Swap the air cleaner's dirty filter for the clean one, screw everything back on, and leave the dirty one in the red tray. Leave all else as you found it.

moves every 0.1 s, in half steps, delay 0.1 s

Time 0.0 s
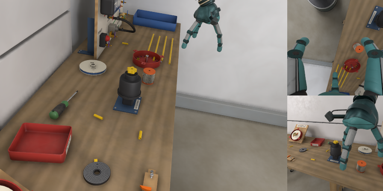C535 R571593494500600500410500544148t500416653i573542653m427542653e580515444

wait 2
R493502499500496500500
R484506499501492502500
R472510498500486504500
R462512497500482504500
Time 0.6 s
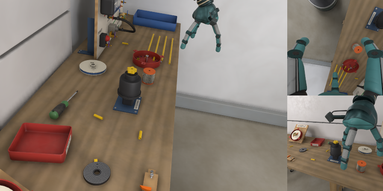C535 R569593494499600500409499541148t500416653i573542653m427542653e579516444

R452516493500476504500e478542480
R445518490500472504500e476546474
R438520484501466506500e471552474
R433522478501462506500
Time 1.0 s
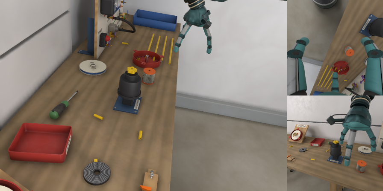C535 R558597492495600500402495521148t500416653i573542653m427542653e574526439

R429522471503460505500
R429522462503456505500
R429522453502454504500
R434522446501452502500
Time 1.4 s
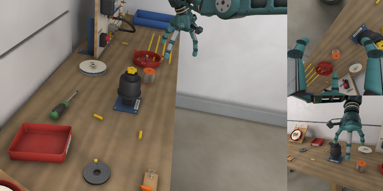C535 R545601486492600499400492494148t500416653i573542653m427542653e570536432

R440520439501450502500
R447516431501450502500
R455514424501450502500
R465510422503452501500
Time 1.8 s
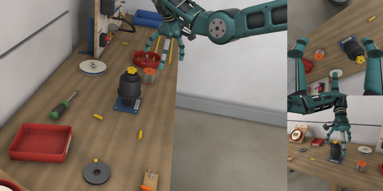C535 R533605473492600497409492460148t500416653i573542653m427542653e565550421

R473508421504454498500
R481506422503456496500
R489504425503458496500
R497502428503462496500
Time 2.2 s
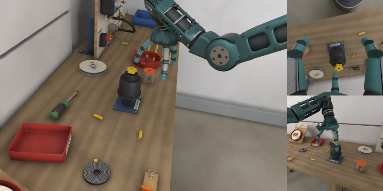C535 R528606457495600497426494433148t500416653i573542653m427542653e566563407

R502500434503466496500
R507498443503468496500
R509496448503472496500
R510496457503478496500
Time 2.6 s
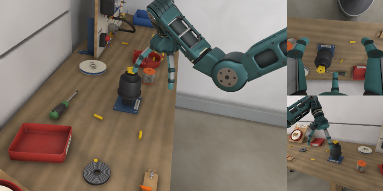C535 R529606443498600499447498415148t500416653i573542653m427542653e571574394

R510498466501482497500
R508498476501486497500
R505498484
R501498493500496500500
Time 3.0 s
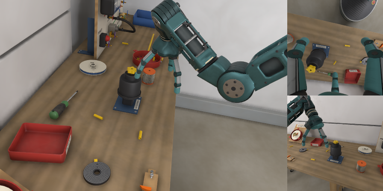C535 R531606437500600500455500410148t500416653i573542653m427542653e573577390

hold
R501502502500500500500
hold
hold
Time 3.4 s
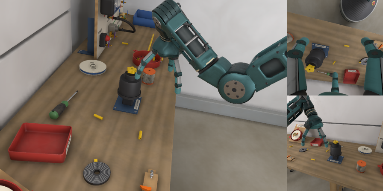C535 R531606437500600500456500410148t500416653i573542653m427542653e573577390

hold
B501500500
B510500497
B525500493
B541500487
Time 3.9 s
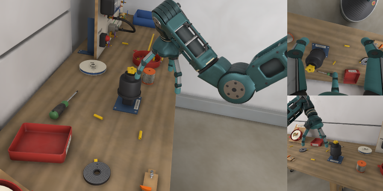C535 R530605438500600500455500410148t500416653i573542653m427542653e570577392

B552499484
B558499481
B558499483
R502498499 B552499486
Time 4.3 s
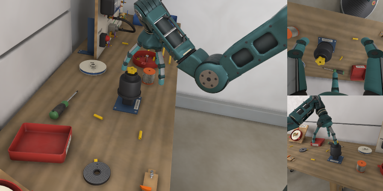C535 R513606453500600500451500413148t500416653i573542653m427542653e552577406

B540499488
B523500493
hold
hold
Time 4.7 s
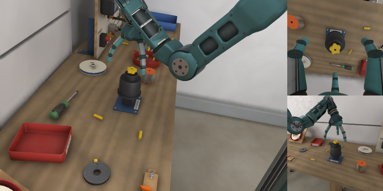C535 R503606463500600500449500414148t500416653i573542653m427542653e543577413

hold
hold
hold
hold
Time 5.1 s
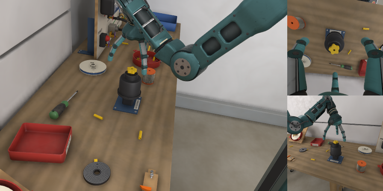C535 R505605462500600500449500414148t500416653i573542653m427542653e543577412

R500506500500502500500t500505500i496498500m504498500
R505508497500504500500t500510500i491495500m509495500
R510510497500504500500t500511500i490494500m510494500
R506510499500504500500t500509500i491495500m509495500
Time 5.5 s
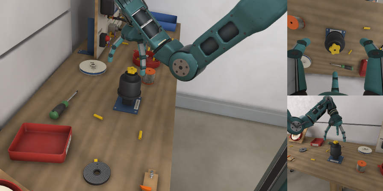C535 R504607462500600500448500415141t500421653i568539653m432539653e544577412

R503510501t500506500i491495500m509495500
Rt500505500i491495500m509495500
Rt500505500i491495500m509495500
Rt500507500i491495500m509495500
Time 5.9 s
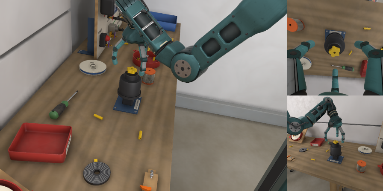C535 R505608462500600500446500416116t500432653i556532653m444532653e544578412

Rt500508500i491495500m510495500
Rt500508500i490494500m510494500
Rt500508500i490494500m510494500
Rt500508500i490494500m510494500
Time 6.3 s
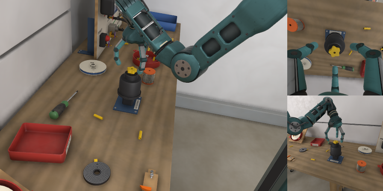C535 R505608462500600500446500416092t500441653i545526653m455526653e544578412

Rt500508500i489494500m511494500
Rt500509500i489494500m511494500
Rt500512500i495497500m505497500
Rt500512500i495497500m505497500
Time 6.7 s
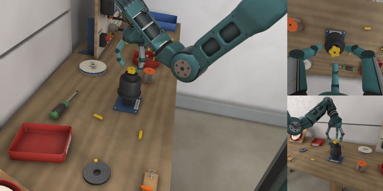C535 R505608462500600500446500416066t500452653i532519653m468519653e544578412

Rt500513500
Rt500504499i492495498m508495498
Rt500512496i483490493m517490493
R500506500t500502500i501501500m499501500
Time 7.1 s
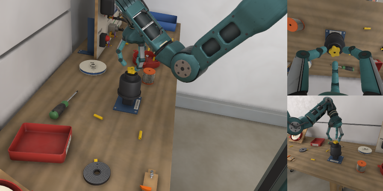C535 R505608462500600500446500416047t500466653i527515653m474515653e544578412

R496518502
R496528502500502500500t500500502i502501503m498501503
R497530499t500508500i498499501m502499501
R500524500t500511500i496498500m504498500
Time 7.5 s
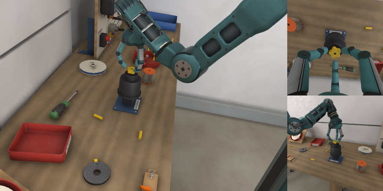C535 R505612462500600500446500416040t500470653i524514652m476514652e545578411

R500512500t500505500i499500500m504497500
Rt500503499i495497499m504498499
Rt500511495i484491493m514492493
Rt500519491i475486486m523487486
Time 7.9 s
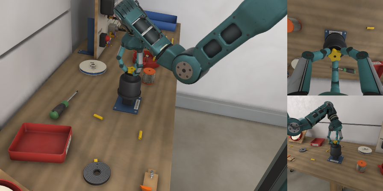C535 R505614462500600500446500416032t500476653i522513653m480512653e545579411

Rt500521489i472484483m526485484
Rt500524487i470483480m529484481
Rt500526485i468481477m532482478
Rt500528483i465480473m534480474
hold
Ri466480474
R497498504500484500500
R497498504500450500500
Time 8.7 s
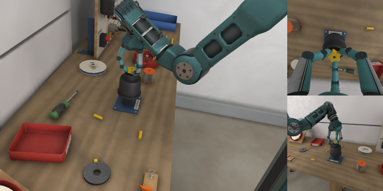C535 R505615462500600500446500416027t500479651i519511651m481511651e546579411

R497498504500424500500
R496498502501412502500
R496498502501410502500
R496498502501408502500
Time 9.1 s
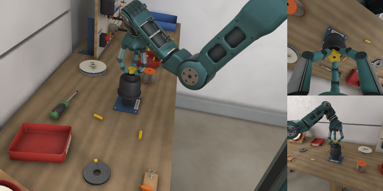C535 R505615462501600499495499400027t500479651i519511651m481511651e553583407

R494498501501426502500t500516492i480488488m521488488
R494498501501458502500t500502499i498499499m502499499
Rt500499500i501500500m499500500
R496498500t500499500i501500500m499501500
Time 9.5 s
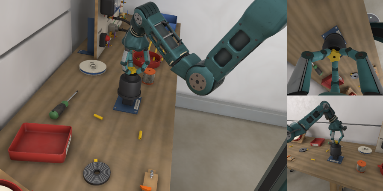C535 R505615462500600500535500406029t500477651i520511652m481511651e556584407

Rt500499500i501500500m499501500
Rt500498500m499501500
Rt500494500i504502500m494503500
Rt500492500i505503499
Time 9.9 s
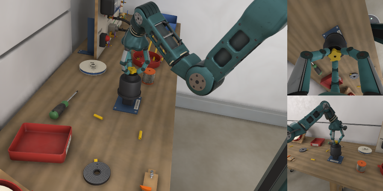C535 R505614462500600500537500407035t500474652i523513652m478513652e556584407

Rt500495501i505503500
Ri503501501m498501501
R503500496i501500501m499501501
R509500487
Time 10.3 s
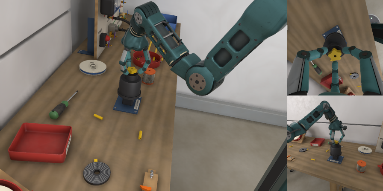C535 R505614462500600500536500407047t500468653i528516653m473516652e556584406

R509500478
R495500478
R485500479
R481502476t500504499
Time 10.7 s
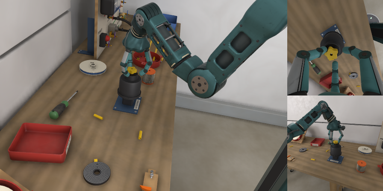C535 R505614459500600500536500407050t500465653i528516653m473516653e557585404

R481502485t500505499
R476500506
R481498528t500505498
R498498539t500502499
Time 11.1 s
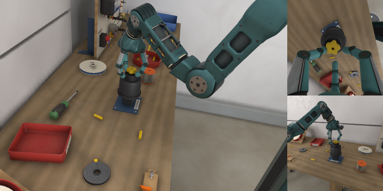C535 R501614458500600500536500407047t500469653i528516653m473516653e554584406

R507500541t500499500
R499500543i497498499
R498500537i496498499
R515500526i495497499
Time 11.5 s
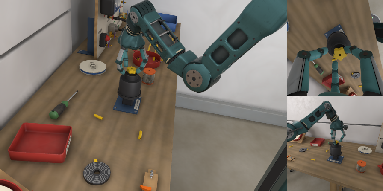C535 R501614466500600500536499407050t500469652i531518653m473516653e553582410

R532500506i494497498
R534500483i497498499
R533500472i501500500
R541500479m504498499
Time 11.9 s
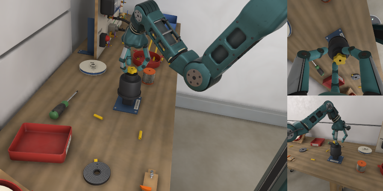C535 R505614467499600500536500407049t500469652i526515652m469518654e556583409

R534500483m505497498
R515500472
R489500470m505497498
R469502478
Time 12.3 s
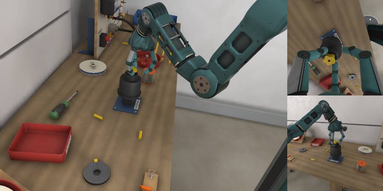C535 R510614461500600500536500407047t500468652i527516652m473516652e560586404

R459500485m500500501
R462502474m499501501
R468502476t500505499
R468500498
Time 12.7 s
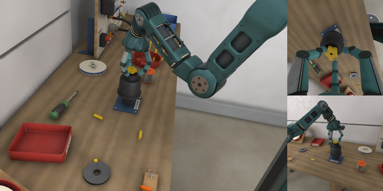C535 R504614458500600500536500407049t500465653i527516652m473515652e557585404

R476498523t500506499
R497500538t500502500
R507500541t500499500
R500500545
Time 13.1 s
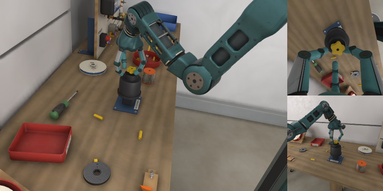C535 R501614461500600500536499407048t500470652i531518653m473516652e554583408

R498500539i496498499
R516500528i495497499
R532500506i494497499
R534500483i497498500
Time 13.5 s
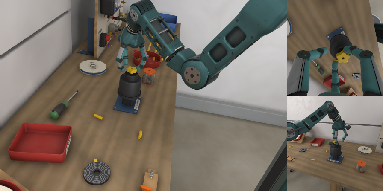C535 R503614468500600500536500407047t500468652i528516652m473516652e555583410

R533500472i500500501
R541500479i501501500
R536500482m504498499
R515502472m505497499
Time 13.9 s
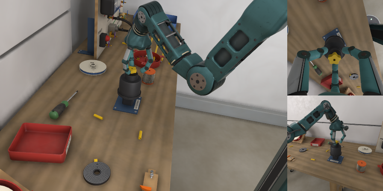C535 R509614464500600500536500407049t500468652i527516653m469518653e559585406

R489500470
R469500478
R459500485m499500500
R460502475
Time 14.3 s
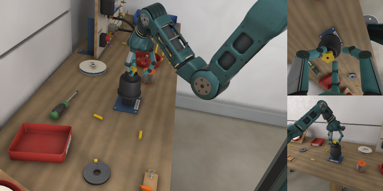C535 R508614460500600500536500407049t500464653i527516652m474515652e558585404

R466500477t500505499
R468500498t500506499
R478500523t500506499
R499500538t500502500
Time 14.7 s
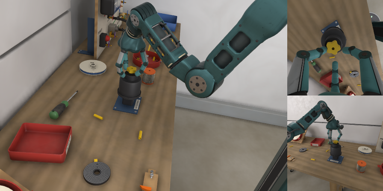C535 R501614457500600500536500407047t500468652i527516652m472516652e555584405

R508498543t500499500
R499500546
R497500538
R515500526t500499500i495497499
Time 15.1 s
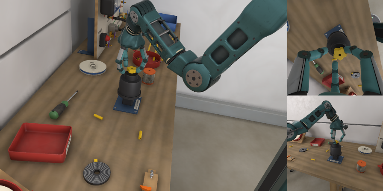C535 R501614466500600500536499407050t500469652i531518653m472516653e553582410

R532498506
R534500483
R525500474i500500501
R518500482i501501500m504498499
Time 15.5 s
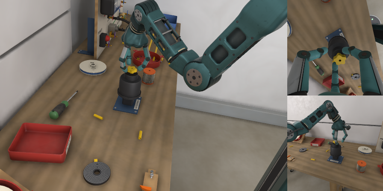C535 R505614466500600500536500407049t500468652i526515652m469518653e557584408

Rm504498499
Rm505497499
hold
R507500501
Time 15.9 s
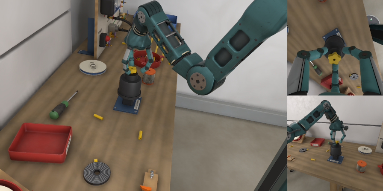C535 R507614464500600500536500407050t500468652i528516652m470518653e557584407

R524500499m506497498
R529500490m507496498
R516500474
R491498469m507496498
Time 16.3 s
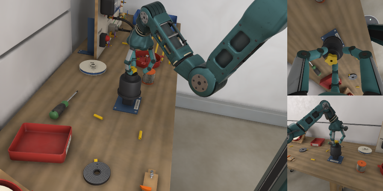C535 R510614463500600500536500407049t500468652i528516652m471517653e559585406

R469500478m503498499
R459500485m498501501
R460502475t500504499m496502501
R466502477t500505499
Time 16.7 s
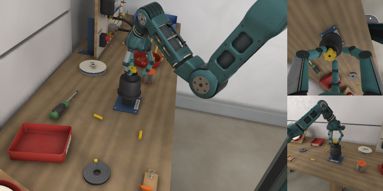C535 R507614460500600500536500407047t500464653i528516652m476514651e558585405

R468500498t500506499
R478498523t500506499
R499498538t500502499
R508500543t500499500
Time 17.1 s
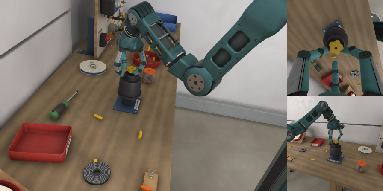C535 R500614459500600500536499407047t500470652i529517652m473516652e554583407

R499500546
R497500538t500498501i496498500
R515500526
R532500506i494497499
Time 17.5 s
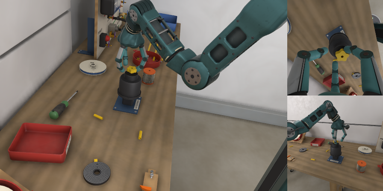C535 R501614467500600500536500407049t500468652i530517653m473516652e553582410

R534498483i497498499
R534500474i500500499
R539500480i501501500
R536500482m505497500
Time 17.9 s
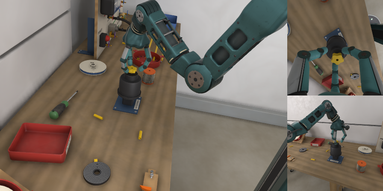C535 R507614465500600500536500407049t500468653i526515652m469518653e558585407

R515500472
R489500470m506497499
R469502478m502499499
R461502484
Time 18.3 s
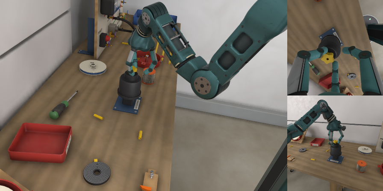C535 R509613460500600501536501407048t500465653i527516652m474515653e559586404

R461502473t500505499m498501500
R465502475
R468502498t500507498
R479500524
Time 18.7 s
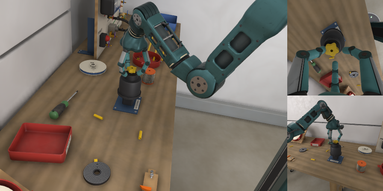C535 R503614457500600500536500407049t500465653i527516652m473516652e556585404

R499498538t500502499
R508498543t500499500
R498500544t500498501
R497500538
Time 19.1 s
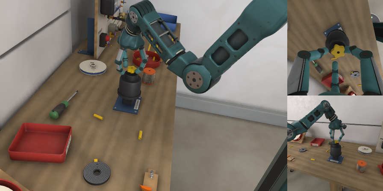C535 R501613464500600500536500407049t500470652i530518653m472516652e553582409

R515500526i495497499
R531500509
R529500487
R524498477i499500500
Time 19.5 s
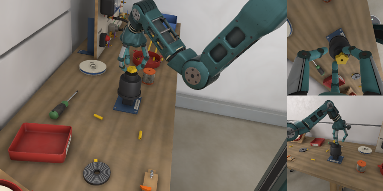C535 R504613468500600500536500407049t500468653i527515652m470517653e555583409

R525500478i501501500m504498499
R516500483
R493500486m505497499
R478500489499520498500m505497499
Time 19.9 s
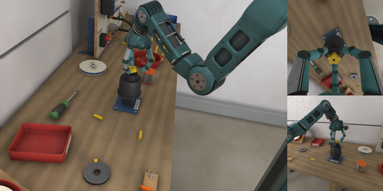C535 R507613464500600500536500407049t500468653i527516652m470517653e557584407

R483500493499564498500
R491500496500602500500m499500500
R497500499500618500500
R498498501502598499500
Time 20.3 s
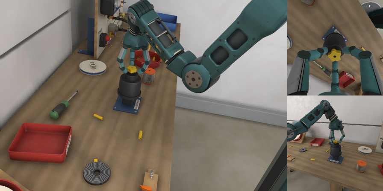C535 R505614462500600499498499400046t500468653i528516652m474515652e552582408

R499498503502554499500
hold
hold
Rt500505500i496498500m504498500
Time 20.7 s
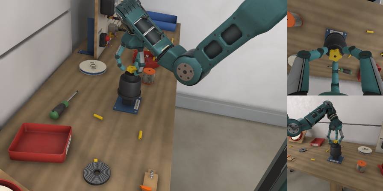C535 R505613462500600500455500411047t500468653i528516652m473516652e546579410

Ri491495500m508495500
Rt500505500i496498500m504498500
Rt500505500i496498500m504498500
Rt500504498i496498498m504497498
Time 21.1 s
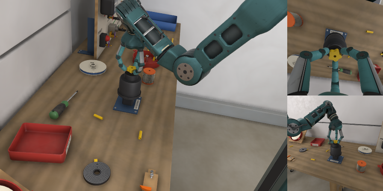C535 R505613462500600500455500411036t500473653i522513652m477513652e546579410

Rt500511495i486492493m514492493
Rt500512495i485492493m516491493
Rt500514494i484491492m518490491
R502498499500482500500t500516493i481489490m521488489
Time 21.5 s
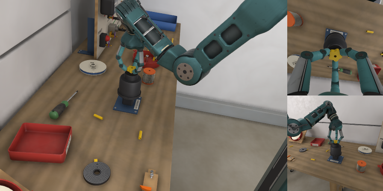C535 R504614463500600500455500411029t500476652i519511651m480512651e546579410

R501498497500446500500t500517492i480488489m522487488
R504498498500416500500t500517492i479488488m522487487
R504498498500402500500t500519491i476486485m524486485
R504498498500400500500t500520490i474485484m526485484
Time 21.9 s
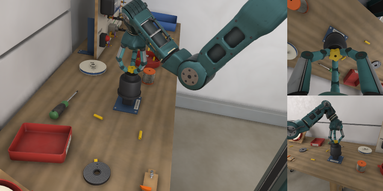C535 R504614462500600500494500400028t500477651i519511651m481511651e550581408

R504498498500398500500t500521490i473484483m527485483
R503498501501418502500t500520490
R503494501499454503500i474485483m525485484
R503492501
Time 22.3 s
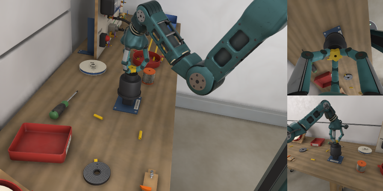C535 R504613462500600500553500415028t500478651i519511651m481511651e557584407

R501494502500498500500t500517492i476486486m523487487
Rt500512495i482489491m517490491
Rt500513494i481489489m518490490
Ri482489490m518490491
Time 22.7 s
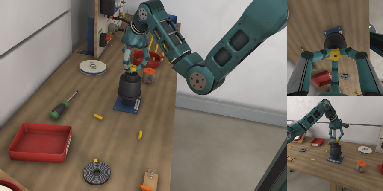C535 R504612462500600500555500417028t500477651i519511651m481511651e557584407

Rt500512495m517491491
hold
R502490499500502500500t500514493i479488488m520489489
R502480495500504500500t500514494i480488489m519490490
R499476476500506500500t500512494i482489490m517491491
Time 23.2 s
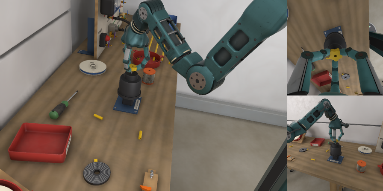C535 R505610462500600500554500416028t500477651i519511651m481511651e557584408

R498482452500506500500t500512495i482489490m517491491
R498488425i482489490m517491491
R498496404
R497508394
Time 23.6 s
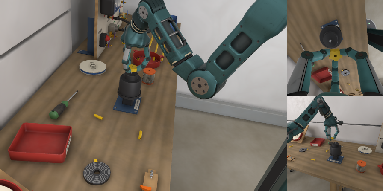C535 R504608448500600500552500414028t500477651i519511651m481511651e558586401

R497520396t500515493i479487488m520490489
R497548414t500514494i480488489m519490490
R499576436t500512495i482489490m517491491
R501598457i482489490m517491491
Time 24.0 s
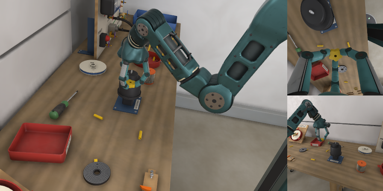C535 R504617430500600500552500414028t500477651i519511651m481511651e566589391

R500604473t500513494i481488489m518491490
R500606487i481488489m518491490
R499604494t500515493i478487487m521489488
R501590497t500518492i476485484m524488486
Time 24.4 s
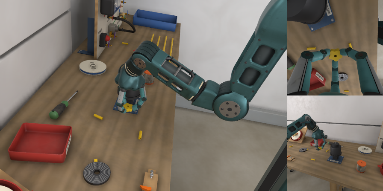C535 R504638426501600500552500414028t500477651i519511651m481511651e573590388

R502572499500502500500t500519491i474484483m525487485
R501550502i474484483m525487485
R498532501t500516492i477486485m523489487
R500520500501500502500t500511495i482489490m517492492
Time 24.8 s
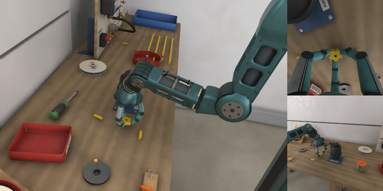C535 R504650426501600500551499414028t500478651i519511651m481511651e574590388

R500514500t500509497i486491493m514494494
R500510500t500504499i494496498m505497498
Rt500500499i499500500m500500499
Rt500499500i501500500m499500500
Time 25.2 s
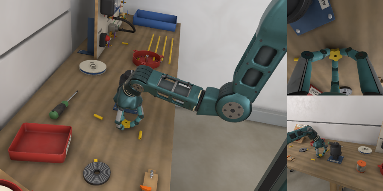C535 R504652426500600500551500414030t500476652i520512652m480512652e574590388

Rt500499500i501501500m499501500
Rt500498500i501501500m499501500
Rt500495500i504502500m495503500
Rt500494500i506503500m495503500
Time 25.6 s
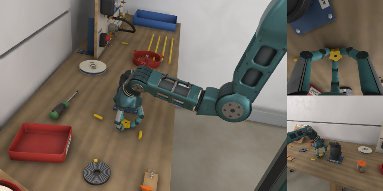C535 R504652426500600500551500414036t500473652i522513652m478513651e574590388

Rm495503501
Rt500498501i503502501
Rt500499501
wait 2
R500482500t500498500i502501500m498501500
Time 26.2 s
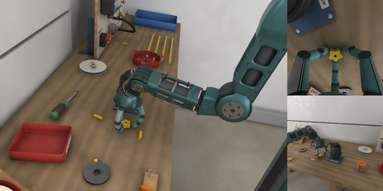C535 R504652426500600500551500414047t500468653i527516653m473516652e574590388

R500462500t500492500i506504500m493504500
R500438500t500487500i511506500m489507500
R501422502t500484500i514508500m486508500
R499404503t500483500i515509500m485509500
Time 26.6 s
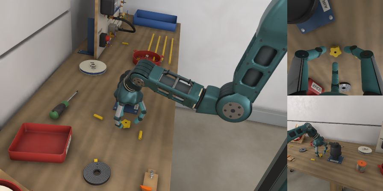C535 R504645426500600500551500414061t500461653i533519653m467519653e574590388

R501396506t500486500i513508500m487508500
R501394515
R500396527
R499406547499502498500
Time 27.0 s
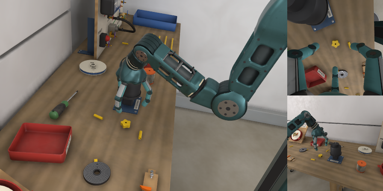C535 R504625428500600500551500414097t500443653i549528653m451528653e570590389

R501420567
R502446587
R502470600
R503494606
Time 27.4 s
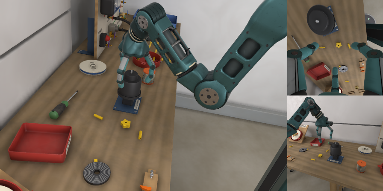C535 R504608440500600500550500414100t500442653i550529653m450529653e560587397

R503514602
R502546575
R502572544501502502500
R501578515
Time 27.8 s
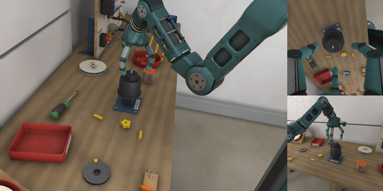C535 R505613461501600499550499414100t500442653i550529653m450529653e557585407

R501566502t500503500i498499500m502499500
R499548498t500509500i493496500m507496500
R499536498t500503500i497498500m504498500
R500522500t500513499i483490498m517490498
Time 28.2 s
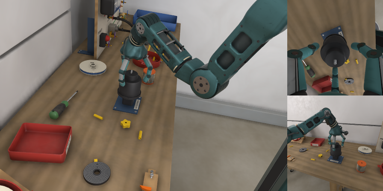C535 R505624462500600499550499413094t500445653i548528653m452528653e560586405

Rt500502500i497498500m503498500
Ri498499500m502499500
Rt500509498i489493498m511493498
Rt500518497i478487495m522488495
Rt500523495i471483491m529484491
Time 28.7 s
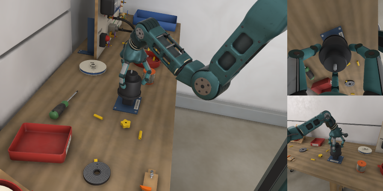C535 R505627462500600500550500413081t500451652i542524652m459524652e560586404

R500498500t500519497i476486494m524486494
R500486500t500516497i479488495m520488495
R500472500t500513498i482490497m517490497
R500452500t500511498i484491497m515491497
R500434500t500510499i486492498m514492498
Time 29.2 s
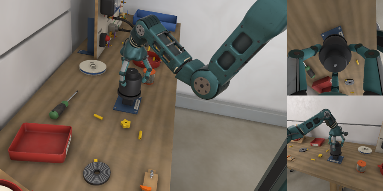C535 R505622462500600500550500413081t500451652i542524652m459524652e560586405

R496410500m513492498
R489398501
R459408503m514492498
R425432507
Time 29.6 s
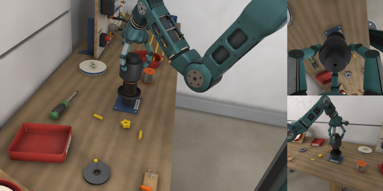C535 R502603463499600500550500413081t500450652i542525652m458524652e552581411

R397464510
R386494511
R395530509
R410558508
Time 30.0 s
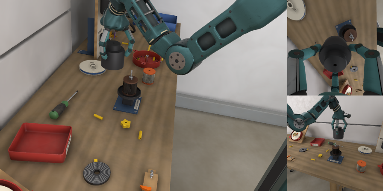C535 R483600465500600499550499413081t500450652i542525652m458524652e540574415

R437588505
R461604502
R480616501
R491616500
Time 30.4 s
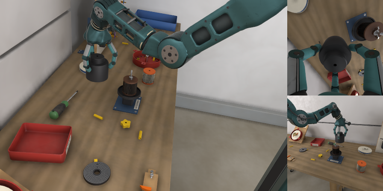C535 R470620465501600499550499413081t500450652i542525652m458524652e534570415

R498604501
R500586500
R502558499
R502538499
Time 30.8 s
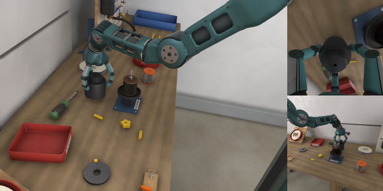C535 R470638465500600499550499413081t500450652i542525652m458524652e533569415

R502524499
R500518500t500508499i489493498m511494498
R500510500t500503500i496498500m504498500
R500504500t500499500i501500500m499500500
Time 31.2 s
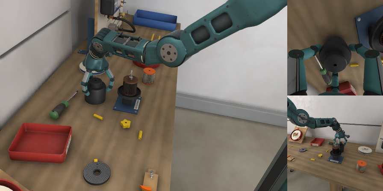C535 R470642465500600500550500413082t500450652i543525652m458524652e533569416

Rt500499500i501501500m499501500
Rt500498500i501501500m498501500
Rt500498500i502501500m498501500
Rt500495500i505503500m495503500
Rt500494500i506503500m493504500
hold
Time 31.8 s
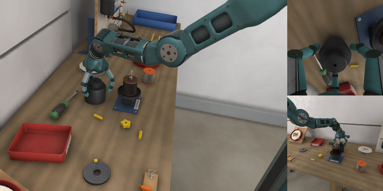C535 R470642465500600500550500413092t500445652i547527653m454527653e533569416

hold
hold
hold
R500484500500504500500
R500464500500510500500
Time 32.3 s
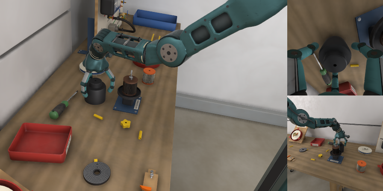C535 R470641465500600500549500413100t500442652i550529653m449529653e533569416

R500438500500516500500
R500422500500522500500
R500406500500528500500
R503400501502530499500
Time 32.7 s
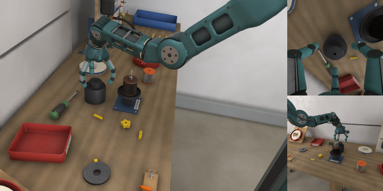C535 R470626465499600500535500406100t500442652i550529653m449529653e533570414

R515410499499532498500
R530428498499536498500t500503500i498499500m502499500
R546452497499538498500t500509500i493496500m507496500
R554470495499538498500t500512500i490494500m510494500
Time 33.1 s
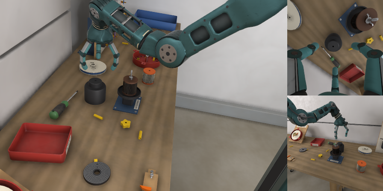C535 R475611465499600500511500401094t500445653i548528653m452528652e533569414

R564486494499536498500t500511500i490494500m510494500
R569494494499536498500t500511500i490494500m510494500
R573500494499536498500t500512500i490494500m510494500
R571500493499536498500t500512500i489494500m510494500
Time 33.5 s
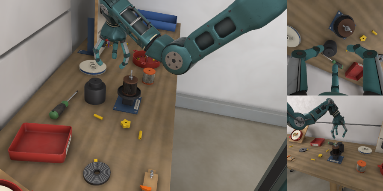C535 R487609464500600500488500401069t500459653i537521653m463522653e537573413

R569502494499536498500t500505500i490494500m510494500
R565506496500536500500t500505500i495497500m505497500
R552512496500530500500i497498500m504498500
R534516496499522498500t500507498i493496497m507496497
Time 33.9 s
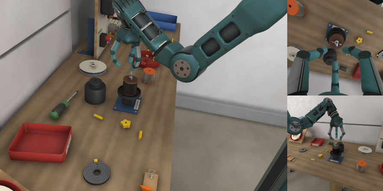C535 R502610463499600500462500408046t500469653i527516653m473516653e545578411

R517514498499514498500t500501500i499499500m502499500
R506508499
hold
R500500500
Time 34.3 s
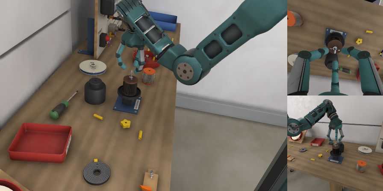C535 R505612462500600500456500410042t500470652i525515652m475515652e546579411

hold
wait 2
R500510500502508499500t500501500i499499500m501499500
R500522500502516499500t500506498i492495497m508495497
R500532500500520500500t500502500i498499500m502499500
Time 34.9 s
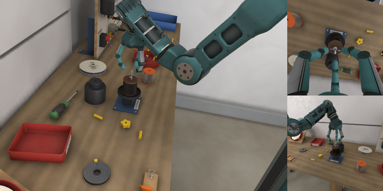C535 R505613462500600500453500412041t500471652i525514652m475514652e546579410

R500534500500522500500t500504499i495497498m505497498
R500532500500522500500t500510497i488493495m512493495
R500528500500520500500t500500501i502501501m498501501
R500516500500512500500
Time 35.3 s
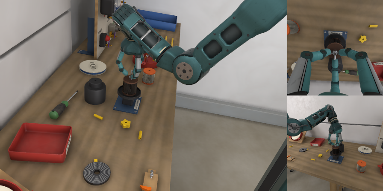C535 R505620462500600500440500420020t500479650i515509649m485509649e546579411

Rt500494502
R502500499
Rt500503500i498499500m502499500
Rt500508500i493496500m507496500
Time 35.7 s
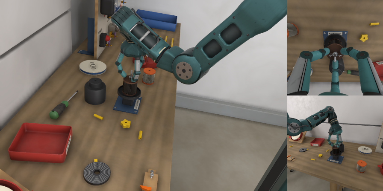C535 R505621462500600500437500422035t500474652i522513652m478513652e546579411

Rt500503499i496498499m504498499
Rt500513494i484491492m516491492
Rt500504500i497498500m503498500
Rt500501502
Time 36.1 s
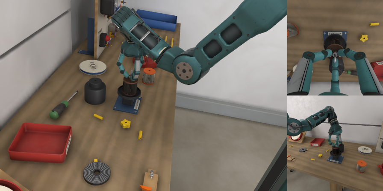C535 R505621462500600500437500422013t500484649i513507649m488507649e546579411

R498500501t500495502m495503503
Rt500504498i494497497m505497498
Rt500506497i492495496m508496496
R500502500t500507498i492495496m508495497
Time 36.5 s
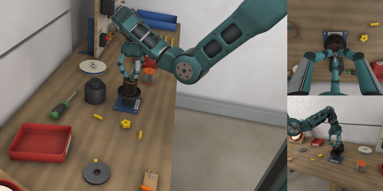C535 R505621462500600500437500422012t500485651i513507651m489507650e546579411

R498504501500494500500i493496496m506497497
R498504501500462500500t500501500i496498499m503498500
R498504501500426500500t500501499m503498499
R497504499500404500500
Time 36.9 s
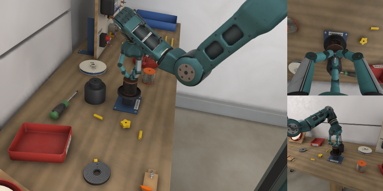C535 R505621462500600500458500409010t500485651i509505650m488507651e549581409

R494506501500398500500
R492506502500398500500t500504499
R492506502500404500500
R494506501501438502500t500500499i503502500m499501500
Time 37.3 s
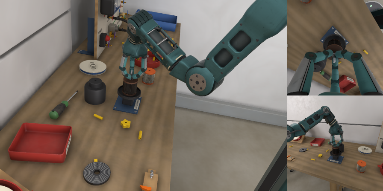C535 R505621462501600500518500402009t500484651i509505650m489506650e555584406

R496506500501474502500t500492500i511506502m491505502
Rt500487501i516509503m486508503
R496504500500498500500t500487501m485509503
Rt500492501m491505501
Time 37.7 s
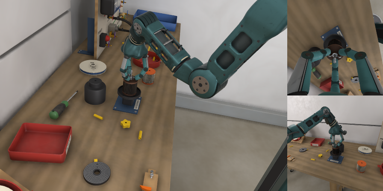C535 R505622462500600500536500407032t500474652i520512652m480512652e558585405

Rt500498500i504502500
Ri503502500
hold
hold
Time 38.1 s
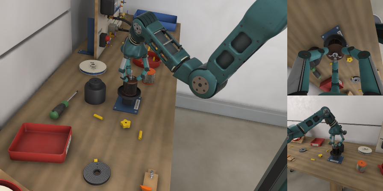C535 R505622462500600500536500407044t500470652i526515652m474515652e558585405

Ri499500500
Rm501500500
hold
hold
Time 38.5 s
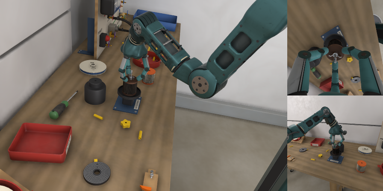C535 R505622462500600500536500407043t500470652i526515652m474515652e558585405

hold
Rt500497501i502501501m498501501
Rt500484504i514508504m486508504
Rt500465504i531518504m470518504
Rt500457501i540523500m460523500
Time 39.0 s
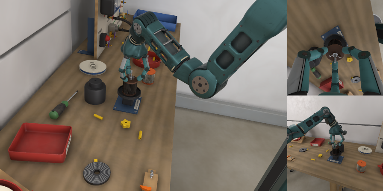C535 R505622462500600500536500407062t500460655i534519655m466519655e558585405

Rt500465496i533519496m466519496
Rt500479495i519511495
hold
Rt500496499
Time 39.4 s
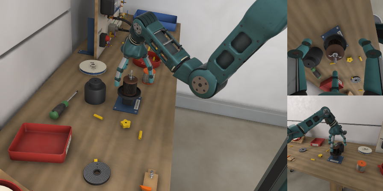C535 R505622462500600500536500407146t500419653i570540654m430541654e558585405

Rt500499500
R497500499
R486500498500504500500
R470500498500508500500
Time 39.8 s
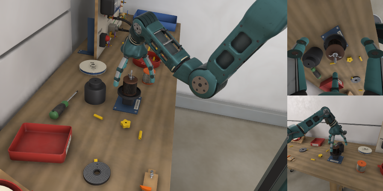C535 R504622462500600500536500407148t500415652i573542652m427542653e558585405

R446500496500512500500
R429500493500516500500
R419500496500518500500
R423500499500518500500
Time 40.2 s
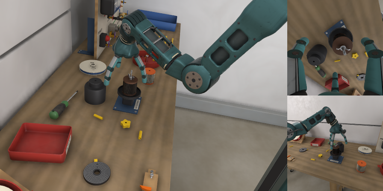C535 R495622462500600500529500404148t500415652i573542652m427542653e551582407

R448500513500514500500
R481498525
R513498525
R531498516
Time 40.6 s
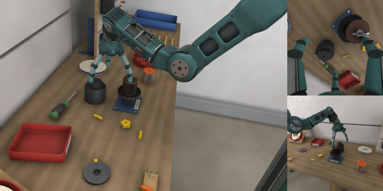C535 R484622464501600500519500402148t500415652i573542652m427542653e542577411

R530500519
R522502529
R505500540i502501499
R490500541i502501500
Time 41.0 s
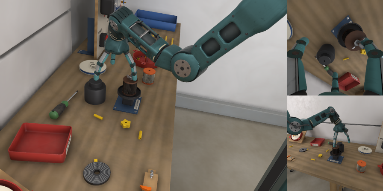C535 R489622468500600500519500402148t500415652i572542653m427542653e544577412

R474500533
R463500516i498499501
R461500495i495497502
R465500475
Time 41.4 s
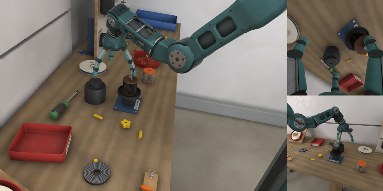C535 R484622474500600500519500402148t500415652i577545651m427542653e539572417

R479500463i494497502
R491500455i495497502
R510500459
R525502465
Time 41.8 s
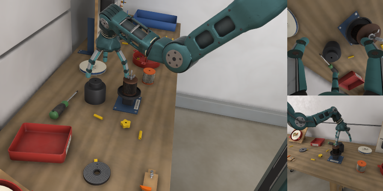C535 R480622468500600500520500402148t500415652i570540653m427542653e539574413

R538502483i502501499
R542500503i504502499
R536500522i505503498
R523500536i506503498
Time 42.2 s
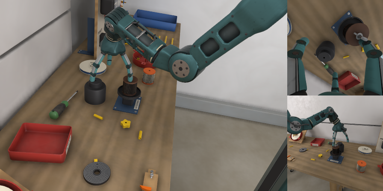C535 R486622464500600500520500402148t500416652i568540654m427542653e543577411

R507500541i506503498
R492498542i504503498
R476498532
R463498521
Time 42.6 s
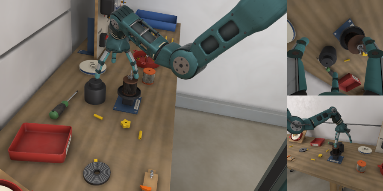C535 R488622472500600500519500402148t500415652i577545651m427542653e542575416

R459500499i497498502
R463500481i495497503
R476500467i493496503
R489502456i493496503
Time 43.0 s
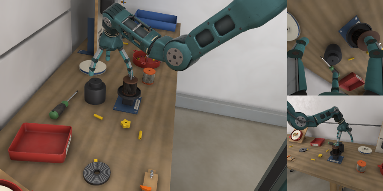C535 R482622473501600500520500402148t500415652i578545650m427542653e538572417

R508502453
R521500458
R535498480
R541500501i503502499
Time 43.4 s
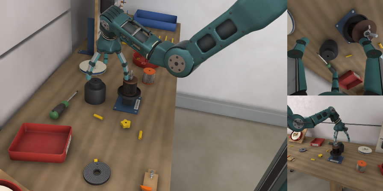C535 R482622465500600500520500402148t500415652i569540654m427542653e540575412

R538500521i505503498
R526500534i505503498
R509500540i505503498
R495498543i504503498
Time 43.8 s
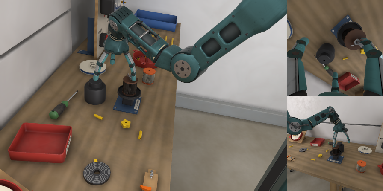C535 R489622467500600500519500402148t500416652i571541654m427542653e544578412

R479498533
R465498524
R461500502i497498501
R462500483
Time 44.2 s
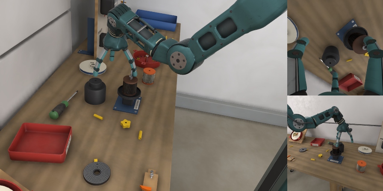C535 R485622474500600500519500402148t500415652i578545650m427542653e539572417

R475500468i494497502
R486500460i494497503
R504500455
R518500457
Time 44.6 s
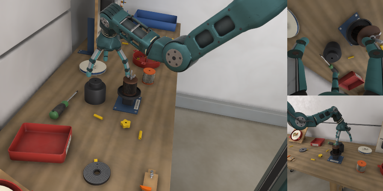C535 R480621469500600500520500402148t500415652i571541653m427542653e538574414

R535500476
R543500496i503502499
R539500518i505503498
R527500531
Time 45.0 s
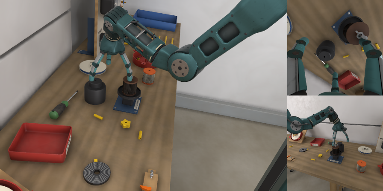C535 R487621465500600500520500402148t500415652i569540654m427542653e544578411

R511500539i505503498
R497500542
R481498537i502501499
R468498525
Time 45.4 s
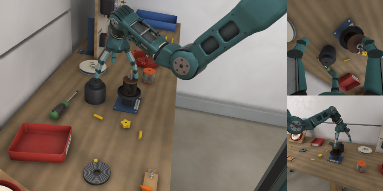C535 R488621472500600500519500402148t500416652i576544651m427542653e542575416

R461500507i498499501
R462500488i496498502
R474500484i494497502
R487500488i493496503
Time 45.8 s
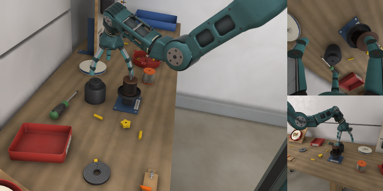C535 R482621473500600500520500402148t500415652i578545650m427542653e538572417

Ri494496502
Ri495497502
hold
R500500496i499499501
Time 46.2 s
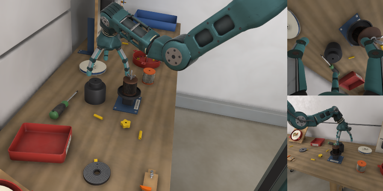C535 R481621472500600500520500402148t500415652i571541653m427542653e537572416

R497500481
R499500467i501501500
R509500460
R518500464i502501499
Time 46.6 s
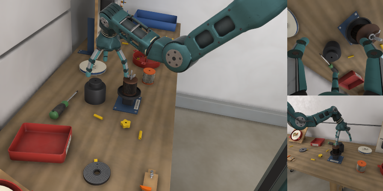C535 R480621469500600500520500402148t500416652i570540654m427542653e538573415

R526500480i504502499
R527500495i505503498
R523500506
R513500504i501501499
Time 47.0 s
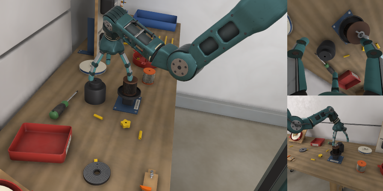C535 R485621464500600500520500402148t500416652i573542653m427542653e543577411

R510500488500502500500
R509500478500506500500t500505500i496498500m503498500
R516500478500518500500t500510500i492495500m508495500
R526500489500530500500t500512500i489494500m510494500
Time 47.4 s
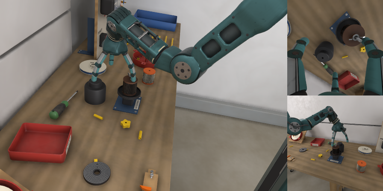C535 R487621463500600500518500402148t500417653i572542652m428542653e544578409

R530500498500536500500t500510500i490494500m510495500
R529500503500536500500t500506500i490494500m509495500
R529500503499534498500t500505500i490494500m510495500
R529500503499534498500t500505500i490494500m510494500
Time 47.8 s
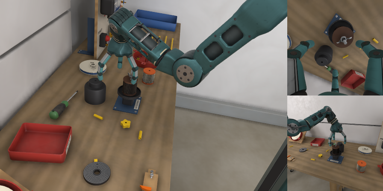C535 R493621461499600500495500400121t500431653i559534653m440534653e546579408

R528500502500536500500t500506500i490494500m510494500
R528500502500536500500t500507500i490494500m510494500
R529500503499534498500t500508500i490494500m510494500
R529500503499534498500t500509500i490494497m510494498
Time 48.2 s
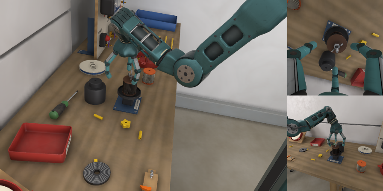C535 R499621462500600500470500405097t500438653i546527653m453527653e546580409

R528500502500532500500t500509500i490494492m510494493
R523500502500528500500t500509500i490494487m510494488
Rt500510499i493496490m509495486
R504498500500506500500t500512492i496498493m504498493
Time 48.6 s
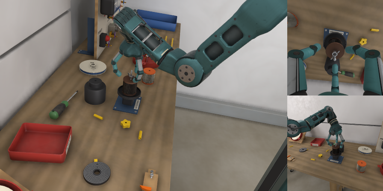C535 R505621463500600500448500415065t500451653i531518642m468518643e547580410

Rt500512488i498499496m503499496
R500500500t500512486i497498497m503498498
Rt500509494i499499500m502499499
Rt500506501i491495496m509495495
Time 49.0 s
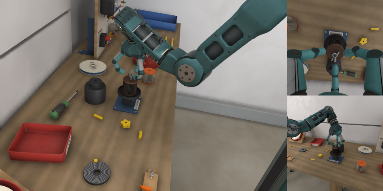C535 R505621462500600500447500415047t500467639i527516637m473516637e547580410

Rt500497502i499499500m501499500
Rt500500497
Ri499500500m500500501
Rt500507496i490494495m510495495
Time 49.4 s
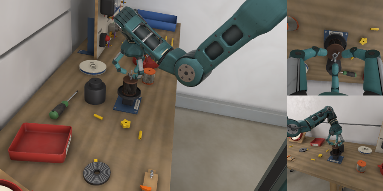C535 R505621463500600500447500415043t500469638i525514636m475514636e547580410

Rt500501499i501501500m499501500
hold
hold
hold
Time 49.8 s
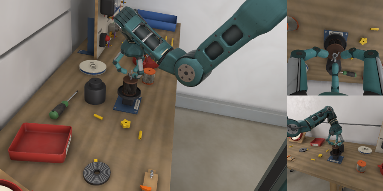C535 R505621463500600500447500415040t500471637i524514636m476514636e547580410

R500506500499510498500
R499510498499520498500t500503500i498499500m502499500
R497518499500518500500t500509500i493496500m507496500
R498520501t500512500i490494500m510494500
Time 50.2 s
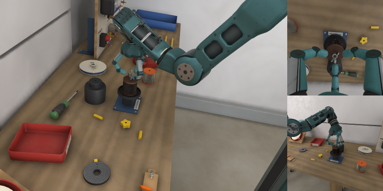C535 R505622462500600500440500420040t500472637i524514636m476514636e546579411

R500516500t500510500i490494500m510494500
R502506499t500499499i498499499m502499499
Rt500501498i496498497m504498497
Rt500502500i496498500m504498500
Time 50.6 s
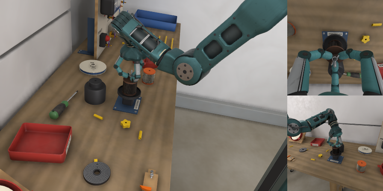C535 R505625462500600500439500421021t500481636i516509636m484509636e546579410

Rt500503501i497498501m503498501
Rt500504501i497498502m498501502
Rt500500499i499500500m501500500
Rt500501498i498499498m503498498
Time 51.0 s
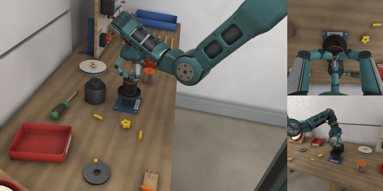C535 R505625462500600500439500421015t500484637i512507637m486508636e546579410

Rt500503497i495497495m507496495
R500500500500498500500t500504497
R501494502500486500500t500505498i494497497m506497497
R501488502500476500500
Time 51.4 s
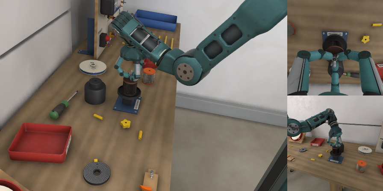C535 R505625462500600500440500420012t500484635i511507635m489507635e547579410

R501488502500480500500
hold
hold
hold
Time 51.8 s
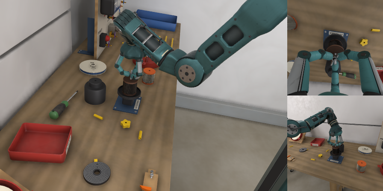C535 R505623463500600500449500414011t500484636i511506635m489507635e548580409

R500490500
R500480500
R500472500
R500472500
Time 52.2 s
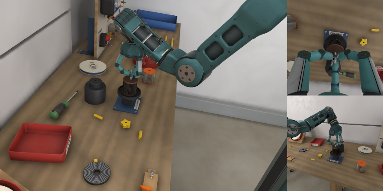C535 R505621462500600500449500414011t500484636i511506636m489507635e547580410

R500470500
R503470496
R518470482500496500500
R537474463500492500500
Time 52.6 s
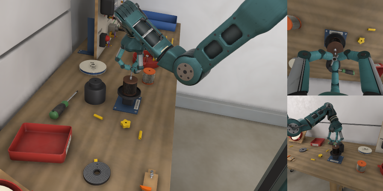C535 R505615462500600500449500414011t500484636i511506635m489507635e547580410

R560484445500488500500
R573496431499486498500
R575514428499486498500
R571532432499488498500
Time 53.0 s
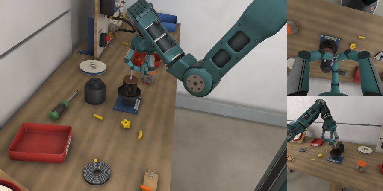C535 R517612450500600500457500410011t500484636i511506635m489507635e560587400

R556560447500494500500
R542584463500502500500
R525600478499508498500
R513606486497510499500
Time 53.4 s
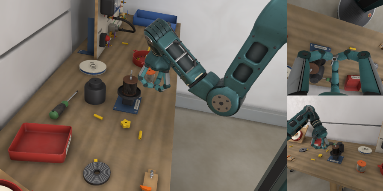C535 R527623441500600501460501408011t500484636i511506635m489507635e571590391

R505604493500510500500
R504600498501510502500
R502584499501510502500
R502566499500508500500i496497496m504496496
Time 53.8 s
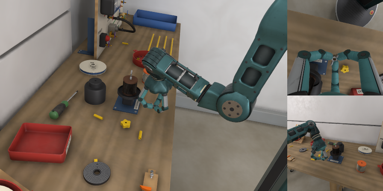C535 R529647439500600500453500412011t500484636i511506635m489507635e576591388

R500544500500506500500i496497496m504496496
R498530501i496497497m504496497
R500520500i496497497m504496497
R500514500t500503498i497498498m503497498
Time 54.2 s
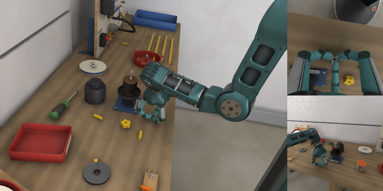C535 R529655439500600500450500414011t500484636i511506635m489507635e576591389

R500508500t500501499i499499499m501499499
Rt500499500i501500500m499500500
Rt500499500
Rt500498500i502501500m498501500
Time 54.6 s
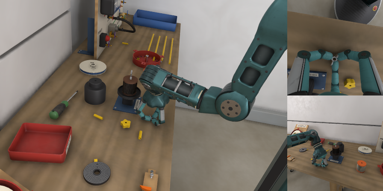C535 R529657439500600500450500414013t500483636i512507635m488507635e575591389

Rt500498500i502501500m498501500
Rt500494500i506504500m494503500
Rt500489500i511506500m490506500
Rt500489500i511506501m489506501
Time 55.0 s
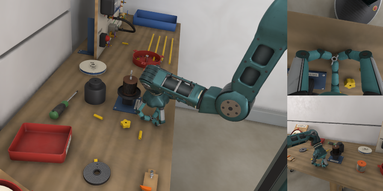C535 R529657439500600500450500414023t500479636i516509635m484509635e575591389

Rt500493501
hold
Rt500497502i501500500m499500500
Rt500499501i497498499m503498499
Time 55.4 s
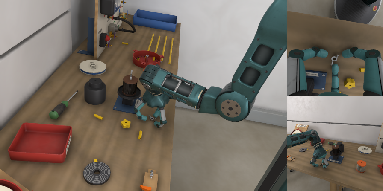C535 R529657439500600500450500414042t500470636i525514636m475514636e575591389

Rt500502500i494497497m506497497
Rt500503500i494496497m506496497
R500498500t500501499i503502501m497502501
R500484500t500499500
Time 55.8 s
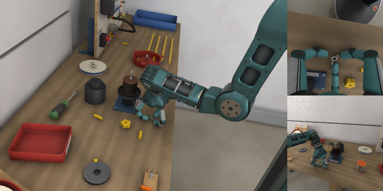C535 R529657439500600500450500414034t500472636i520512634m480512634e575591389

R500464500i506503502m494503502
R500438500500494500500t500495504i508505506m492504506
R500418500500488500500t500491509i511506513m489506513
R500402500500482500500t500486515i511506514m489506514
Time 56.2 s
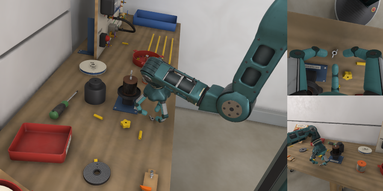C535 R529648439500600500452500412049t500468639i529517639m472516640e576591388

R498392501500480500500t500489511i509505510m491505510
R494390505500482500500
R487392514500486500500
R471398526499490498500
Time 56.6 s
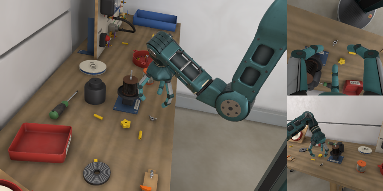C535 R529626440500600500463500407075t500455653i540523652m460523652e575591389

R457410540499496498500t500499500
R440434555500506500500
R429460568500516500500
R421484574500522500500
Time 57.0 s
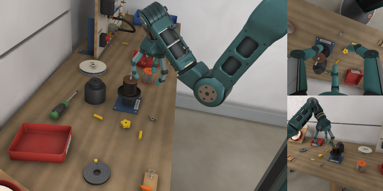C535 R519610449500600500464500407076t500454652i540523652m460523652e561587399

R423506573500524500500
R442544554500518500500
R467574532500512500500
R488584513
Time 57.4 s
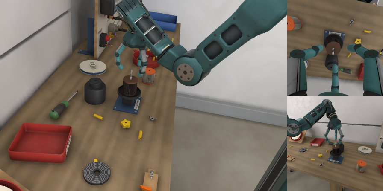C535 R505616462501600499450500413076t500454652i540523652m460523652e546579410

R496574502t500503499i498499499m502499499
R501558497t500508492i493496492m507496491
R501542497t500511488i489494486m511494486
R500522500t500511487i490494487m510494487
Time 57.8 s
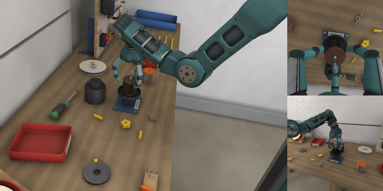C535 R505628462501600499449500414063t500460647i534520647m466520647e548580409

Rt500507495i500500501m500500501
Rt500501502i498499504m502499504
Rt500503502i493496502m507496502
Rt500505500i490494498m510494498
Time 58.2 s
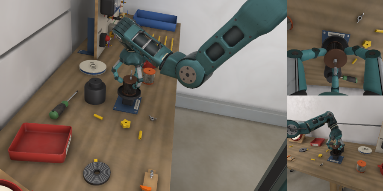C535 R505629463500600500450500414052t500466643i530517644m471517644e548581409

Rt500507497i491495495m509495495
Rt500507495
hold
hold
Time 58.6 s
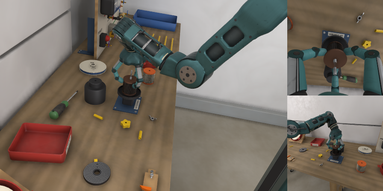C535 R505630462500600500450500414050t500467641i529517643m471517643e548581409

R500488500t500506497m507495496
R500476500
R500462500
R500454500
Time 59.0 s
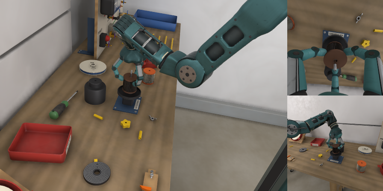C535 R505626462500600500450500414050t500467640i529517643m471517642e548580409

R500446500500494500500
R500442500500486500500
R500440500500474500500
R499438498500466500500
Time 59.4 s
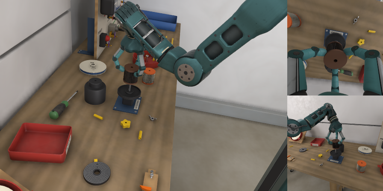C535 R504614462500600500458500409050t500467640i529517643m471517642e547579410

R497438495500462500500m507495497
R490442489500462500500i493494496m507495497
R470454468500466500500i493494496m507495497
R452470446500470500500i493494497m507494497
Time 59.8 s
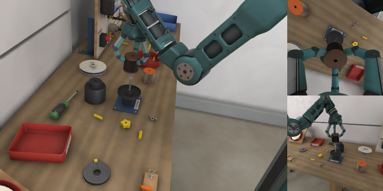C535 R502602460500600500483500401050t500467640i529517642m471517642e545579410

R436486427500476500500i493494497m507494497
R429496417500480500500i493494497m507494497
R425500415500482500500i493494497m507494497
R426500416500482500500i493494497m506494497
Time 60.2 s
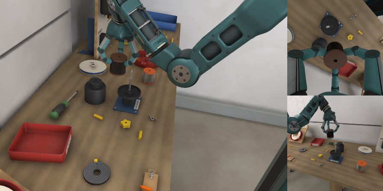C535 R488601444500600501499501400050t500467640i529517642m471517642e539578403

R426500416498482501500i493494497m506494497
R426500416498482501500i493494497m506494498
R426500416498482501500i493494497m506494498
R426500416500482500500i493494497m506494497
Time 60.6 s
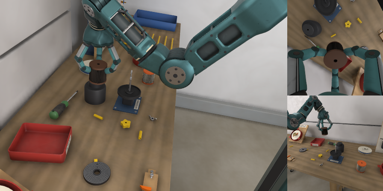C535 R473601427501600500511500401050t500467640i529517642m471517642e531574396

R426500416500482500500i493494497m507494497
R426500416498482501500i493494497m507494497
R429506417498478501500i493493497m506494497
R430514419498476501500i493493497m506494497
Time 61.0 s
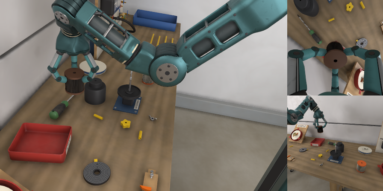C535 R458601409501600500525500403050t500467640i529517642m471517642e523568388

R435534425499472503500i493493497m506493497
R441552433499466503500i493493497m506493497
R456570448500462500500i493493497m506493497
R468578464500462500500i493493497m506493497
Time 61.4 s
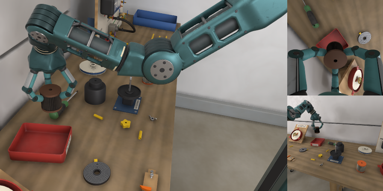C535 R446611396501600500546500411050t500467640i529517642m471517642e518563382

R483586480499464503500i493493497m506493497
R491586491499466503500i493493497m506493497
R497570499499472503500i493493497m506493497
R501548502499482503500i493493497m506493497
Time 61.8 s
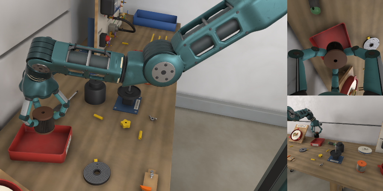C535 R443627392501600500566500425050t500467640i529517642m471517642e520565382

R501526502499490503500i493493497m506493497
R501512502500496500500i493493497m506493497
Ri494493497m506493497
R500500500i494493497m506493497
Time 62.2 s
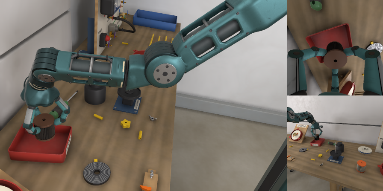C535 R443631392500600500569500428050t500467640i529517642m471517642e521566382

Ri494493497m506493497
Ri494493497m506493497
Ri494493497m506493497
Ri494493497m506493497
Rt500507497i494493497m506493497
Ri494493497m506493497
R499502503i494493497m506493497
R494514505500494500500i494493497m506493497
R488526506500490500500i494493497m505493497
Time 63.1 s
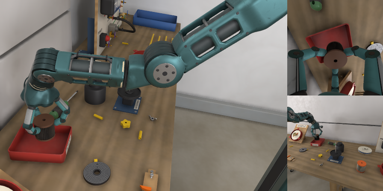C535 R443631393500600500569500428050t500467640i529517642m471517642e521566382

R489542505i494493497m505493497
R493548504i494493497m505493497
R498542501i494493497m505493497
R499528498i494493497m505493497
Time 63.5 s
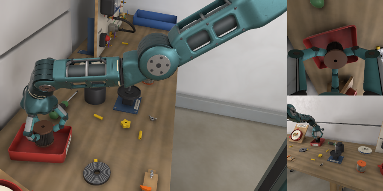C535 R441641394501600500572499431050t500467640i529517642m471517642e515560383

R502520499i494493497m505493497
R502514499t500505498i495495498m504495498
R500508500t500502500i498498500m501498500
Rt500500501i500500501m500500501
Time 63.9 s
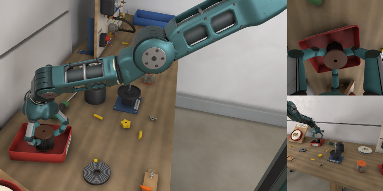C535 R441644394500600500572500431050t500467640i529517642m471517642e513558383

Rt500500501i501501502m499501502
Rt500499502i502501503m499501503
Rt500498504i502501504m498501504
Rt500494508i504503508m495503508
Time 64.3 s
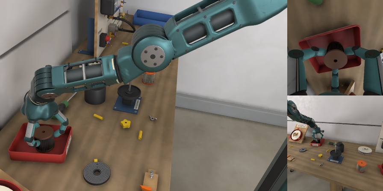C535 R441644393501600500572500431055t500465643i531518645m469518645e513557383

Rt500493508i504502505m496503505
Ri503502503m497502503
Ri502501500m498501500
Rt500499500
Rt500499500
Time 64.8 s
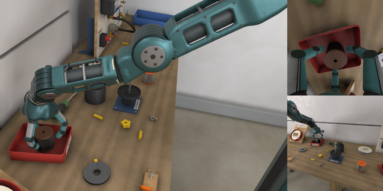C535 R441644393500600500572500431068t500458651i537521651m463521651e513557383

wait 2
R500482500500502500500
R498460501500506500500
R500432500500510500500
R502410499500514500500
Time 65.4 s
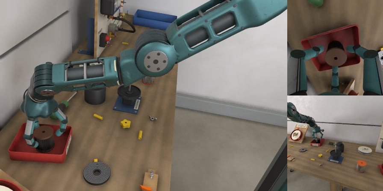C535 R441639394500600500570500429069t500457651i537521651m463521651e517562383

R502396499500518500500
R502390504500520500500
R511394517500520500500
R524408535499520498500t500497501i503502501m497502501
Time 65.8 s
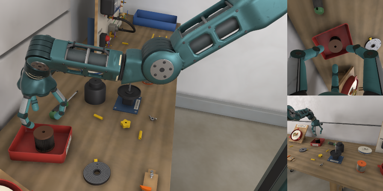C535 R441621394500600500562500422069t500457651i537521651m463521651e518563382

R545444562499516498500
R559476585499512498500t500497501m498501501
R570496597499510498500
R568500598502508499500
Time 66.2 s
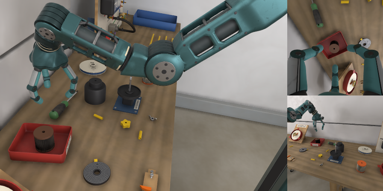C535 R451608407500600499552500415076t500454652i540523652m460523652e525570390

R569500595502508499500
R568502593502508499500
R568500593500508500500
R567500596500508500500
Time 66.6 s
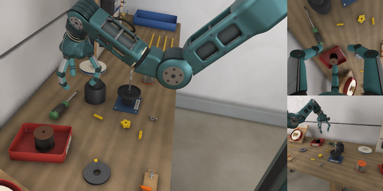C535 R465608427500600500547500412076t500454653i540523652m460523652e534576398

R567500596500510500500
R569500595501510497500
R568500593501508497500
R568500593500508500500
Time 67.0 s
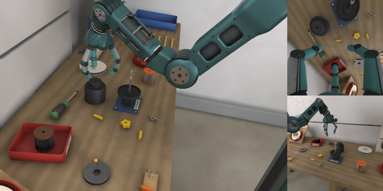C535 R479607446500600500541500409076t500454653i540523652m460523652e541578405

R566500594500508500500
R569500595502510499500
R569500595502510499500
R568500593500508500500
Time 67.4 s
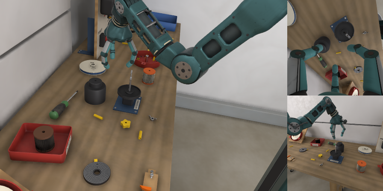C535 R493608466500600500535500406076t500454653i540523652m460523652e547578414

R566500594500508500500
R566500594502508499500
R568500593502508499500
R568500593502508499500
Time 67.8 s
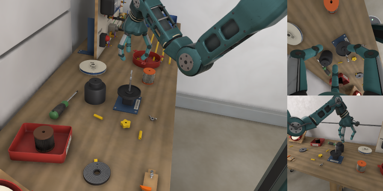C535 R505608483500600499531499405076t500454653i540523652m460523652e550577421

R568502593501510502500
R567512592501510502500
R559540580502508499500
R546568564502506499500
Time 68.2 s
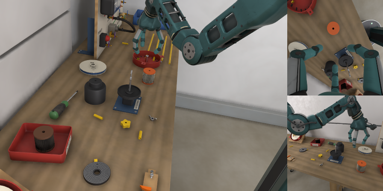C535 R519609502499600499524500403076t500454653i540523652m460523652e555572431

R527588540
R515592521502504499500
R506578508
R501554502
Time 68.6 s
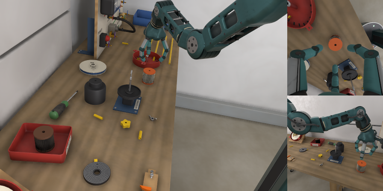C535 R526627512500600499521499402076t500454653i540523652m460523652e558571435

R498528501
R499512498501500502500
hold
hold
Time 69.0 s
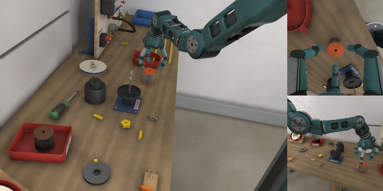C535 R526632512500600500521500402076t500454653i540523652m460523652e558571435

hold
R500502500
hold
hold
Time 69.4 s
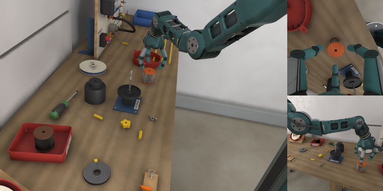C535 R526632512500600500521500402076t500454653i540523652m460523652e558571435

hold
R501516497
R500534496
R500546496
R499546498t500503498i498499499m504498496
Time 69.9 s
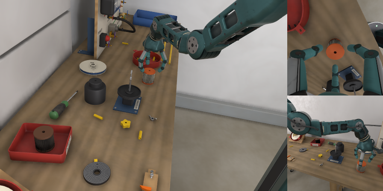C535 R526638511500600500521500402076t500454653i540523652m460523652e558571435

R500540500t500508492i493496492m509495489
R500530500t500511488i488493485m511493486
R500514500t500512487i489494487m509495489
Rt500507493i497498494m503498495
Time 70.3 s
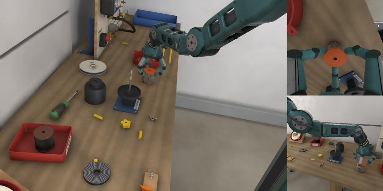C535 R526644511500600500521500402052t500464641i530517640m471517639e557569436

R500500500t500502502i499500502m501500501
Rt500500505i495497501m505498500
Rt500504503i490494498m509495498
Rt500506500i490494497
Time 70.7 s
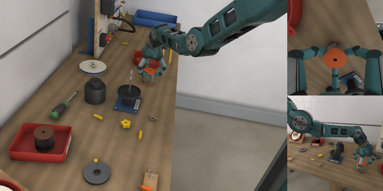C535 R526644511500600500521500402051t500465644i529517641m472516639e557569436

hold
Rt500506498
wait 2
R500492500
R500480500
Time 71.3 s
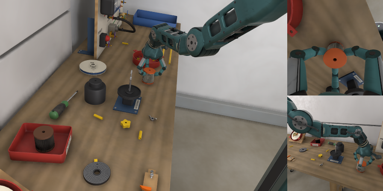C535 R526644511500600500521500402050t500466645i529517641m472516639e557570436

R500464500
R500452500
R500432500
R499412498
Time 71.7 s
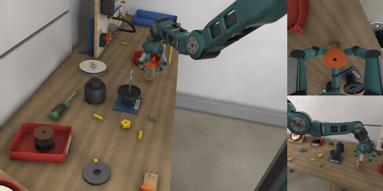C535 R526634511500600500520500402050t500466645i529517641m472516639e558571434

R498396496
R495390489t500506497m507497498
R489388479
R482396464
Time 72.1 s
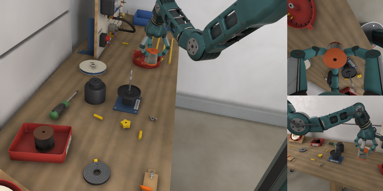C535 R526616510500600501521501402050t500466644i529517641m472516639e558571434

R472418440
R463446418
R456474401
R454492396
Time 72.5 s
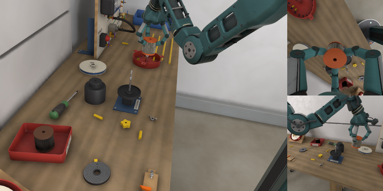C535 R520600497500600501521501402050t500466644i529517641m472516639e555573430

R451500395
R452502397
R454506396
R456516401
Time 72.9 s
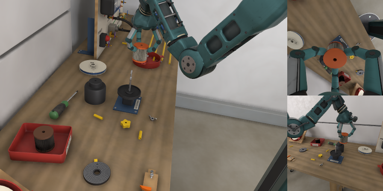C535 R509600473500600501520501402050t500466644i529517641m472516639e551579416

R468542429
R483566462
R494570488
R499554498t500507497i492496497m507497498
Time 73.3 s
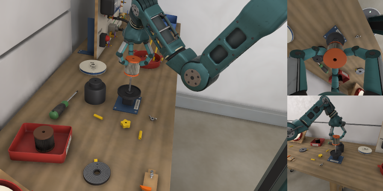C535 R505610462500600500520500402050t500466644i529517641m472516639e553582409

R500528500m507497498
Rm507497498
Rm508497498
Rm508497498
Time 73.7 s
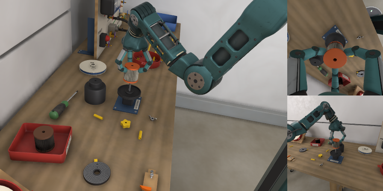C535 R504615462500600500520500402050t500466644i529517641m472516640e555584407

R500502500i492496498m508497498
R500510500i492496498m508497498
R500520500i491496497m508497497
R499522498m508498497
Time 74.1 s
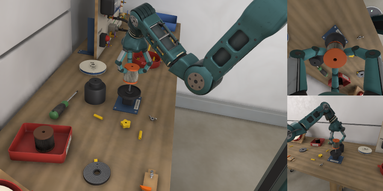C535 R504617462500600500521500402050t500466644i529517642m472516640e555584406

R499520498m508498497
R500518500i491496497m508498497
R500522500i491496497m508498497
R500530500i491496497m508498497
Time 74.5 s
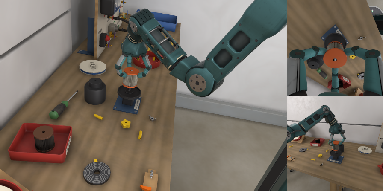C535 R504621462500600500521500402050t500466644i529517642m472516640e556584405

R500536500i491496497m508498497
R500530500i491496497m508498498
R500522500i491496497m508498498
R500518500i491496497m508498498
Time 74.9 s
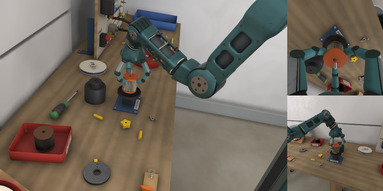C535 R504628462500600500521500402050t500466644i529517642m472516640e558585404

R500518500t500507497i493497498m506499498
R500512500t500502499i498499499m502499499
Rt500499501i500500501m500500501
Rt500498502i501501502m499500502
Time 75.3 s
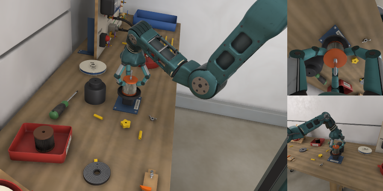C535 R504630462500600500521500402053t500465644i530518642m471517641e558585404

Rt500499503i501501504m499501504
Rt500498503i502501504m498501504
Rt500496506i504503508m495503508
Rt500492506i507504507m492505508
Rm493504506
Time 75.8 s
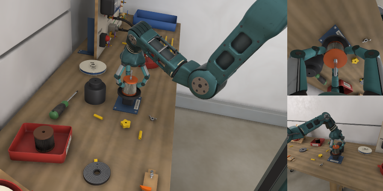C535 R504630462500600500521500402060t500462649i534519648m468518647e558585404

Rt500495501i504502501m495503502
hold
Ri501501500
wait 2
R500482500500498500500
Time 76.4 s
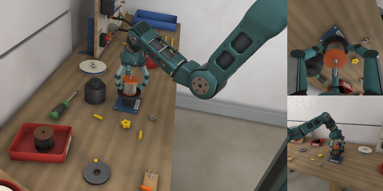C535 R504630462500600500521500402076t500454652i540523652m460523652e558585404

R500462500500496500500
R500438500500494500500
R504422498500494500500
R515414486500490500500
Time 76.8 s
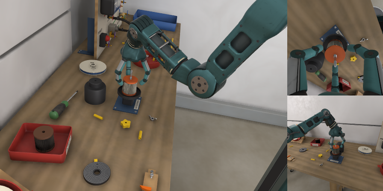C535 R504623462500600500523500403076t500454652i540523652m460523652e557585405

R534422469499488498500t500503498i498499499m502499499
R557452449499486498500t500508492i493496491m507496491
R572482434499488498500t500511488i489494486m510494487
R580510428499488498500t500512487i490494487m510494487
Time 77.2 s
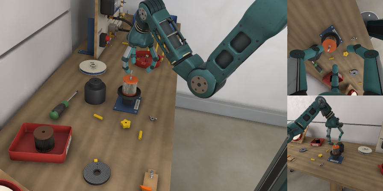C535 R510608457500600500530501405068t500458649i537521650m463521650e559586404

R575528431497486499500t500507495i500500501m501500501
R562558446498486501500t500501501i498499503m502499502
R545582461500486500500t500496503i497498497m503499497
R527600477499488498500t500499497i498499494m502499494
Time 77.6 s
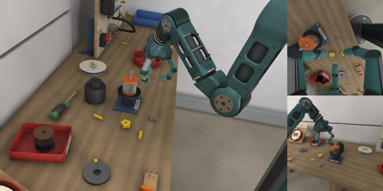C535 R527616442500600500540500408049t500468641i529517643m471517643e579591387

R513606486499488498500t500503495i499500495m501500495
R504604495500490500500t500502497
R501592497501492502500t500503497i496498497m504498497
R500570500501494502500t500499500i499499500m501499500
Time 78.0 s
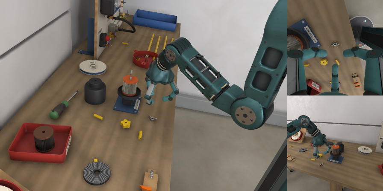C535 R529634440501600500547499412046t500469637i527515636m473516637e585591381

R500546500t500499501i499499500m501499500
R500524500500498500500t500502500i496498499m504498499
R500510500t500499500i500500501m500500501
Rt500503498i497498499m503498499
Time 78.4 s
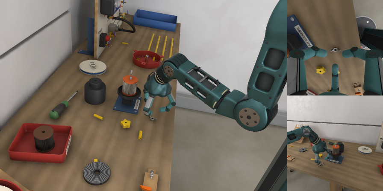C535 R529645440500600500549500413042t500469637i524514636m476514636e587590380

Rt500501500i502501501m498501501
R500500500i502501501
hold
hold
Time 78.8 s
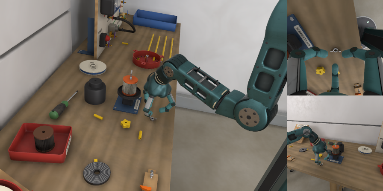C535 R529646440500600500550500413042t500471636i525514637m475514636e587591380

R502516499
R504532498500498500500
R504542498
R502542499t500503500i497498500m502499500
R500536500t500509500i493496500m507496500
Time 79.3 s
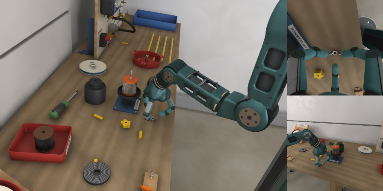C535 R530652439500600500550499414042t500471636i525514637m475514636e587590380

R500528500t500512500i489494500m510494500
R500516500t500510500i491495500m510494500
Rt500499499i498499498m502499498
Rt500501498i495497497m504498497
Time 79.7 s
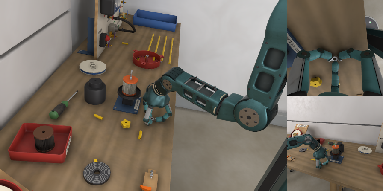C535 R530657439500600500550500414018t500483636i515509637m485509636e587590380

Rt500503498i493496496m506497496
Rt500505498
Rm505497498
Rm504498499
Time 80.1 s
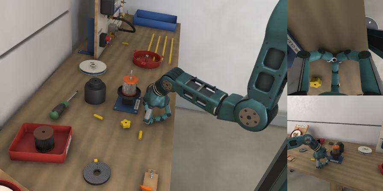C535 R530657439500600500550500414013t500484634i511506634m487508634e587590380

Rt500502500
Rm504498498
hold
Rt500502499
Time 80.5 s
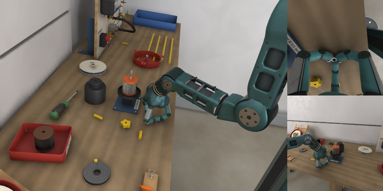C535 R530657439500600500550500414012t500484635i511506634m487507635e587590380

hold
R500498500
R500490500
R500482500
R500470500
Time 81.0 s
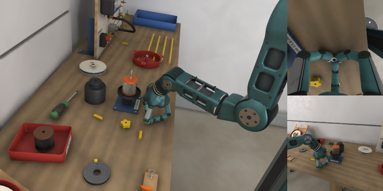C535 R530656439500600500550500414012t500484635i511506634m487507635e587590380

R500460500500502500500
R500440500500504500500
R498422501500506500500
R496404502500508500500
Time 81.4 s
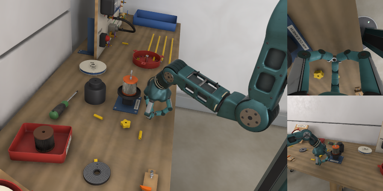C535 R530646439500600500549500413012t500484635i511506634m487507635e587590380

R494396505500508500500m505497496
R489394510500508500500t500503498i496498498m506497496
R480398517499510498500
R464408532499512498500
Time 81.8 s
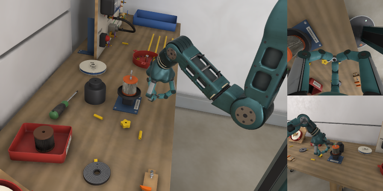C535 R529627440499600501544501410012t500484635i511506634m487507635e584591383

R449424546499512498500t500502499
R434454560499514498500
R425482569499514498500
R426498567500512500500
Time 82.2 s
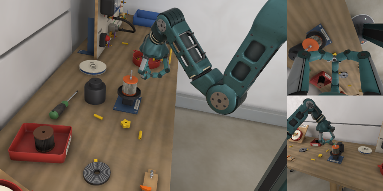C535 R517612451501600500535500406012t500485635i511506634m487507635e564588399

R436506560501510502500
R454514542501508502500
R472520525501506502500
R488516511
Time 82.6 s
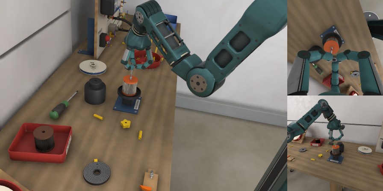C535 R506614461501600499528499404012t500485635i511506634m487507635e556584406

hold
hold
hold
R503504501
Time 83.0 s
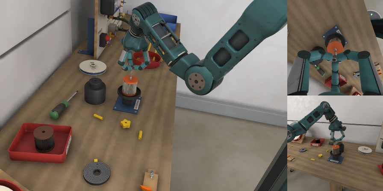C535 R505615462500600500528500404012t500485635i511506634m487507635e556584407

R505510502500502500500
R504514500
R502516499
R502522499
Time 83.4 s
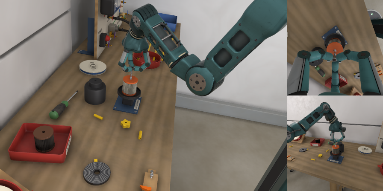C535 R505617463500600500527500404012t500485635i511506634m487507635e556584406

R502528499
R500528500
R500526500
R500522500
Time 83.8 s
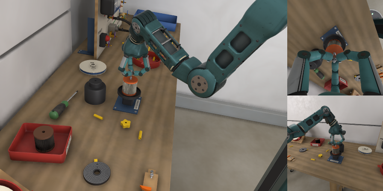C535 R505622463500600500527500404012t500485635i511506634m487507635e558585405

R500518500t500501499i497499498m505498497
R500510500t500501500i499500500m502499499
R500504500t500499500i501500500m499500500
Rt500498500i501501500
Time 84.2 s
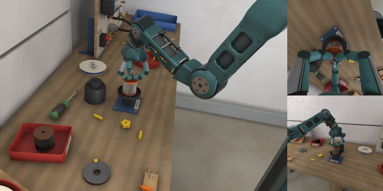C535 R505625462500600500527500404012t500484635i511506635m487508635e558585404

Rt500498500i502501500m498501500
Rt500497500i503502500m498501500
Rt500494500i507504500m495503500
R500500500t500488502i512507501m490506501
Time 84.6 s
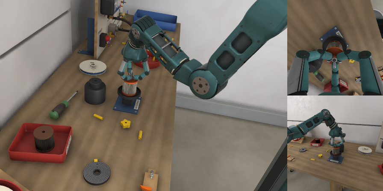C535 R505625462500600500527500404017t500482635i513507635m485509635e559585404

hold
Rt500494501i507504501
R500498500
R497486499i502501501
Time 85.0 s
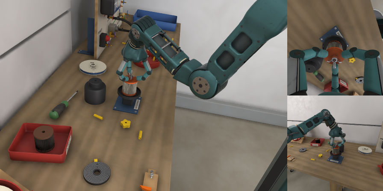C535 R505625462500600500527500404040t500471637i524514636m476514636e559585404

R496474500
R496476500
R497486499
hold
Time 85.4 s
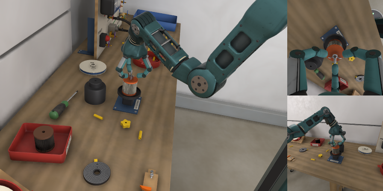C535 R505622462500600500527500404042t500470636i525515636m475514636e557585405

hold
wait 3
Rt500498502i502501502m498501503
Rt500487510i512507510m488507511
Rt500469517i529517517m471517517
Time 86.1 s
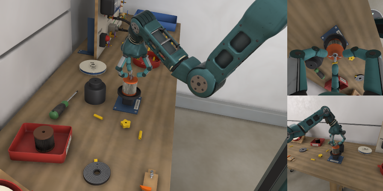C535 R505621462500600500527500404051t500466641i529517640m471517641e557585405

Rt500458513i538522513m462522513
Rt500462505i533519505m466519505
Rt500476499i520512499m480512499
hold
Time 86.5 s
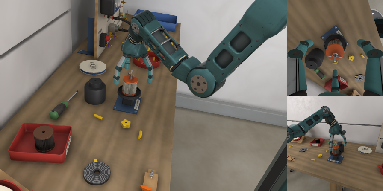C535 R505621462500600500527500404140t500422654i568539654m432539654e557585405

hold
hold
R497500486
R495500469
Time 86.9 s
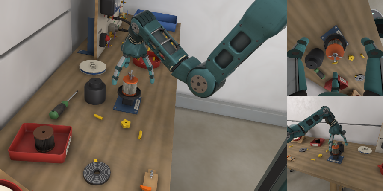C535 R504621462500600500527500404148t500415652i573542653m428542653e557585405

R492500445
R491500430
R493500420
R496500426
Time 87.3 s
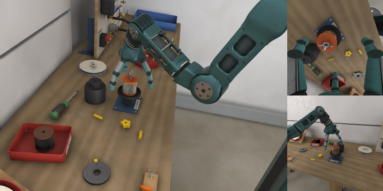C535 R503621451500600500527500404148t500415652i573542653m428542653e559586400

R511500452
R525500483
R524500512
R518500527
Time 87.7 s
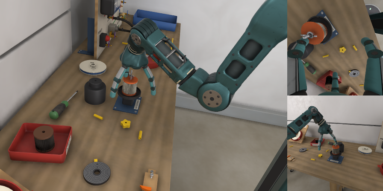C535 R506621443500600500527500404148t500415652i573542653m428542653e564588395

R521500528
R531500518
R538500501
R540502486
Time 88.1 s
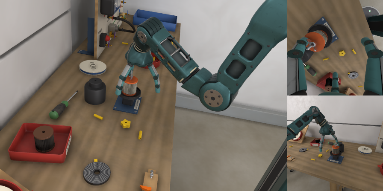C535 R511621446500600500528500404148t500415652i573542653m428542653e567589395

R530502471t500501500
R514500461
R492500462t500503501
R473500469t500504501
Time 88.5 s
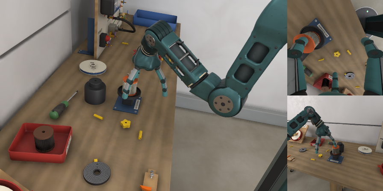C535 R515621440500600500527500404148t500413651i573542653m428542653e571590391

R462502483
R460500496500498500500
R461500511t500502501
R468500525
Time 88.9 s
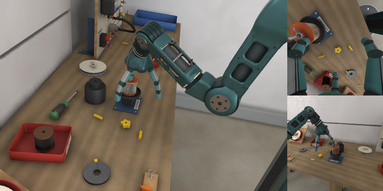C535 R508621438500600500527500404148t500419653i573542653m428542653e566589393

R485500537t500498500
R503500541t500496499
R521500532t500496499
R533500521t500496499
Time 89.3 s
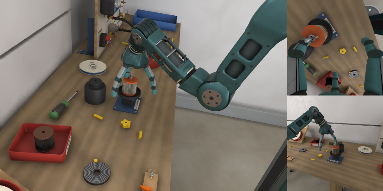C535 R507622445500600500528500404148t500418653i573542653m428542653e564588396

R539500507t500496499
R539500493t500497499
R534500478t500499499
R523502466
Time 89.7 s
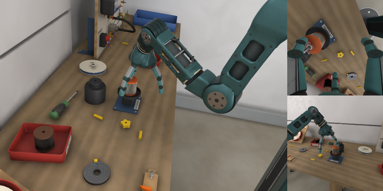C535 R514622445500600500528500404148t500412651i573542653m428542653e569590393

R502502461t500503501
R484502463
R467500474t500505502
R461500489t500505502
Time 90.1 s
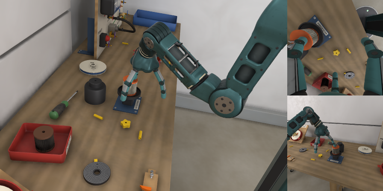C535 R514622439500600501527501404148t500412651i573542653m428542653e571590391

R454500503t500505502
R460500518t500502501
R473500532
R494500541t500496499
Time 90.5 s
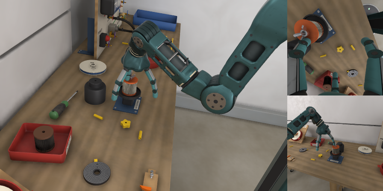C535 R505622441500600500527500404148t500419654i573542653m428542653e564589394

R515500537t500496498
R530500527t500496498
R539500514t500496498
R540500500
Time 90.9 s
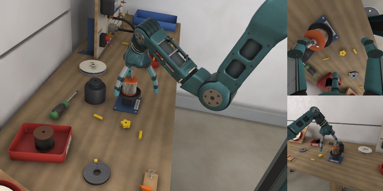C535 R509622446500600500528500404148t500416653i573542653m428542653e564588396

R537500484
R527500470
R510500463t500502501
R493500461t500503502
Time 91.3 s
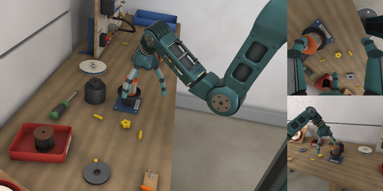C535 R515622442500600501527501404148t500412651i573542653m428542653e571590392

R475500468t500505502
R463502481
R455500496t500505502
R457500513t500502501
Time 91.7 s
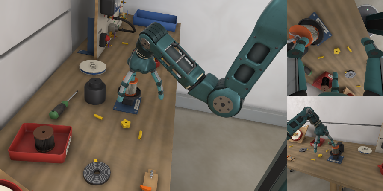C535 R510622438500600500527500404148t500417653i573542653m427542653e568589392

R467500528
R484500539
R507500539t500496499
R524500533t500496498
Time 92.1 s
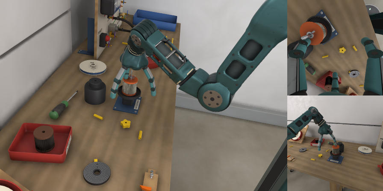C535 R506622444500600500527500404148t500419654i573542653m427542653e563588396

R534500519t500496498
R539500507
R540500491t500497499
R536500477t500499500
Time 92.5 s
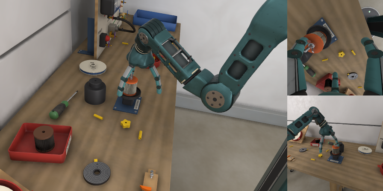C535 R512622446500600500528500404148t500414652i573542653m427542653e566589395

R519500466
R502500461t500503501
R497500472t500505502
Rt500506502
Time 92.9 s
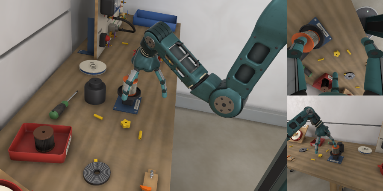C535 R515622440500600501527500404148t500412651i573542653m427542653e571590391

Rt500505502
R497500499
Rt500503501
R491500496
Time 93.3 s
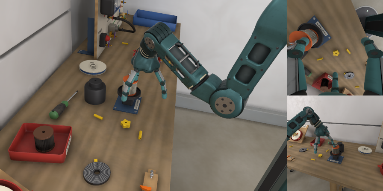C535 R515622440500600500527500404148t500416653i573542653m427542653e572590391

R478500489
R465500489
R460500496
R461500511
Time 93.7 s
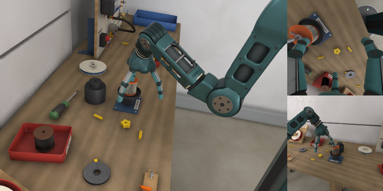C535 R509622438500600500527500404148t500419653i573542653m427542653e568589392

R469500527t500498500
R483500533t500497499
R500498531t500495499
R512500523
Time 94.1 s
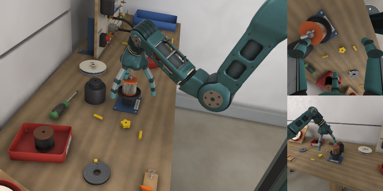C535 R505622442500600500527500404148t500419654i573542653m427542653e564588395

R514500515t500496499
R513500509t500497498
Rt500497498
R508500503
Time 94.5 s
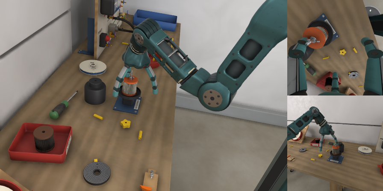C535 R507622445500600500529500404148t500417653i573542653m427542653e564588396

Rt500496498
hold
R506500504
R495500507t500496499
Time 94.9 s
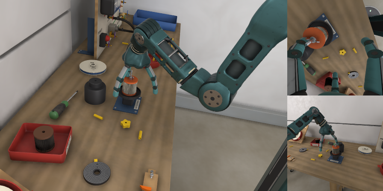C535 R507622445500600500529500404148t500416652i573542653m427542653e565589395

R481500512500506500500t500501500i499499500m501499500
R479500529500516500500t500507500i494496500m506497500
R486498548500526500500t500513501i490494500m510494500
R496498558500532500500t500512500i491495499m510494499
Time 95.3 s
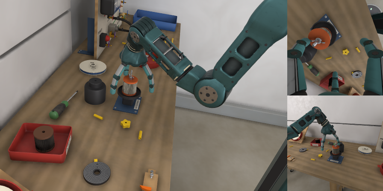C535 R504622451500600500520500402137t500424653i566538653m434538653e559587399

R502498557500534500500t500508500i491495500m509495500
R505498549500532500500t500505500i490494500m510494500
R503496541500526500500t500504500i490494500m510494500
R502498526502516499500t500505500i490494500m510494500
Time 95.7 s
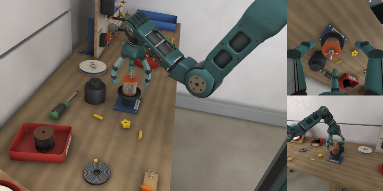C535 R504621461500600500498500400111t500433653i554531653m446531653e554584405

R502500513t500507500i490494500m510494500
Rt500508500i490494500m510494500
Rt500509500i490494500m510494500
Rt500509500i490494500m510494500
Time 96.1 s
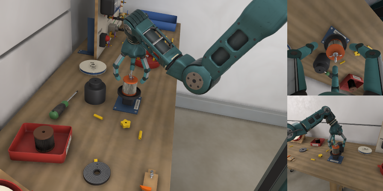C535 R505621463500600500495500400086t500442653i542524653m458524653e554583406

Rt500509500i490494500m510494500
Rt500508500i489494500m511494500
Rt500511500i490494500m510494500
R500500500498498501500t500512500i489494500m506497500
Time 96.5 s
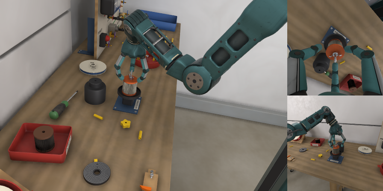C535 R505621463500600501495501400060t500454653i530517653m471517653e554583406

R500500500500492500500t500512500i489494500m507496500
R500498500500486500500t500513500i489494500m510494500
R500498500500482500500t500513500i495497500m510494500
R500500500500482500500t500513500i496497500m505497500
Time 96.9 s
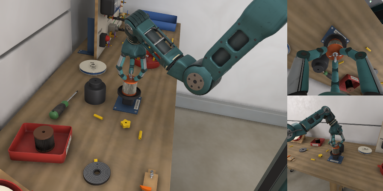C535 R505621463500600500504500400032t500471653i518511653m481511653e554584406

Rt500502499i496498498m502499498
R500500500t500510496i485491493m514492493
Rt500518491i476486485m525486485
Rt500518492i476486485m523487487
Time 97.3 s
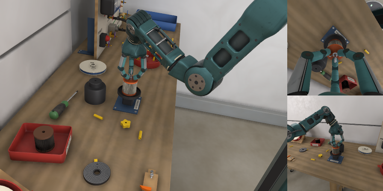C535 R505621463500600500508500400010t500485649i511506650m490506649e555584406

Ri478487485m519489488
Ri479488485m520488486
R495506498i479488485m522487485
R495508498500512500500t500505497i478487484m523487484
R496508497500544500500i477487483m523486483
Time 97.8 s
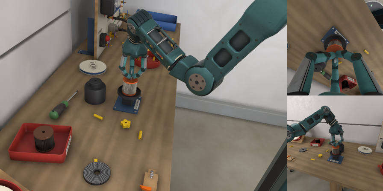C535 R505621463500600500509500400004t500492645i508505650m489506650e555584406

R495508498500574500500t500506497i477486482m524486482
R495508498500590500500t500505497i478487483m523487483
R495508498500594500500t500501499i481489487m520489487
R493508499499596498500
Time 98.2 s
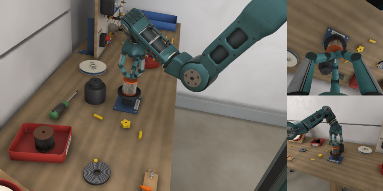C535 R505621462499600500459500409003t500492645i508505650m489506650e548580409

R494508501499584498500t500501500i483490488m518489488
R494508501499552498500t500495502i493496494m509495494
Rt500485505i508505500m495503500
Rt500480507i517510503m486508503
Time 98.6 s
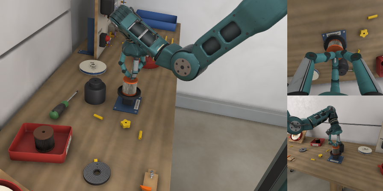C535 R505621462500600500423500436005t500491646i508504650m488507650e543577413

Rt500485505i519511504m485509504
Ri517510503m487508503
Ri507504501m495503501
Rt500499500
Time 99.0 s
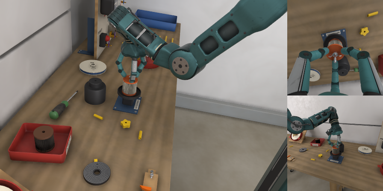C535 R504622463500600500422500437044t500471653i527516653m475515652e543576413

Ri498499500
Rm501500500
Ri498499500
hold
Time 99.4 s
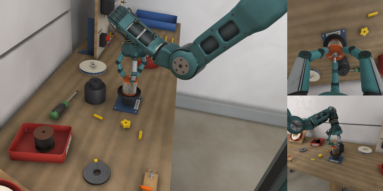C535 R505622462500600500422500437044t500470653i527515653m474515653e543576413

hold
R500482500500490500500
R500466500500480500500
R500452500501470502500
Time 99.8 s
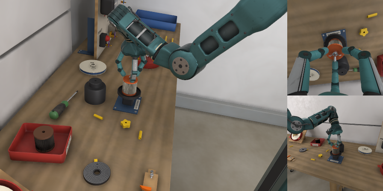C535 R504620463500600500425500434043t500470653i526515653m474515653e543577413

R497450499500466500500
R480454501500464500500
R462464504500462500500t500497500i502501500m498501500
R437480508500462500500t500492500i506504500m493504500
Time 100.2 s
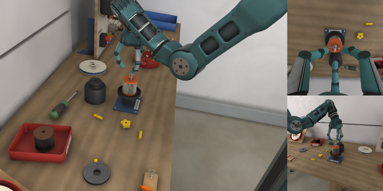C535 R501610463500600500446500416044t500470653i526515653m474515653e542576413

R417494509500464500500t500487500i511506500m489507500
R405500508500464500500t500484500i514508500m486508500
R405506508500464500500t500483500i516509500m485509500
R416518507501464502500t500484500i515508500m486508500
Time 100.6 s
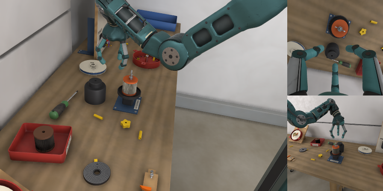C535 R483609465501600500469500405079t500451653i541524653m459524653e532568415

R428536505501464502500
R446554505501466502500
R463566503501470502500
R481562503501478502500
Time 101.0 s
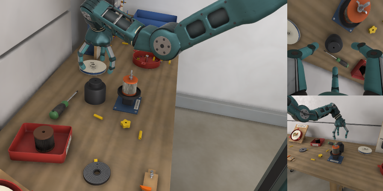C535 R472617465501600500490500400099t500442653i550529653m450529653e527564416

R492546502501486502500
R498526501
R500512500499498503500
hold
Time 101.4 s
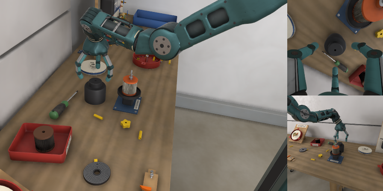C535 R470625466501600500499500400100t500441653i550529653m450529653e527564416

hold
hold
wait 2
R502514499
R502530499
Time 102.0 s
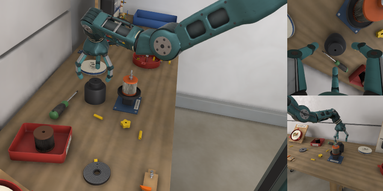C535 R470626466500600500500500400100t500441653i550529653m450529653e527564416

R502548499
R500556500
R500554500
R500542500t500503500i498499500m502499500
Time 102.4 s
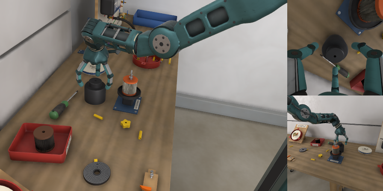C535 R470635466500600500499500400100t500441653i550529653m450529653e526563416

R498530501502500499500t500509500i493496500m506496500
R500524500t500501500i499500500m501500500
R500514500t500509499i489493499m511494499
Rt500501500i498499500m502499500
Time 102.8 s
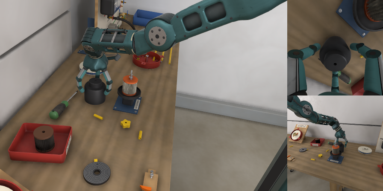C535 R470642466501600500499500400092t500446653i547527653m453527653e523559418

Rt500504500i496498500m504498500
Rt500507499i491495499m509495499
R500500500t500517497i478487495m522487495
Rt500526494i468481489m532481489
Rt500523495i472484491m529483491
R500498500t500517497i479488495m522488495
R500490500t500514498i483490496m518490496
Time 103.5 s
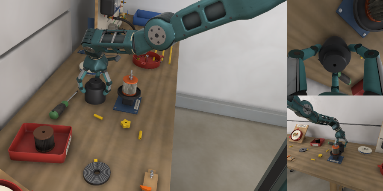C535 R470642466500600500499500400080t500451652i541524652m459524652e523558418

R500480500t500512498i485491497m515491497
R500468500t500511499i486492498m514492498
R502456499t500510499i487492498m513492498
R502436499
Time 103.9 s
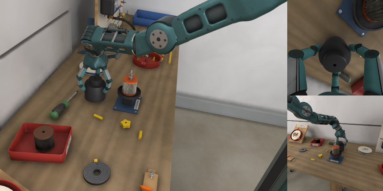C535 R470638466500600500499500400081t500450652i542524652m458524652e525561417

R502416499
R504400500t500511498m514492497
R511394499i486492497
R523392497
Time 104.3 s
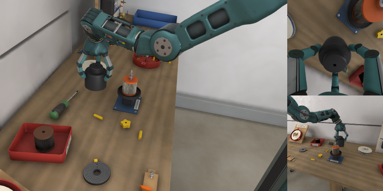C535 R471620466500600501499501400081t500450652i542524652m458524652e528565415

R537398497
R560418494
R584442493
R601472491
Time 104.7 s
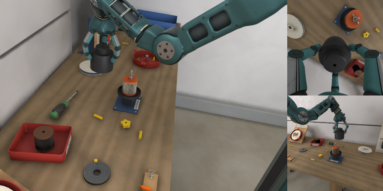C535 R480601464500600501499501400081t500450652i542524652m458524652e534570415

R606494493
R599526492
R581554492
R547576496
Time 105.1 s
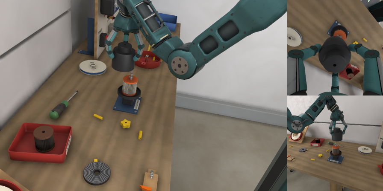C535 R501602463500600501499501400081t500450652i542524652m458524652e548580410

R520584499
R503572501
R498552501
R497526499
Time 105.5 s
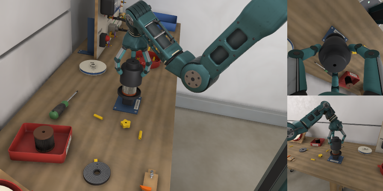C535 R505617463501600500499500400081t500450652i542524652m458524652e553583407

hold
hold
hold
hold
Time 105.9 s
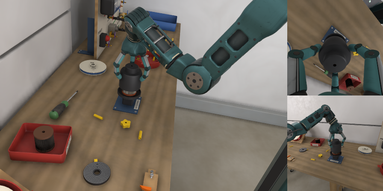C535 R505619462500600500499500400081t500450652i542524652m458524652e554583406

R500510500
R500520500
R502522499
R500516500
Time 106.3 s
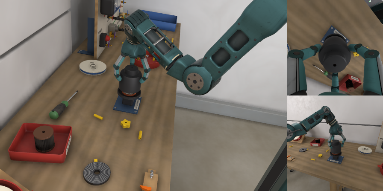C535 R505622462501600500500500400081t500450652i542524652m458524652e554584406

R500514500
R500512500
R500510500
R500510500
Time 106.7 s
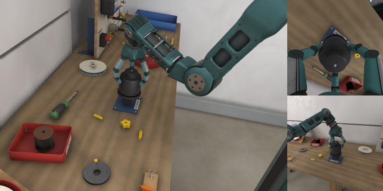C535 R505625462500600500499500400081t500450652i542524652m458524652e555584405

R500512500
R500512500t500508499i490493498m510493498
Rt500503500i496498500m504498500
Rt500499500i501500500m499500500
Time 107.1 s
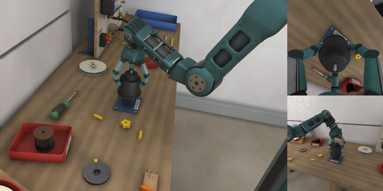C535 R505627462500600500499500400082t500450652i542524652m458524652e555584405

Rt500499500
Rt500498500i501501500m499501500
Rt500498500i502501500m498501500
Rt500495500i506503500m494503500
Rt500494500i507504500m493504500
Rm495503500
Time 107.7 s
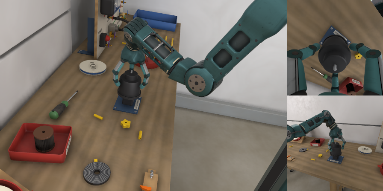C535 R505627462500600500499500400095t500444652i548528652m452528653e555584405

hold
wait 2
R500484500
R500464500
R500438500500502500500
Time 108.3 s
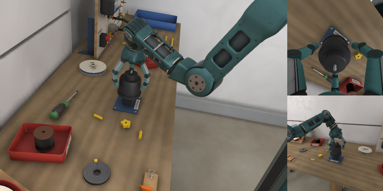C535 R505626462501600500499500400100t500442652i551529652m450529652e555584405

R500424496498504501500
R500420473498506501500
R500430446500504500500t500504500i497498500m502499500
R498456418t500510500i492496500m507496500
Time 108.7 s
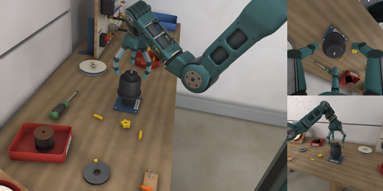C535 R505610459500600500496500400100t500442652i551529652m450529652e552583406

R498484400t500513500i489494500m510494500
R499508393499502498500t500512500i489494500m510494500
R499526397497504499500t500511500i490494500m510494500
R498554418497506499500t500511500i490494500m510494500
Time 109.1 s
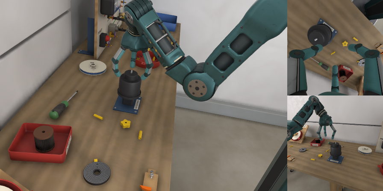C535 R504608439500600501495501400074t500456652i539523652m460523653e555586396

R499578440497508499500t500510500i490494500m510494500
R499598462500512500500t500505500i496498500m505497500
R501604479500512500500t500503500i496498500m505497500
R502600490500510500500t500503499i496498499m504498499
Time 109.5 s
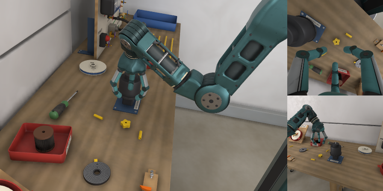C535 R504621428500600500490500401052t500467652i530517652m469518653e561588392

R501588497498510501500t500509497i489493496m511494496
R500566500498508501500t500501500i498499500m502499500
R500544500501506502500t500497501i502501501m498501501
R498524501
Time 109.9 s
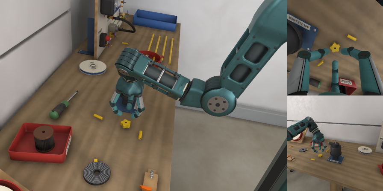C535 R504641427500600500482500402040t500471651i524514651m476514651e564589390

R500510500t500498501
R500502500
hold
hold
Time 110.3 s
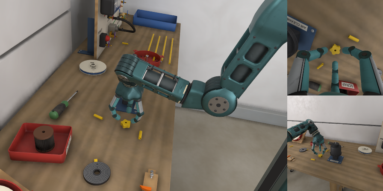C535 R504643427500600500482500402047t500468653i527516652m473516652e564589390

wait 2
R500512500
R499524498
R499532498
R500532500t500503500i499499500m502499500
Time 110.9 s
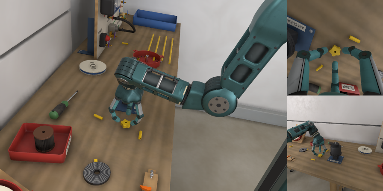C535 R504647427500600500482500402047t500468653i527516652m473516652e564589390

R500528500t500505500i497498500m504498500
R500522500t500505500
R500512500t500505500i497498500m504498500
Ri497498500m503498500
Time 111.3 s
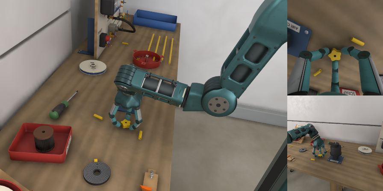C535 R504652427500600500482500402039t500473652i524514652m476514652e564589390

Rt500502499m503498499
Rt500511496i487492495m513492495
Rt500503500i497498500m503498500
Rt500507497i491495496m509495496
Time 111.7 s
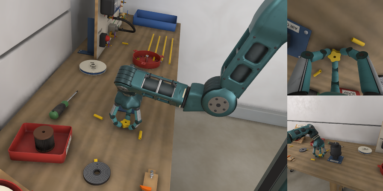C535 R504652427500600500482500402030t500477652i520512652m479512652e564589390

Rt500517492i479488488m523487487
Rt500523488i473484482m529483481
Rt500521489i477487486m525486484
Rt500519491i480489489m522487487
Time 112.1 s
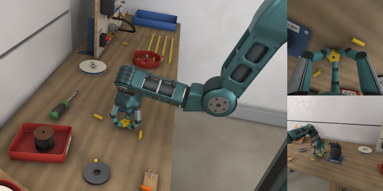C535 R504652427500600500482500402026t500477652i518510650m482511651e564589390

Ri482489490m521487488
Rt500518491i483490490m520488488
R500498500t500512494i490494495m513491493
R500492500t500512495i491494496m512492494
R500482500i491494496m512491494
R500470500499498498500t500513494i489493495m513490493
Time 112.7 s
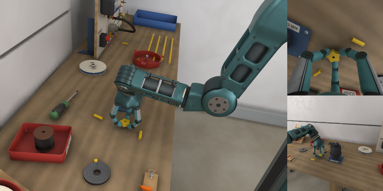C535 R504651427500600500482500402027t500477652i518510650m481511651e564589390

R500458500499494498500i489493495m513490493
R500438500500488500500i489493495m513490493
R500418500500484500500i490493495m513490493
R499402503500480500500i490493495m513490493
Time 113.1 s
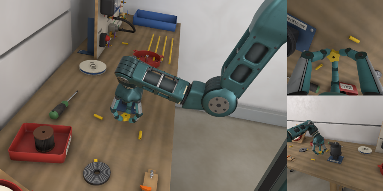C535 R504640427500600500487500401027t500477652i518510651m481511651e565589390

R500394509500476500500t500515493i487492493m515488491
R500394518500474500500t500517492i485490492m517487489
R500398531499472498500t500519491i483489491m520486488
R501414551499468498500i483489491m519485488
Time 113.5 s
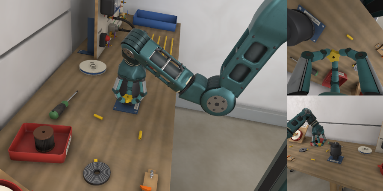C535 R504619429500600501504501400027t500477652i518510650m481511651e561588392

R501432572499464498500t500517492i487491493m516487490
R502460591500462500500t500513494i491493495m512489493
R501484603500464500500t500515493i489492494m514488492
R503500602500466500500t500517492i486490492m516486490
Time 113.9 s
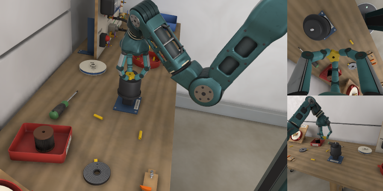C535 R504607442500600500526500403027t500477652i518510651m481511651e557586398

R502506591500470500500t500519491i484489491m519485488
R502514566501476502500i484489491m519485488
R502520539503482501500i484489491m518484488
R502516517i485489491m518484488
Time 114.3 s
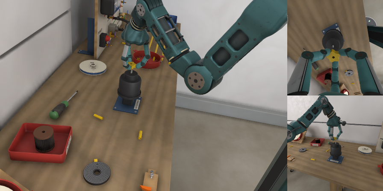C535 R504608460500600499546499411027t500477652i518510651m481511651e555584407

Rt500514494i491492496m511488493
R500500500500500500500t500513494i492493496m511488493
Ri492493496m511488493
Ri492493495m511488493
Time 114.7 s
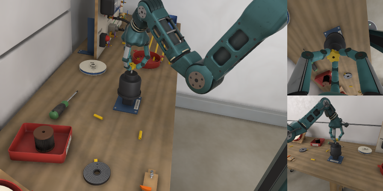C535 R505610462500600500550500413027t500477652i518510651m481511651e556584408

Rt500514494i492492496m511487493
R504502498i492492496m511487493
R508504498i492492496m511487493
R506508499i492492496m511487493
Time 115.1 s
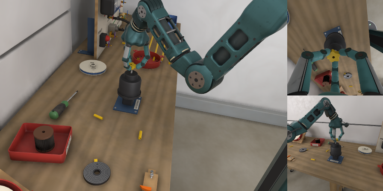C535 R505610463500600500550500413027t500477652i518510651m481511651e556584408

R503508501i492492496m511487493
R500510500i492492496m511487493
R500510500i493493496m511487493
R500510500i493493496m510487493
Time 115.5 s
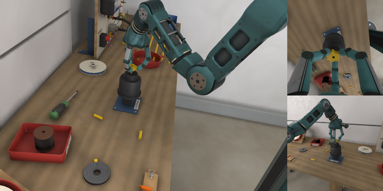C535 R506612463500600500550500413027t500477652i518510651m481511651e557584407

R500510500i493493496m510487493
Ri493493496m510487493
Ri493493496m511487493
Rt499516492i490491494m513485491
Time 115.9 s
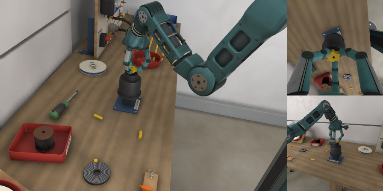C535 R506614462500600500550500413027t500478651i518510651m481511651e558585407

Rt499515493i493492496m511486493
R498502501500504500500t499517491i489490493m514484490
R498500501500530500500t499516493i491491495m513485492
R498500501500560500500t499518491i488489493m515483489
R498500501500576500500t499517492i489490494m514484491
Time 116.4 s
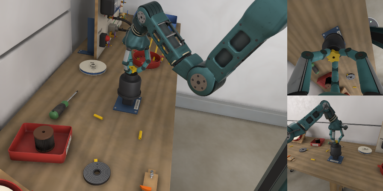C535 R506614462500600500538500407027t500478651i518510651m481511651e557585407

R499500503500580500500t499519491i487489493m516483489
R499500503500580500500t499521490i485488491m519481487
R500500504502576499500t500517492i487490493m517487490
R500500504502550499500t500506498i496497498m506495497
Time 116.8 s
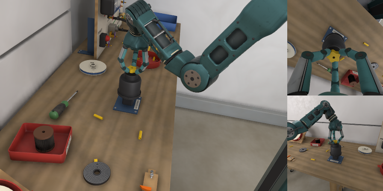C535 R506614462499600500478500403027t500478651i518510651m481511651e550582408

Rt500499500i501500500m499500500
Rt500498500i501501500
Rt500498500i501501500m499501500
Rt500498500i502501500m499501500
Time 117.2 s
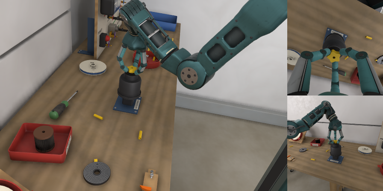C535 R506614462500600501469500405032t500476651i520512651m478512651e549581409

Rt500495500i505503500m496502500
Rt500494500i507504500m495503500
Rt500495501i505503501m495503501
Rm497502501
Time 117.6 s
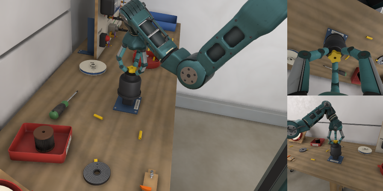C535 R506614463500600501469500405045t500470652i526515652m473515652e549581409

Rm499500501
R507498501t500499500
R514498502
R513498512
R508500521
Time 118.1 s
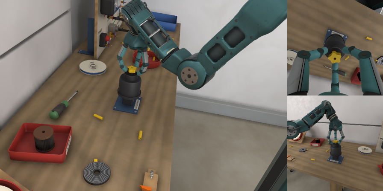C535 R507614463500600501469500405047t500468652i527516652m472516653e550581409

R509500527
R508500525m504498499
R489500519
R469500509m505497498
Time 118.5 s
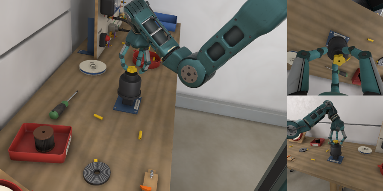C535 R508613467500600500469500405050t500468652i527516652m469518654e550581411

R463500490500500500500
R468500473m501500500
R464500473m499501500
R461500482m499501501
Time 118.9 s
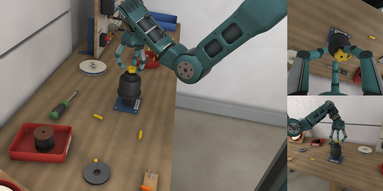C535 R503613466500600500469500405049t500468652i531518653m474515652e547579411

R477500476i495497498
R502500468i494497498
R526502476
R538500487i500500501
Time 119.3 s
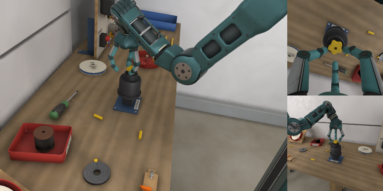C535 R499614460500600501469501405047t500467652i527515652m472516653e546580408

R543502483
R536502475t500504500
R531502491t500505499
R526500516t500506499
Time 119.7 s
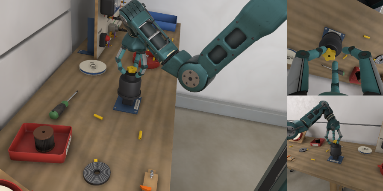C535 R506614458499600501469501405050t500464653i527516653m472516653e551582406

R508500534
R491500540t500499500
R496500545m502499499
R504500543m503498499
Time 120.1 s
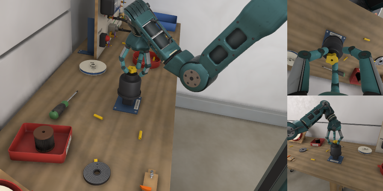C535 R508614462500600500469500405048t500470652i527516653m470517653e551582408

R490500530m504498499
R471500513m505497498
R464500491
R469500475500500500500m501500500
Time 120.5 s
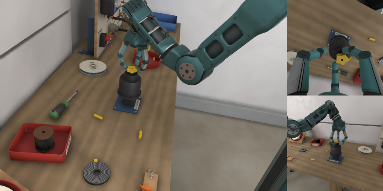C535 R505614468500600500469500405049t500468652i529517653m473516652e547579412

R464500473i496498499
R459502481
R477502476i494496498
R502500468i493496498
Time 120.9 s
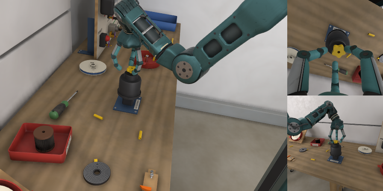C535 R499614463500600500469500405050t500468652i532518654m473516652e544578410

R528500475
R538500487i499500500
R543502483i502501500
R536500475t500505499
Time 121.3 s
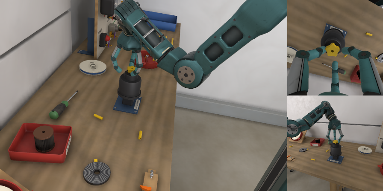C535 R502614460500600501469500405048t500464653i526515652m473516652e548581408

R531502491t500506499
R526502516t500506499
R508500534t500505499
R491500540t500499500
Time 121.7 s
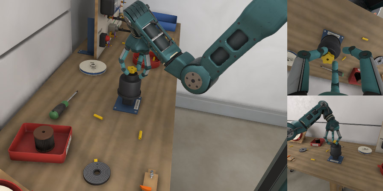C535 R509614458500600500469500405046t500469652i528516652m473516652e552583406

R494500546
R504500543
R491500531
R471500515m505497498
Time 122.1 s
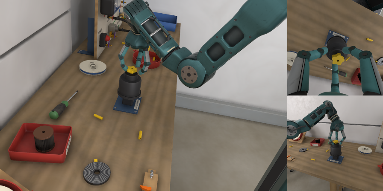C535 R508614467500600500469500405049t500468652i528516652m469518653e549580412

R464500491m504498499
R470500473m501500500
R463500472i496498500m499501501
R460500480
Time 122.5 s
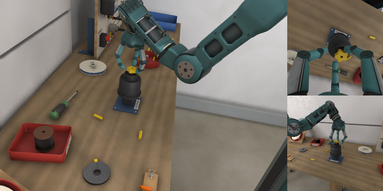C535 R503614465500600500469500405049t500468652i531518653m473515652e546579411

R477500476i494497499
R502500470i493496499
R526500476i495497499
R537500490i499500500
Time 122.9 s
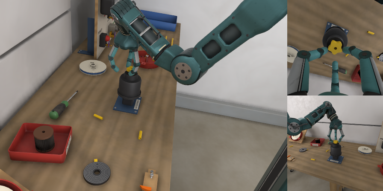C535 R499614460500600500469500405047t500467653i526515652m473516653e546580408

R533502494i502501500
Rt500504499
Rt500505499
hold
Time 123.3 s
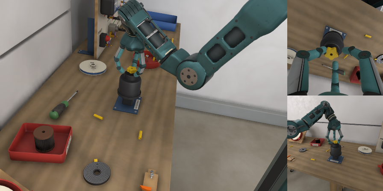C535 R504614460499600500469500405049t500465653i527516652m473516653e549581408

Rt500506499
R505500493
R515500481t500506499
R525502478t500506498
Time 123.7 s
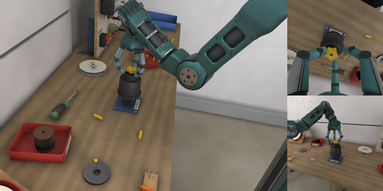C535 R504614460500600500469500405049t500466653i527516652m473516653e549581407

R529502499t500507498
R522502520
R502500535t500503499
R491500540t500497501
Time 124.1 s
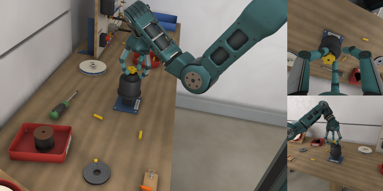C535 R509614460500600500469500405045t500472651i527516652m471517653e552582407

R499500546t500496501m502499499
R500500540m503498499
R484500526
R470500506m505497498
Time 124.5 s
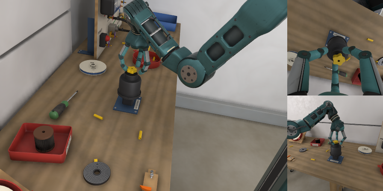C535 R508614467500600500469500405049t500469652i527516652m469518653e550581411

R467498483m503498499
R468500472m501500500
R460500475m499501500
R463500481i494496499m499501501
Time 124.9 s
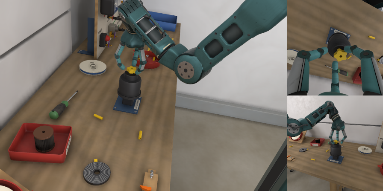C535 R502614465500600500469500405050t500469652i532519653m473515652e545578411

R484500472i493496498
R510502470i493496498
R532502479i496498499
R540500486i500500501
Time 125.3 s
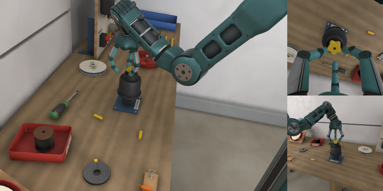C535 R499614460500600501469500405047t500466653i526515652m472516653e547580408

R543502478i502501501
R536500477t500505499
R530502498t500506499
R521502523t500506499
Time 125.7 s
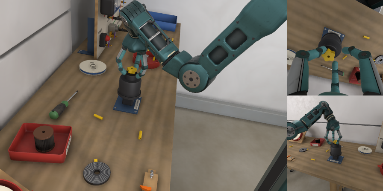C535 R507614458500600500469500405049t500465653i527516652m472516653e551583406

R503500537
R491500540t500499500
R499500546m503498499
R500500540m505497498
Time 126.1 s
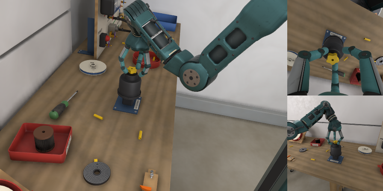C535 R508614463500600500469500405049t500469652i527516652m469518654e550581410

R484500526
R468500507m506497498
R467500483m503498499
R468500472m500500501
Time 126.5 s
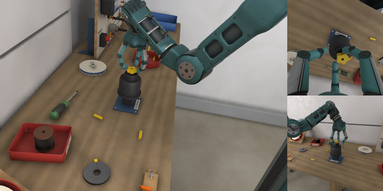C535 R505614468500600500469500405048t500468652i529517653m473515652e548579412

R460500475i495497499m499501501
R463500481
R484500472i493496498
R510500470i493496498
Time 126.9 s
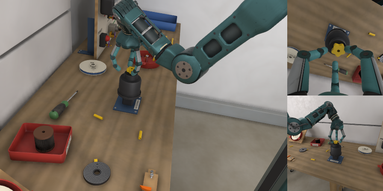C535 R499614463500600500469500405049t500468652i531518653m473516653e545578410

R532500479i497498499
R541500488i501500500
R543502478i502501501
R536502477t500505499
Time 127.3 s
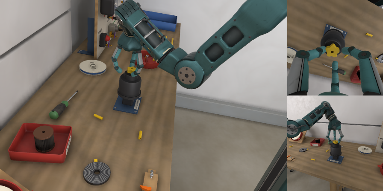C535 R503614460500600500469500405048t500464653i526515652m473516653e548581408

R530502498t500506499
R522502520t500506499
R503500532
R491500531t500499500
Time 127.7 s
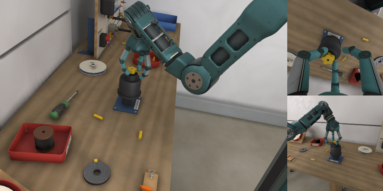C535 R509615459500600500469500405047t500470652i527516653m471516653e552583407

R490500534
R493500526
R484500504m505497498
R479500486500484500500
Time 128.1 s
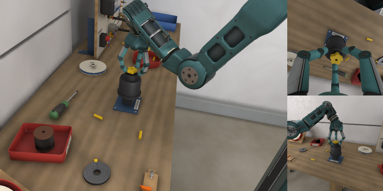C535 R507615465500600500469500405048t500469652i527516653m471517653e549581410

R485500483500440500500m501499500
R495500491500402500500m499500501
R502500499501384502500
R502498504501398502500
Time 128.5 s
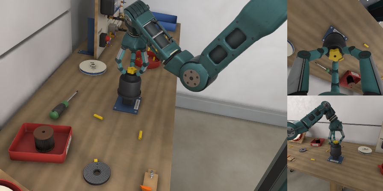C535 R504615462501600499515499401047t500468652i527516653m473516653e555584407

R502498504501442502500
hold
R499502498500498500500
Rt500504500i496498500m505497500
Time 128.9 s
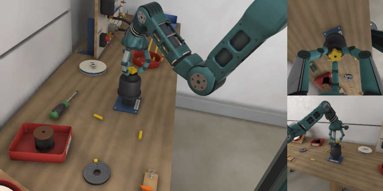C535 R504614463500600500550500413047t500468652i527516653m473516653e557585407

Rt500510500i491495500m509495500
Rt500512500i489494500m511494500
Rt500504498i493496497m507496497
Rt500511493i482489489m516491490
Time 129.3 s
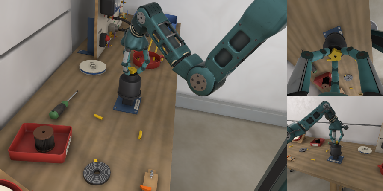C535 R505614462500600500550500413032t500476653i522513654m480512654e558585407

Rt500517490i475486484m523487484
R496498502500512500500t500519490i474485483m524486484
R496496502500540500500t500522489i471483481m527485482
R496496502501566502500t500524487i469482478m530483478
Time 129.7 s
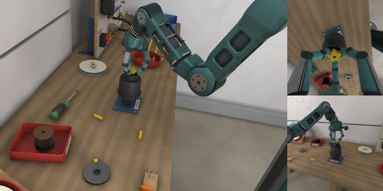C535 R505615462501600499545499411028t500477651i520512651m482511651e557584407

R496496502503578501500t500525485i468481476m531482476
R495496503502580499500i469482477
R495496503500582500500t500525486m531481476
R495494503501570502500t500516493i480488489m520488488
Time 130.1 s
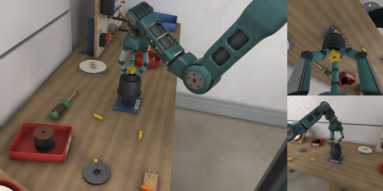C535 R505615462500600500501500400027t500478650i519511651m482511651e553583407

R496494505503542501500t500503499i496498499m504498499
R496494505502516499500t500499500i501500500m499500500
Rt500499500m499500500
R497498504t500499499i501500499m499500499
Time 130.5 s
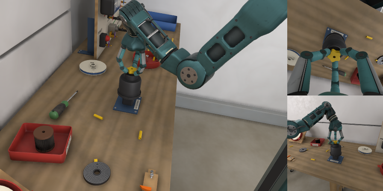C535 R505615462500600500469500405031t500476651i521512652m480511652e549581409

Rt500498499i501500499m499501499
Rt500491501i507504500m492505500
Rt500490502i509505501m489506501
Ri508505501m492505501
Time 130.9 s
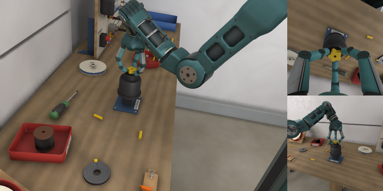C535 R504615462500600500469500405043t500470651i526515651m475514651e549581409

Ri504502501m496502501
hold
hold
R500482500t500495500i504502500m496502500
R500462500t500489500i508505500m491505500
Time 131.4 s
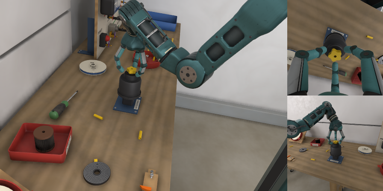C535 R505615462500600500469500405055t500465652i531518653m469518652e549581409

R500440500t500485500i513507500m487508500
R500430500t500486500i512507500m488507500
R500434500
R500448500
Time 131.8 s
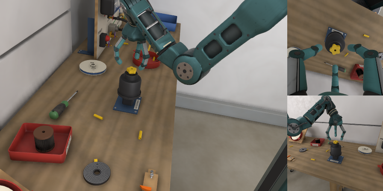C535 R504602463500600500469500405086t500448652i544526653m456525653e544578412

R500472500
R500490500
hold
hold
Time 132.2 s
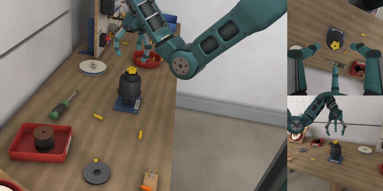C535 R505597462500600500469500405091t500446652i546527653m454527652e543576413

hold
hold
hold
hold
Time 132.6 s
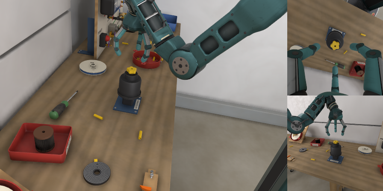C535 R505597462500600500469500405091t500446652i546527653m454527652e543576413

hold
hold
hold
hold
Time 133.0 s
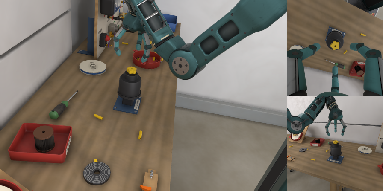C535 R505597462500600500469500405091t500446652i546527653m454527652e543576413

done
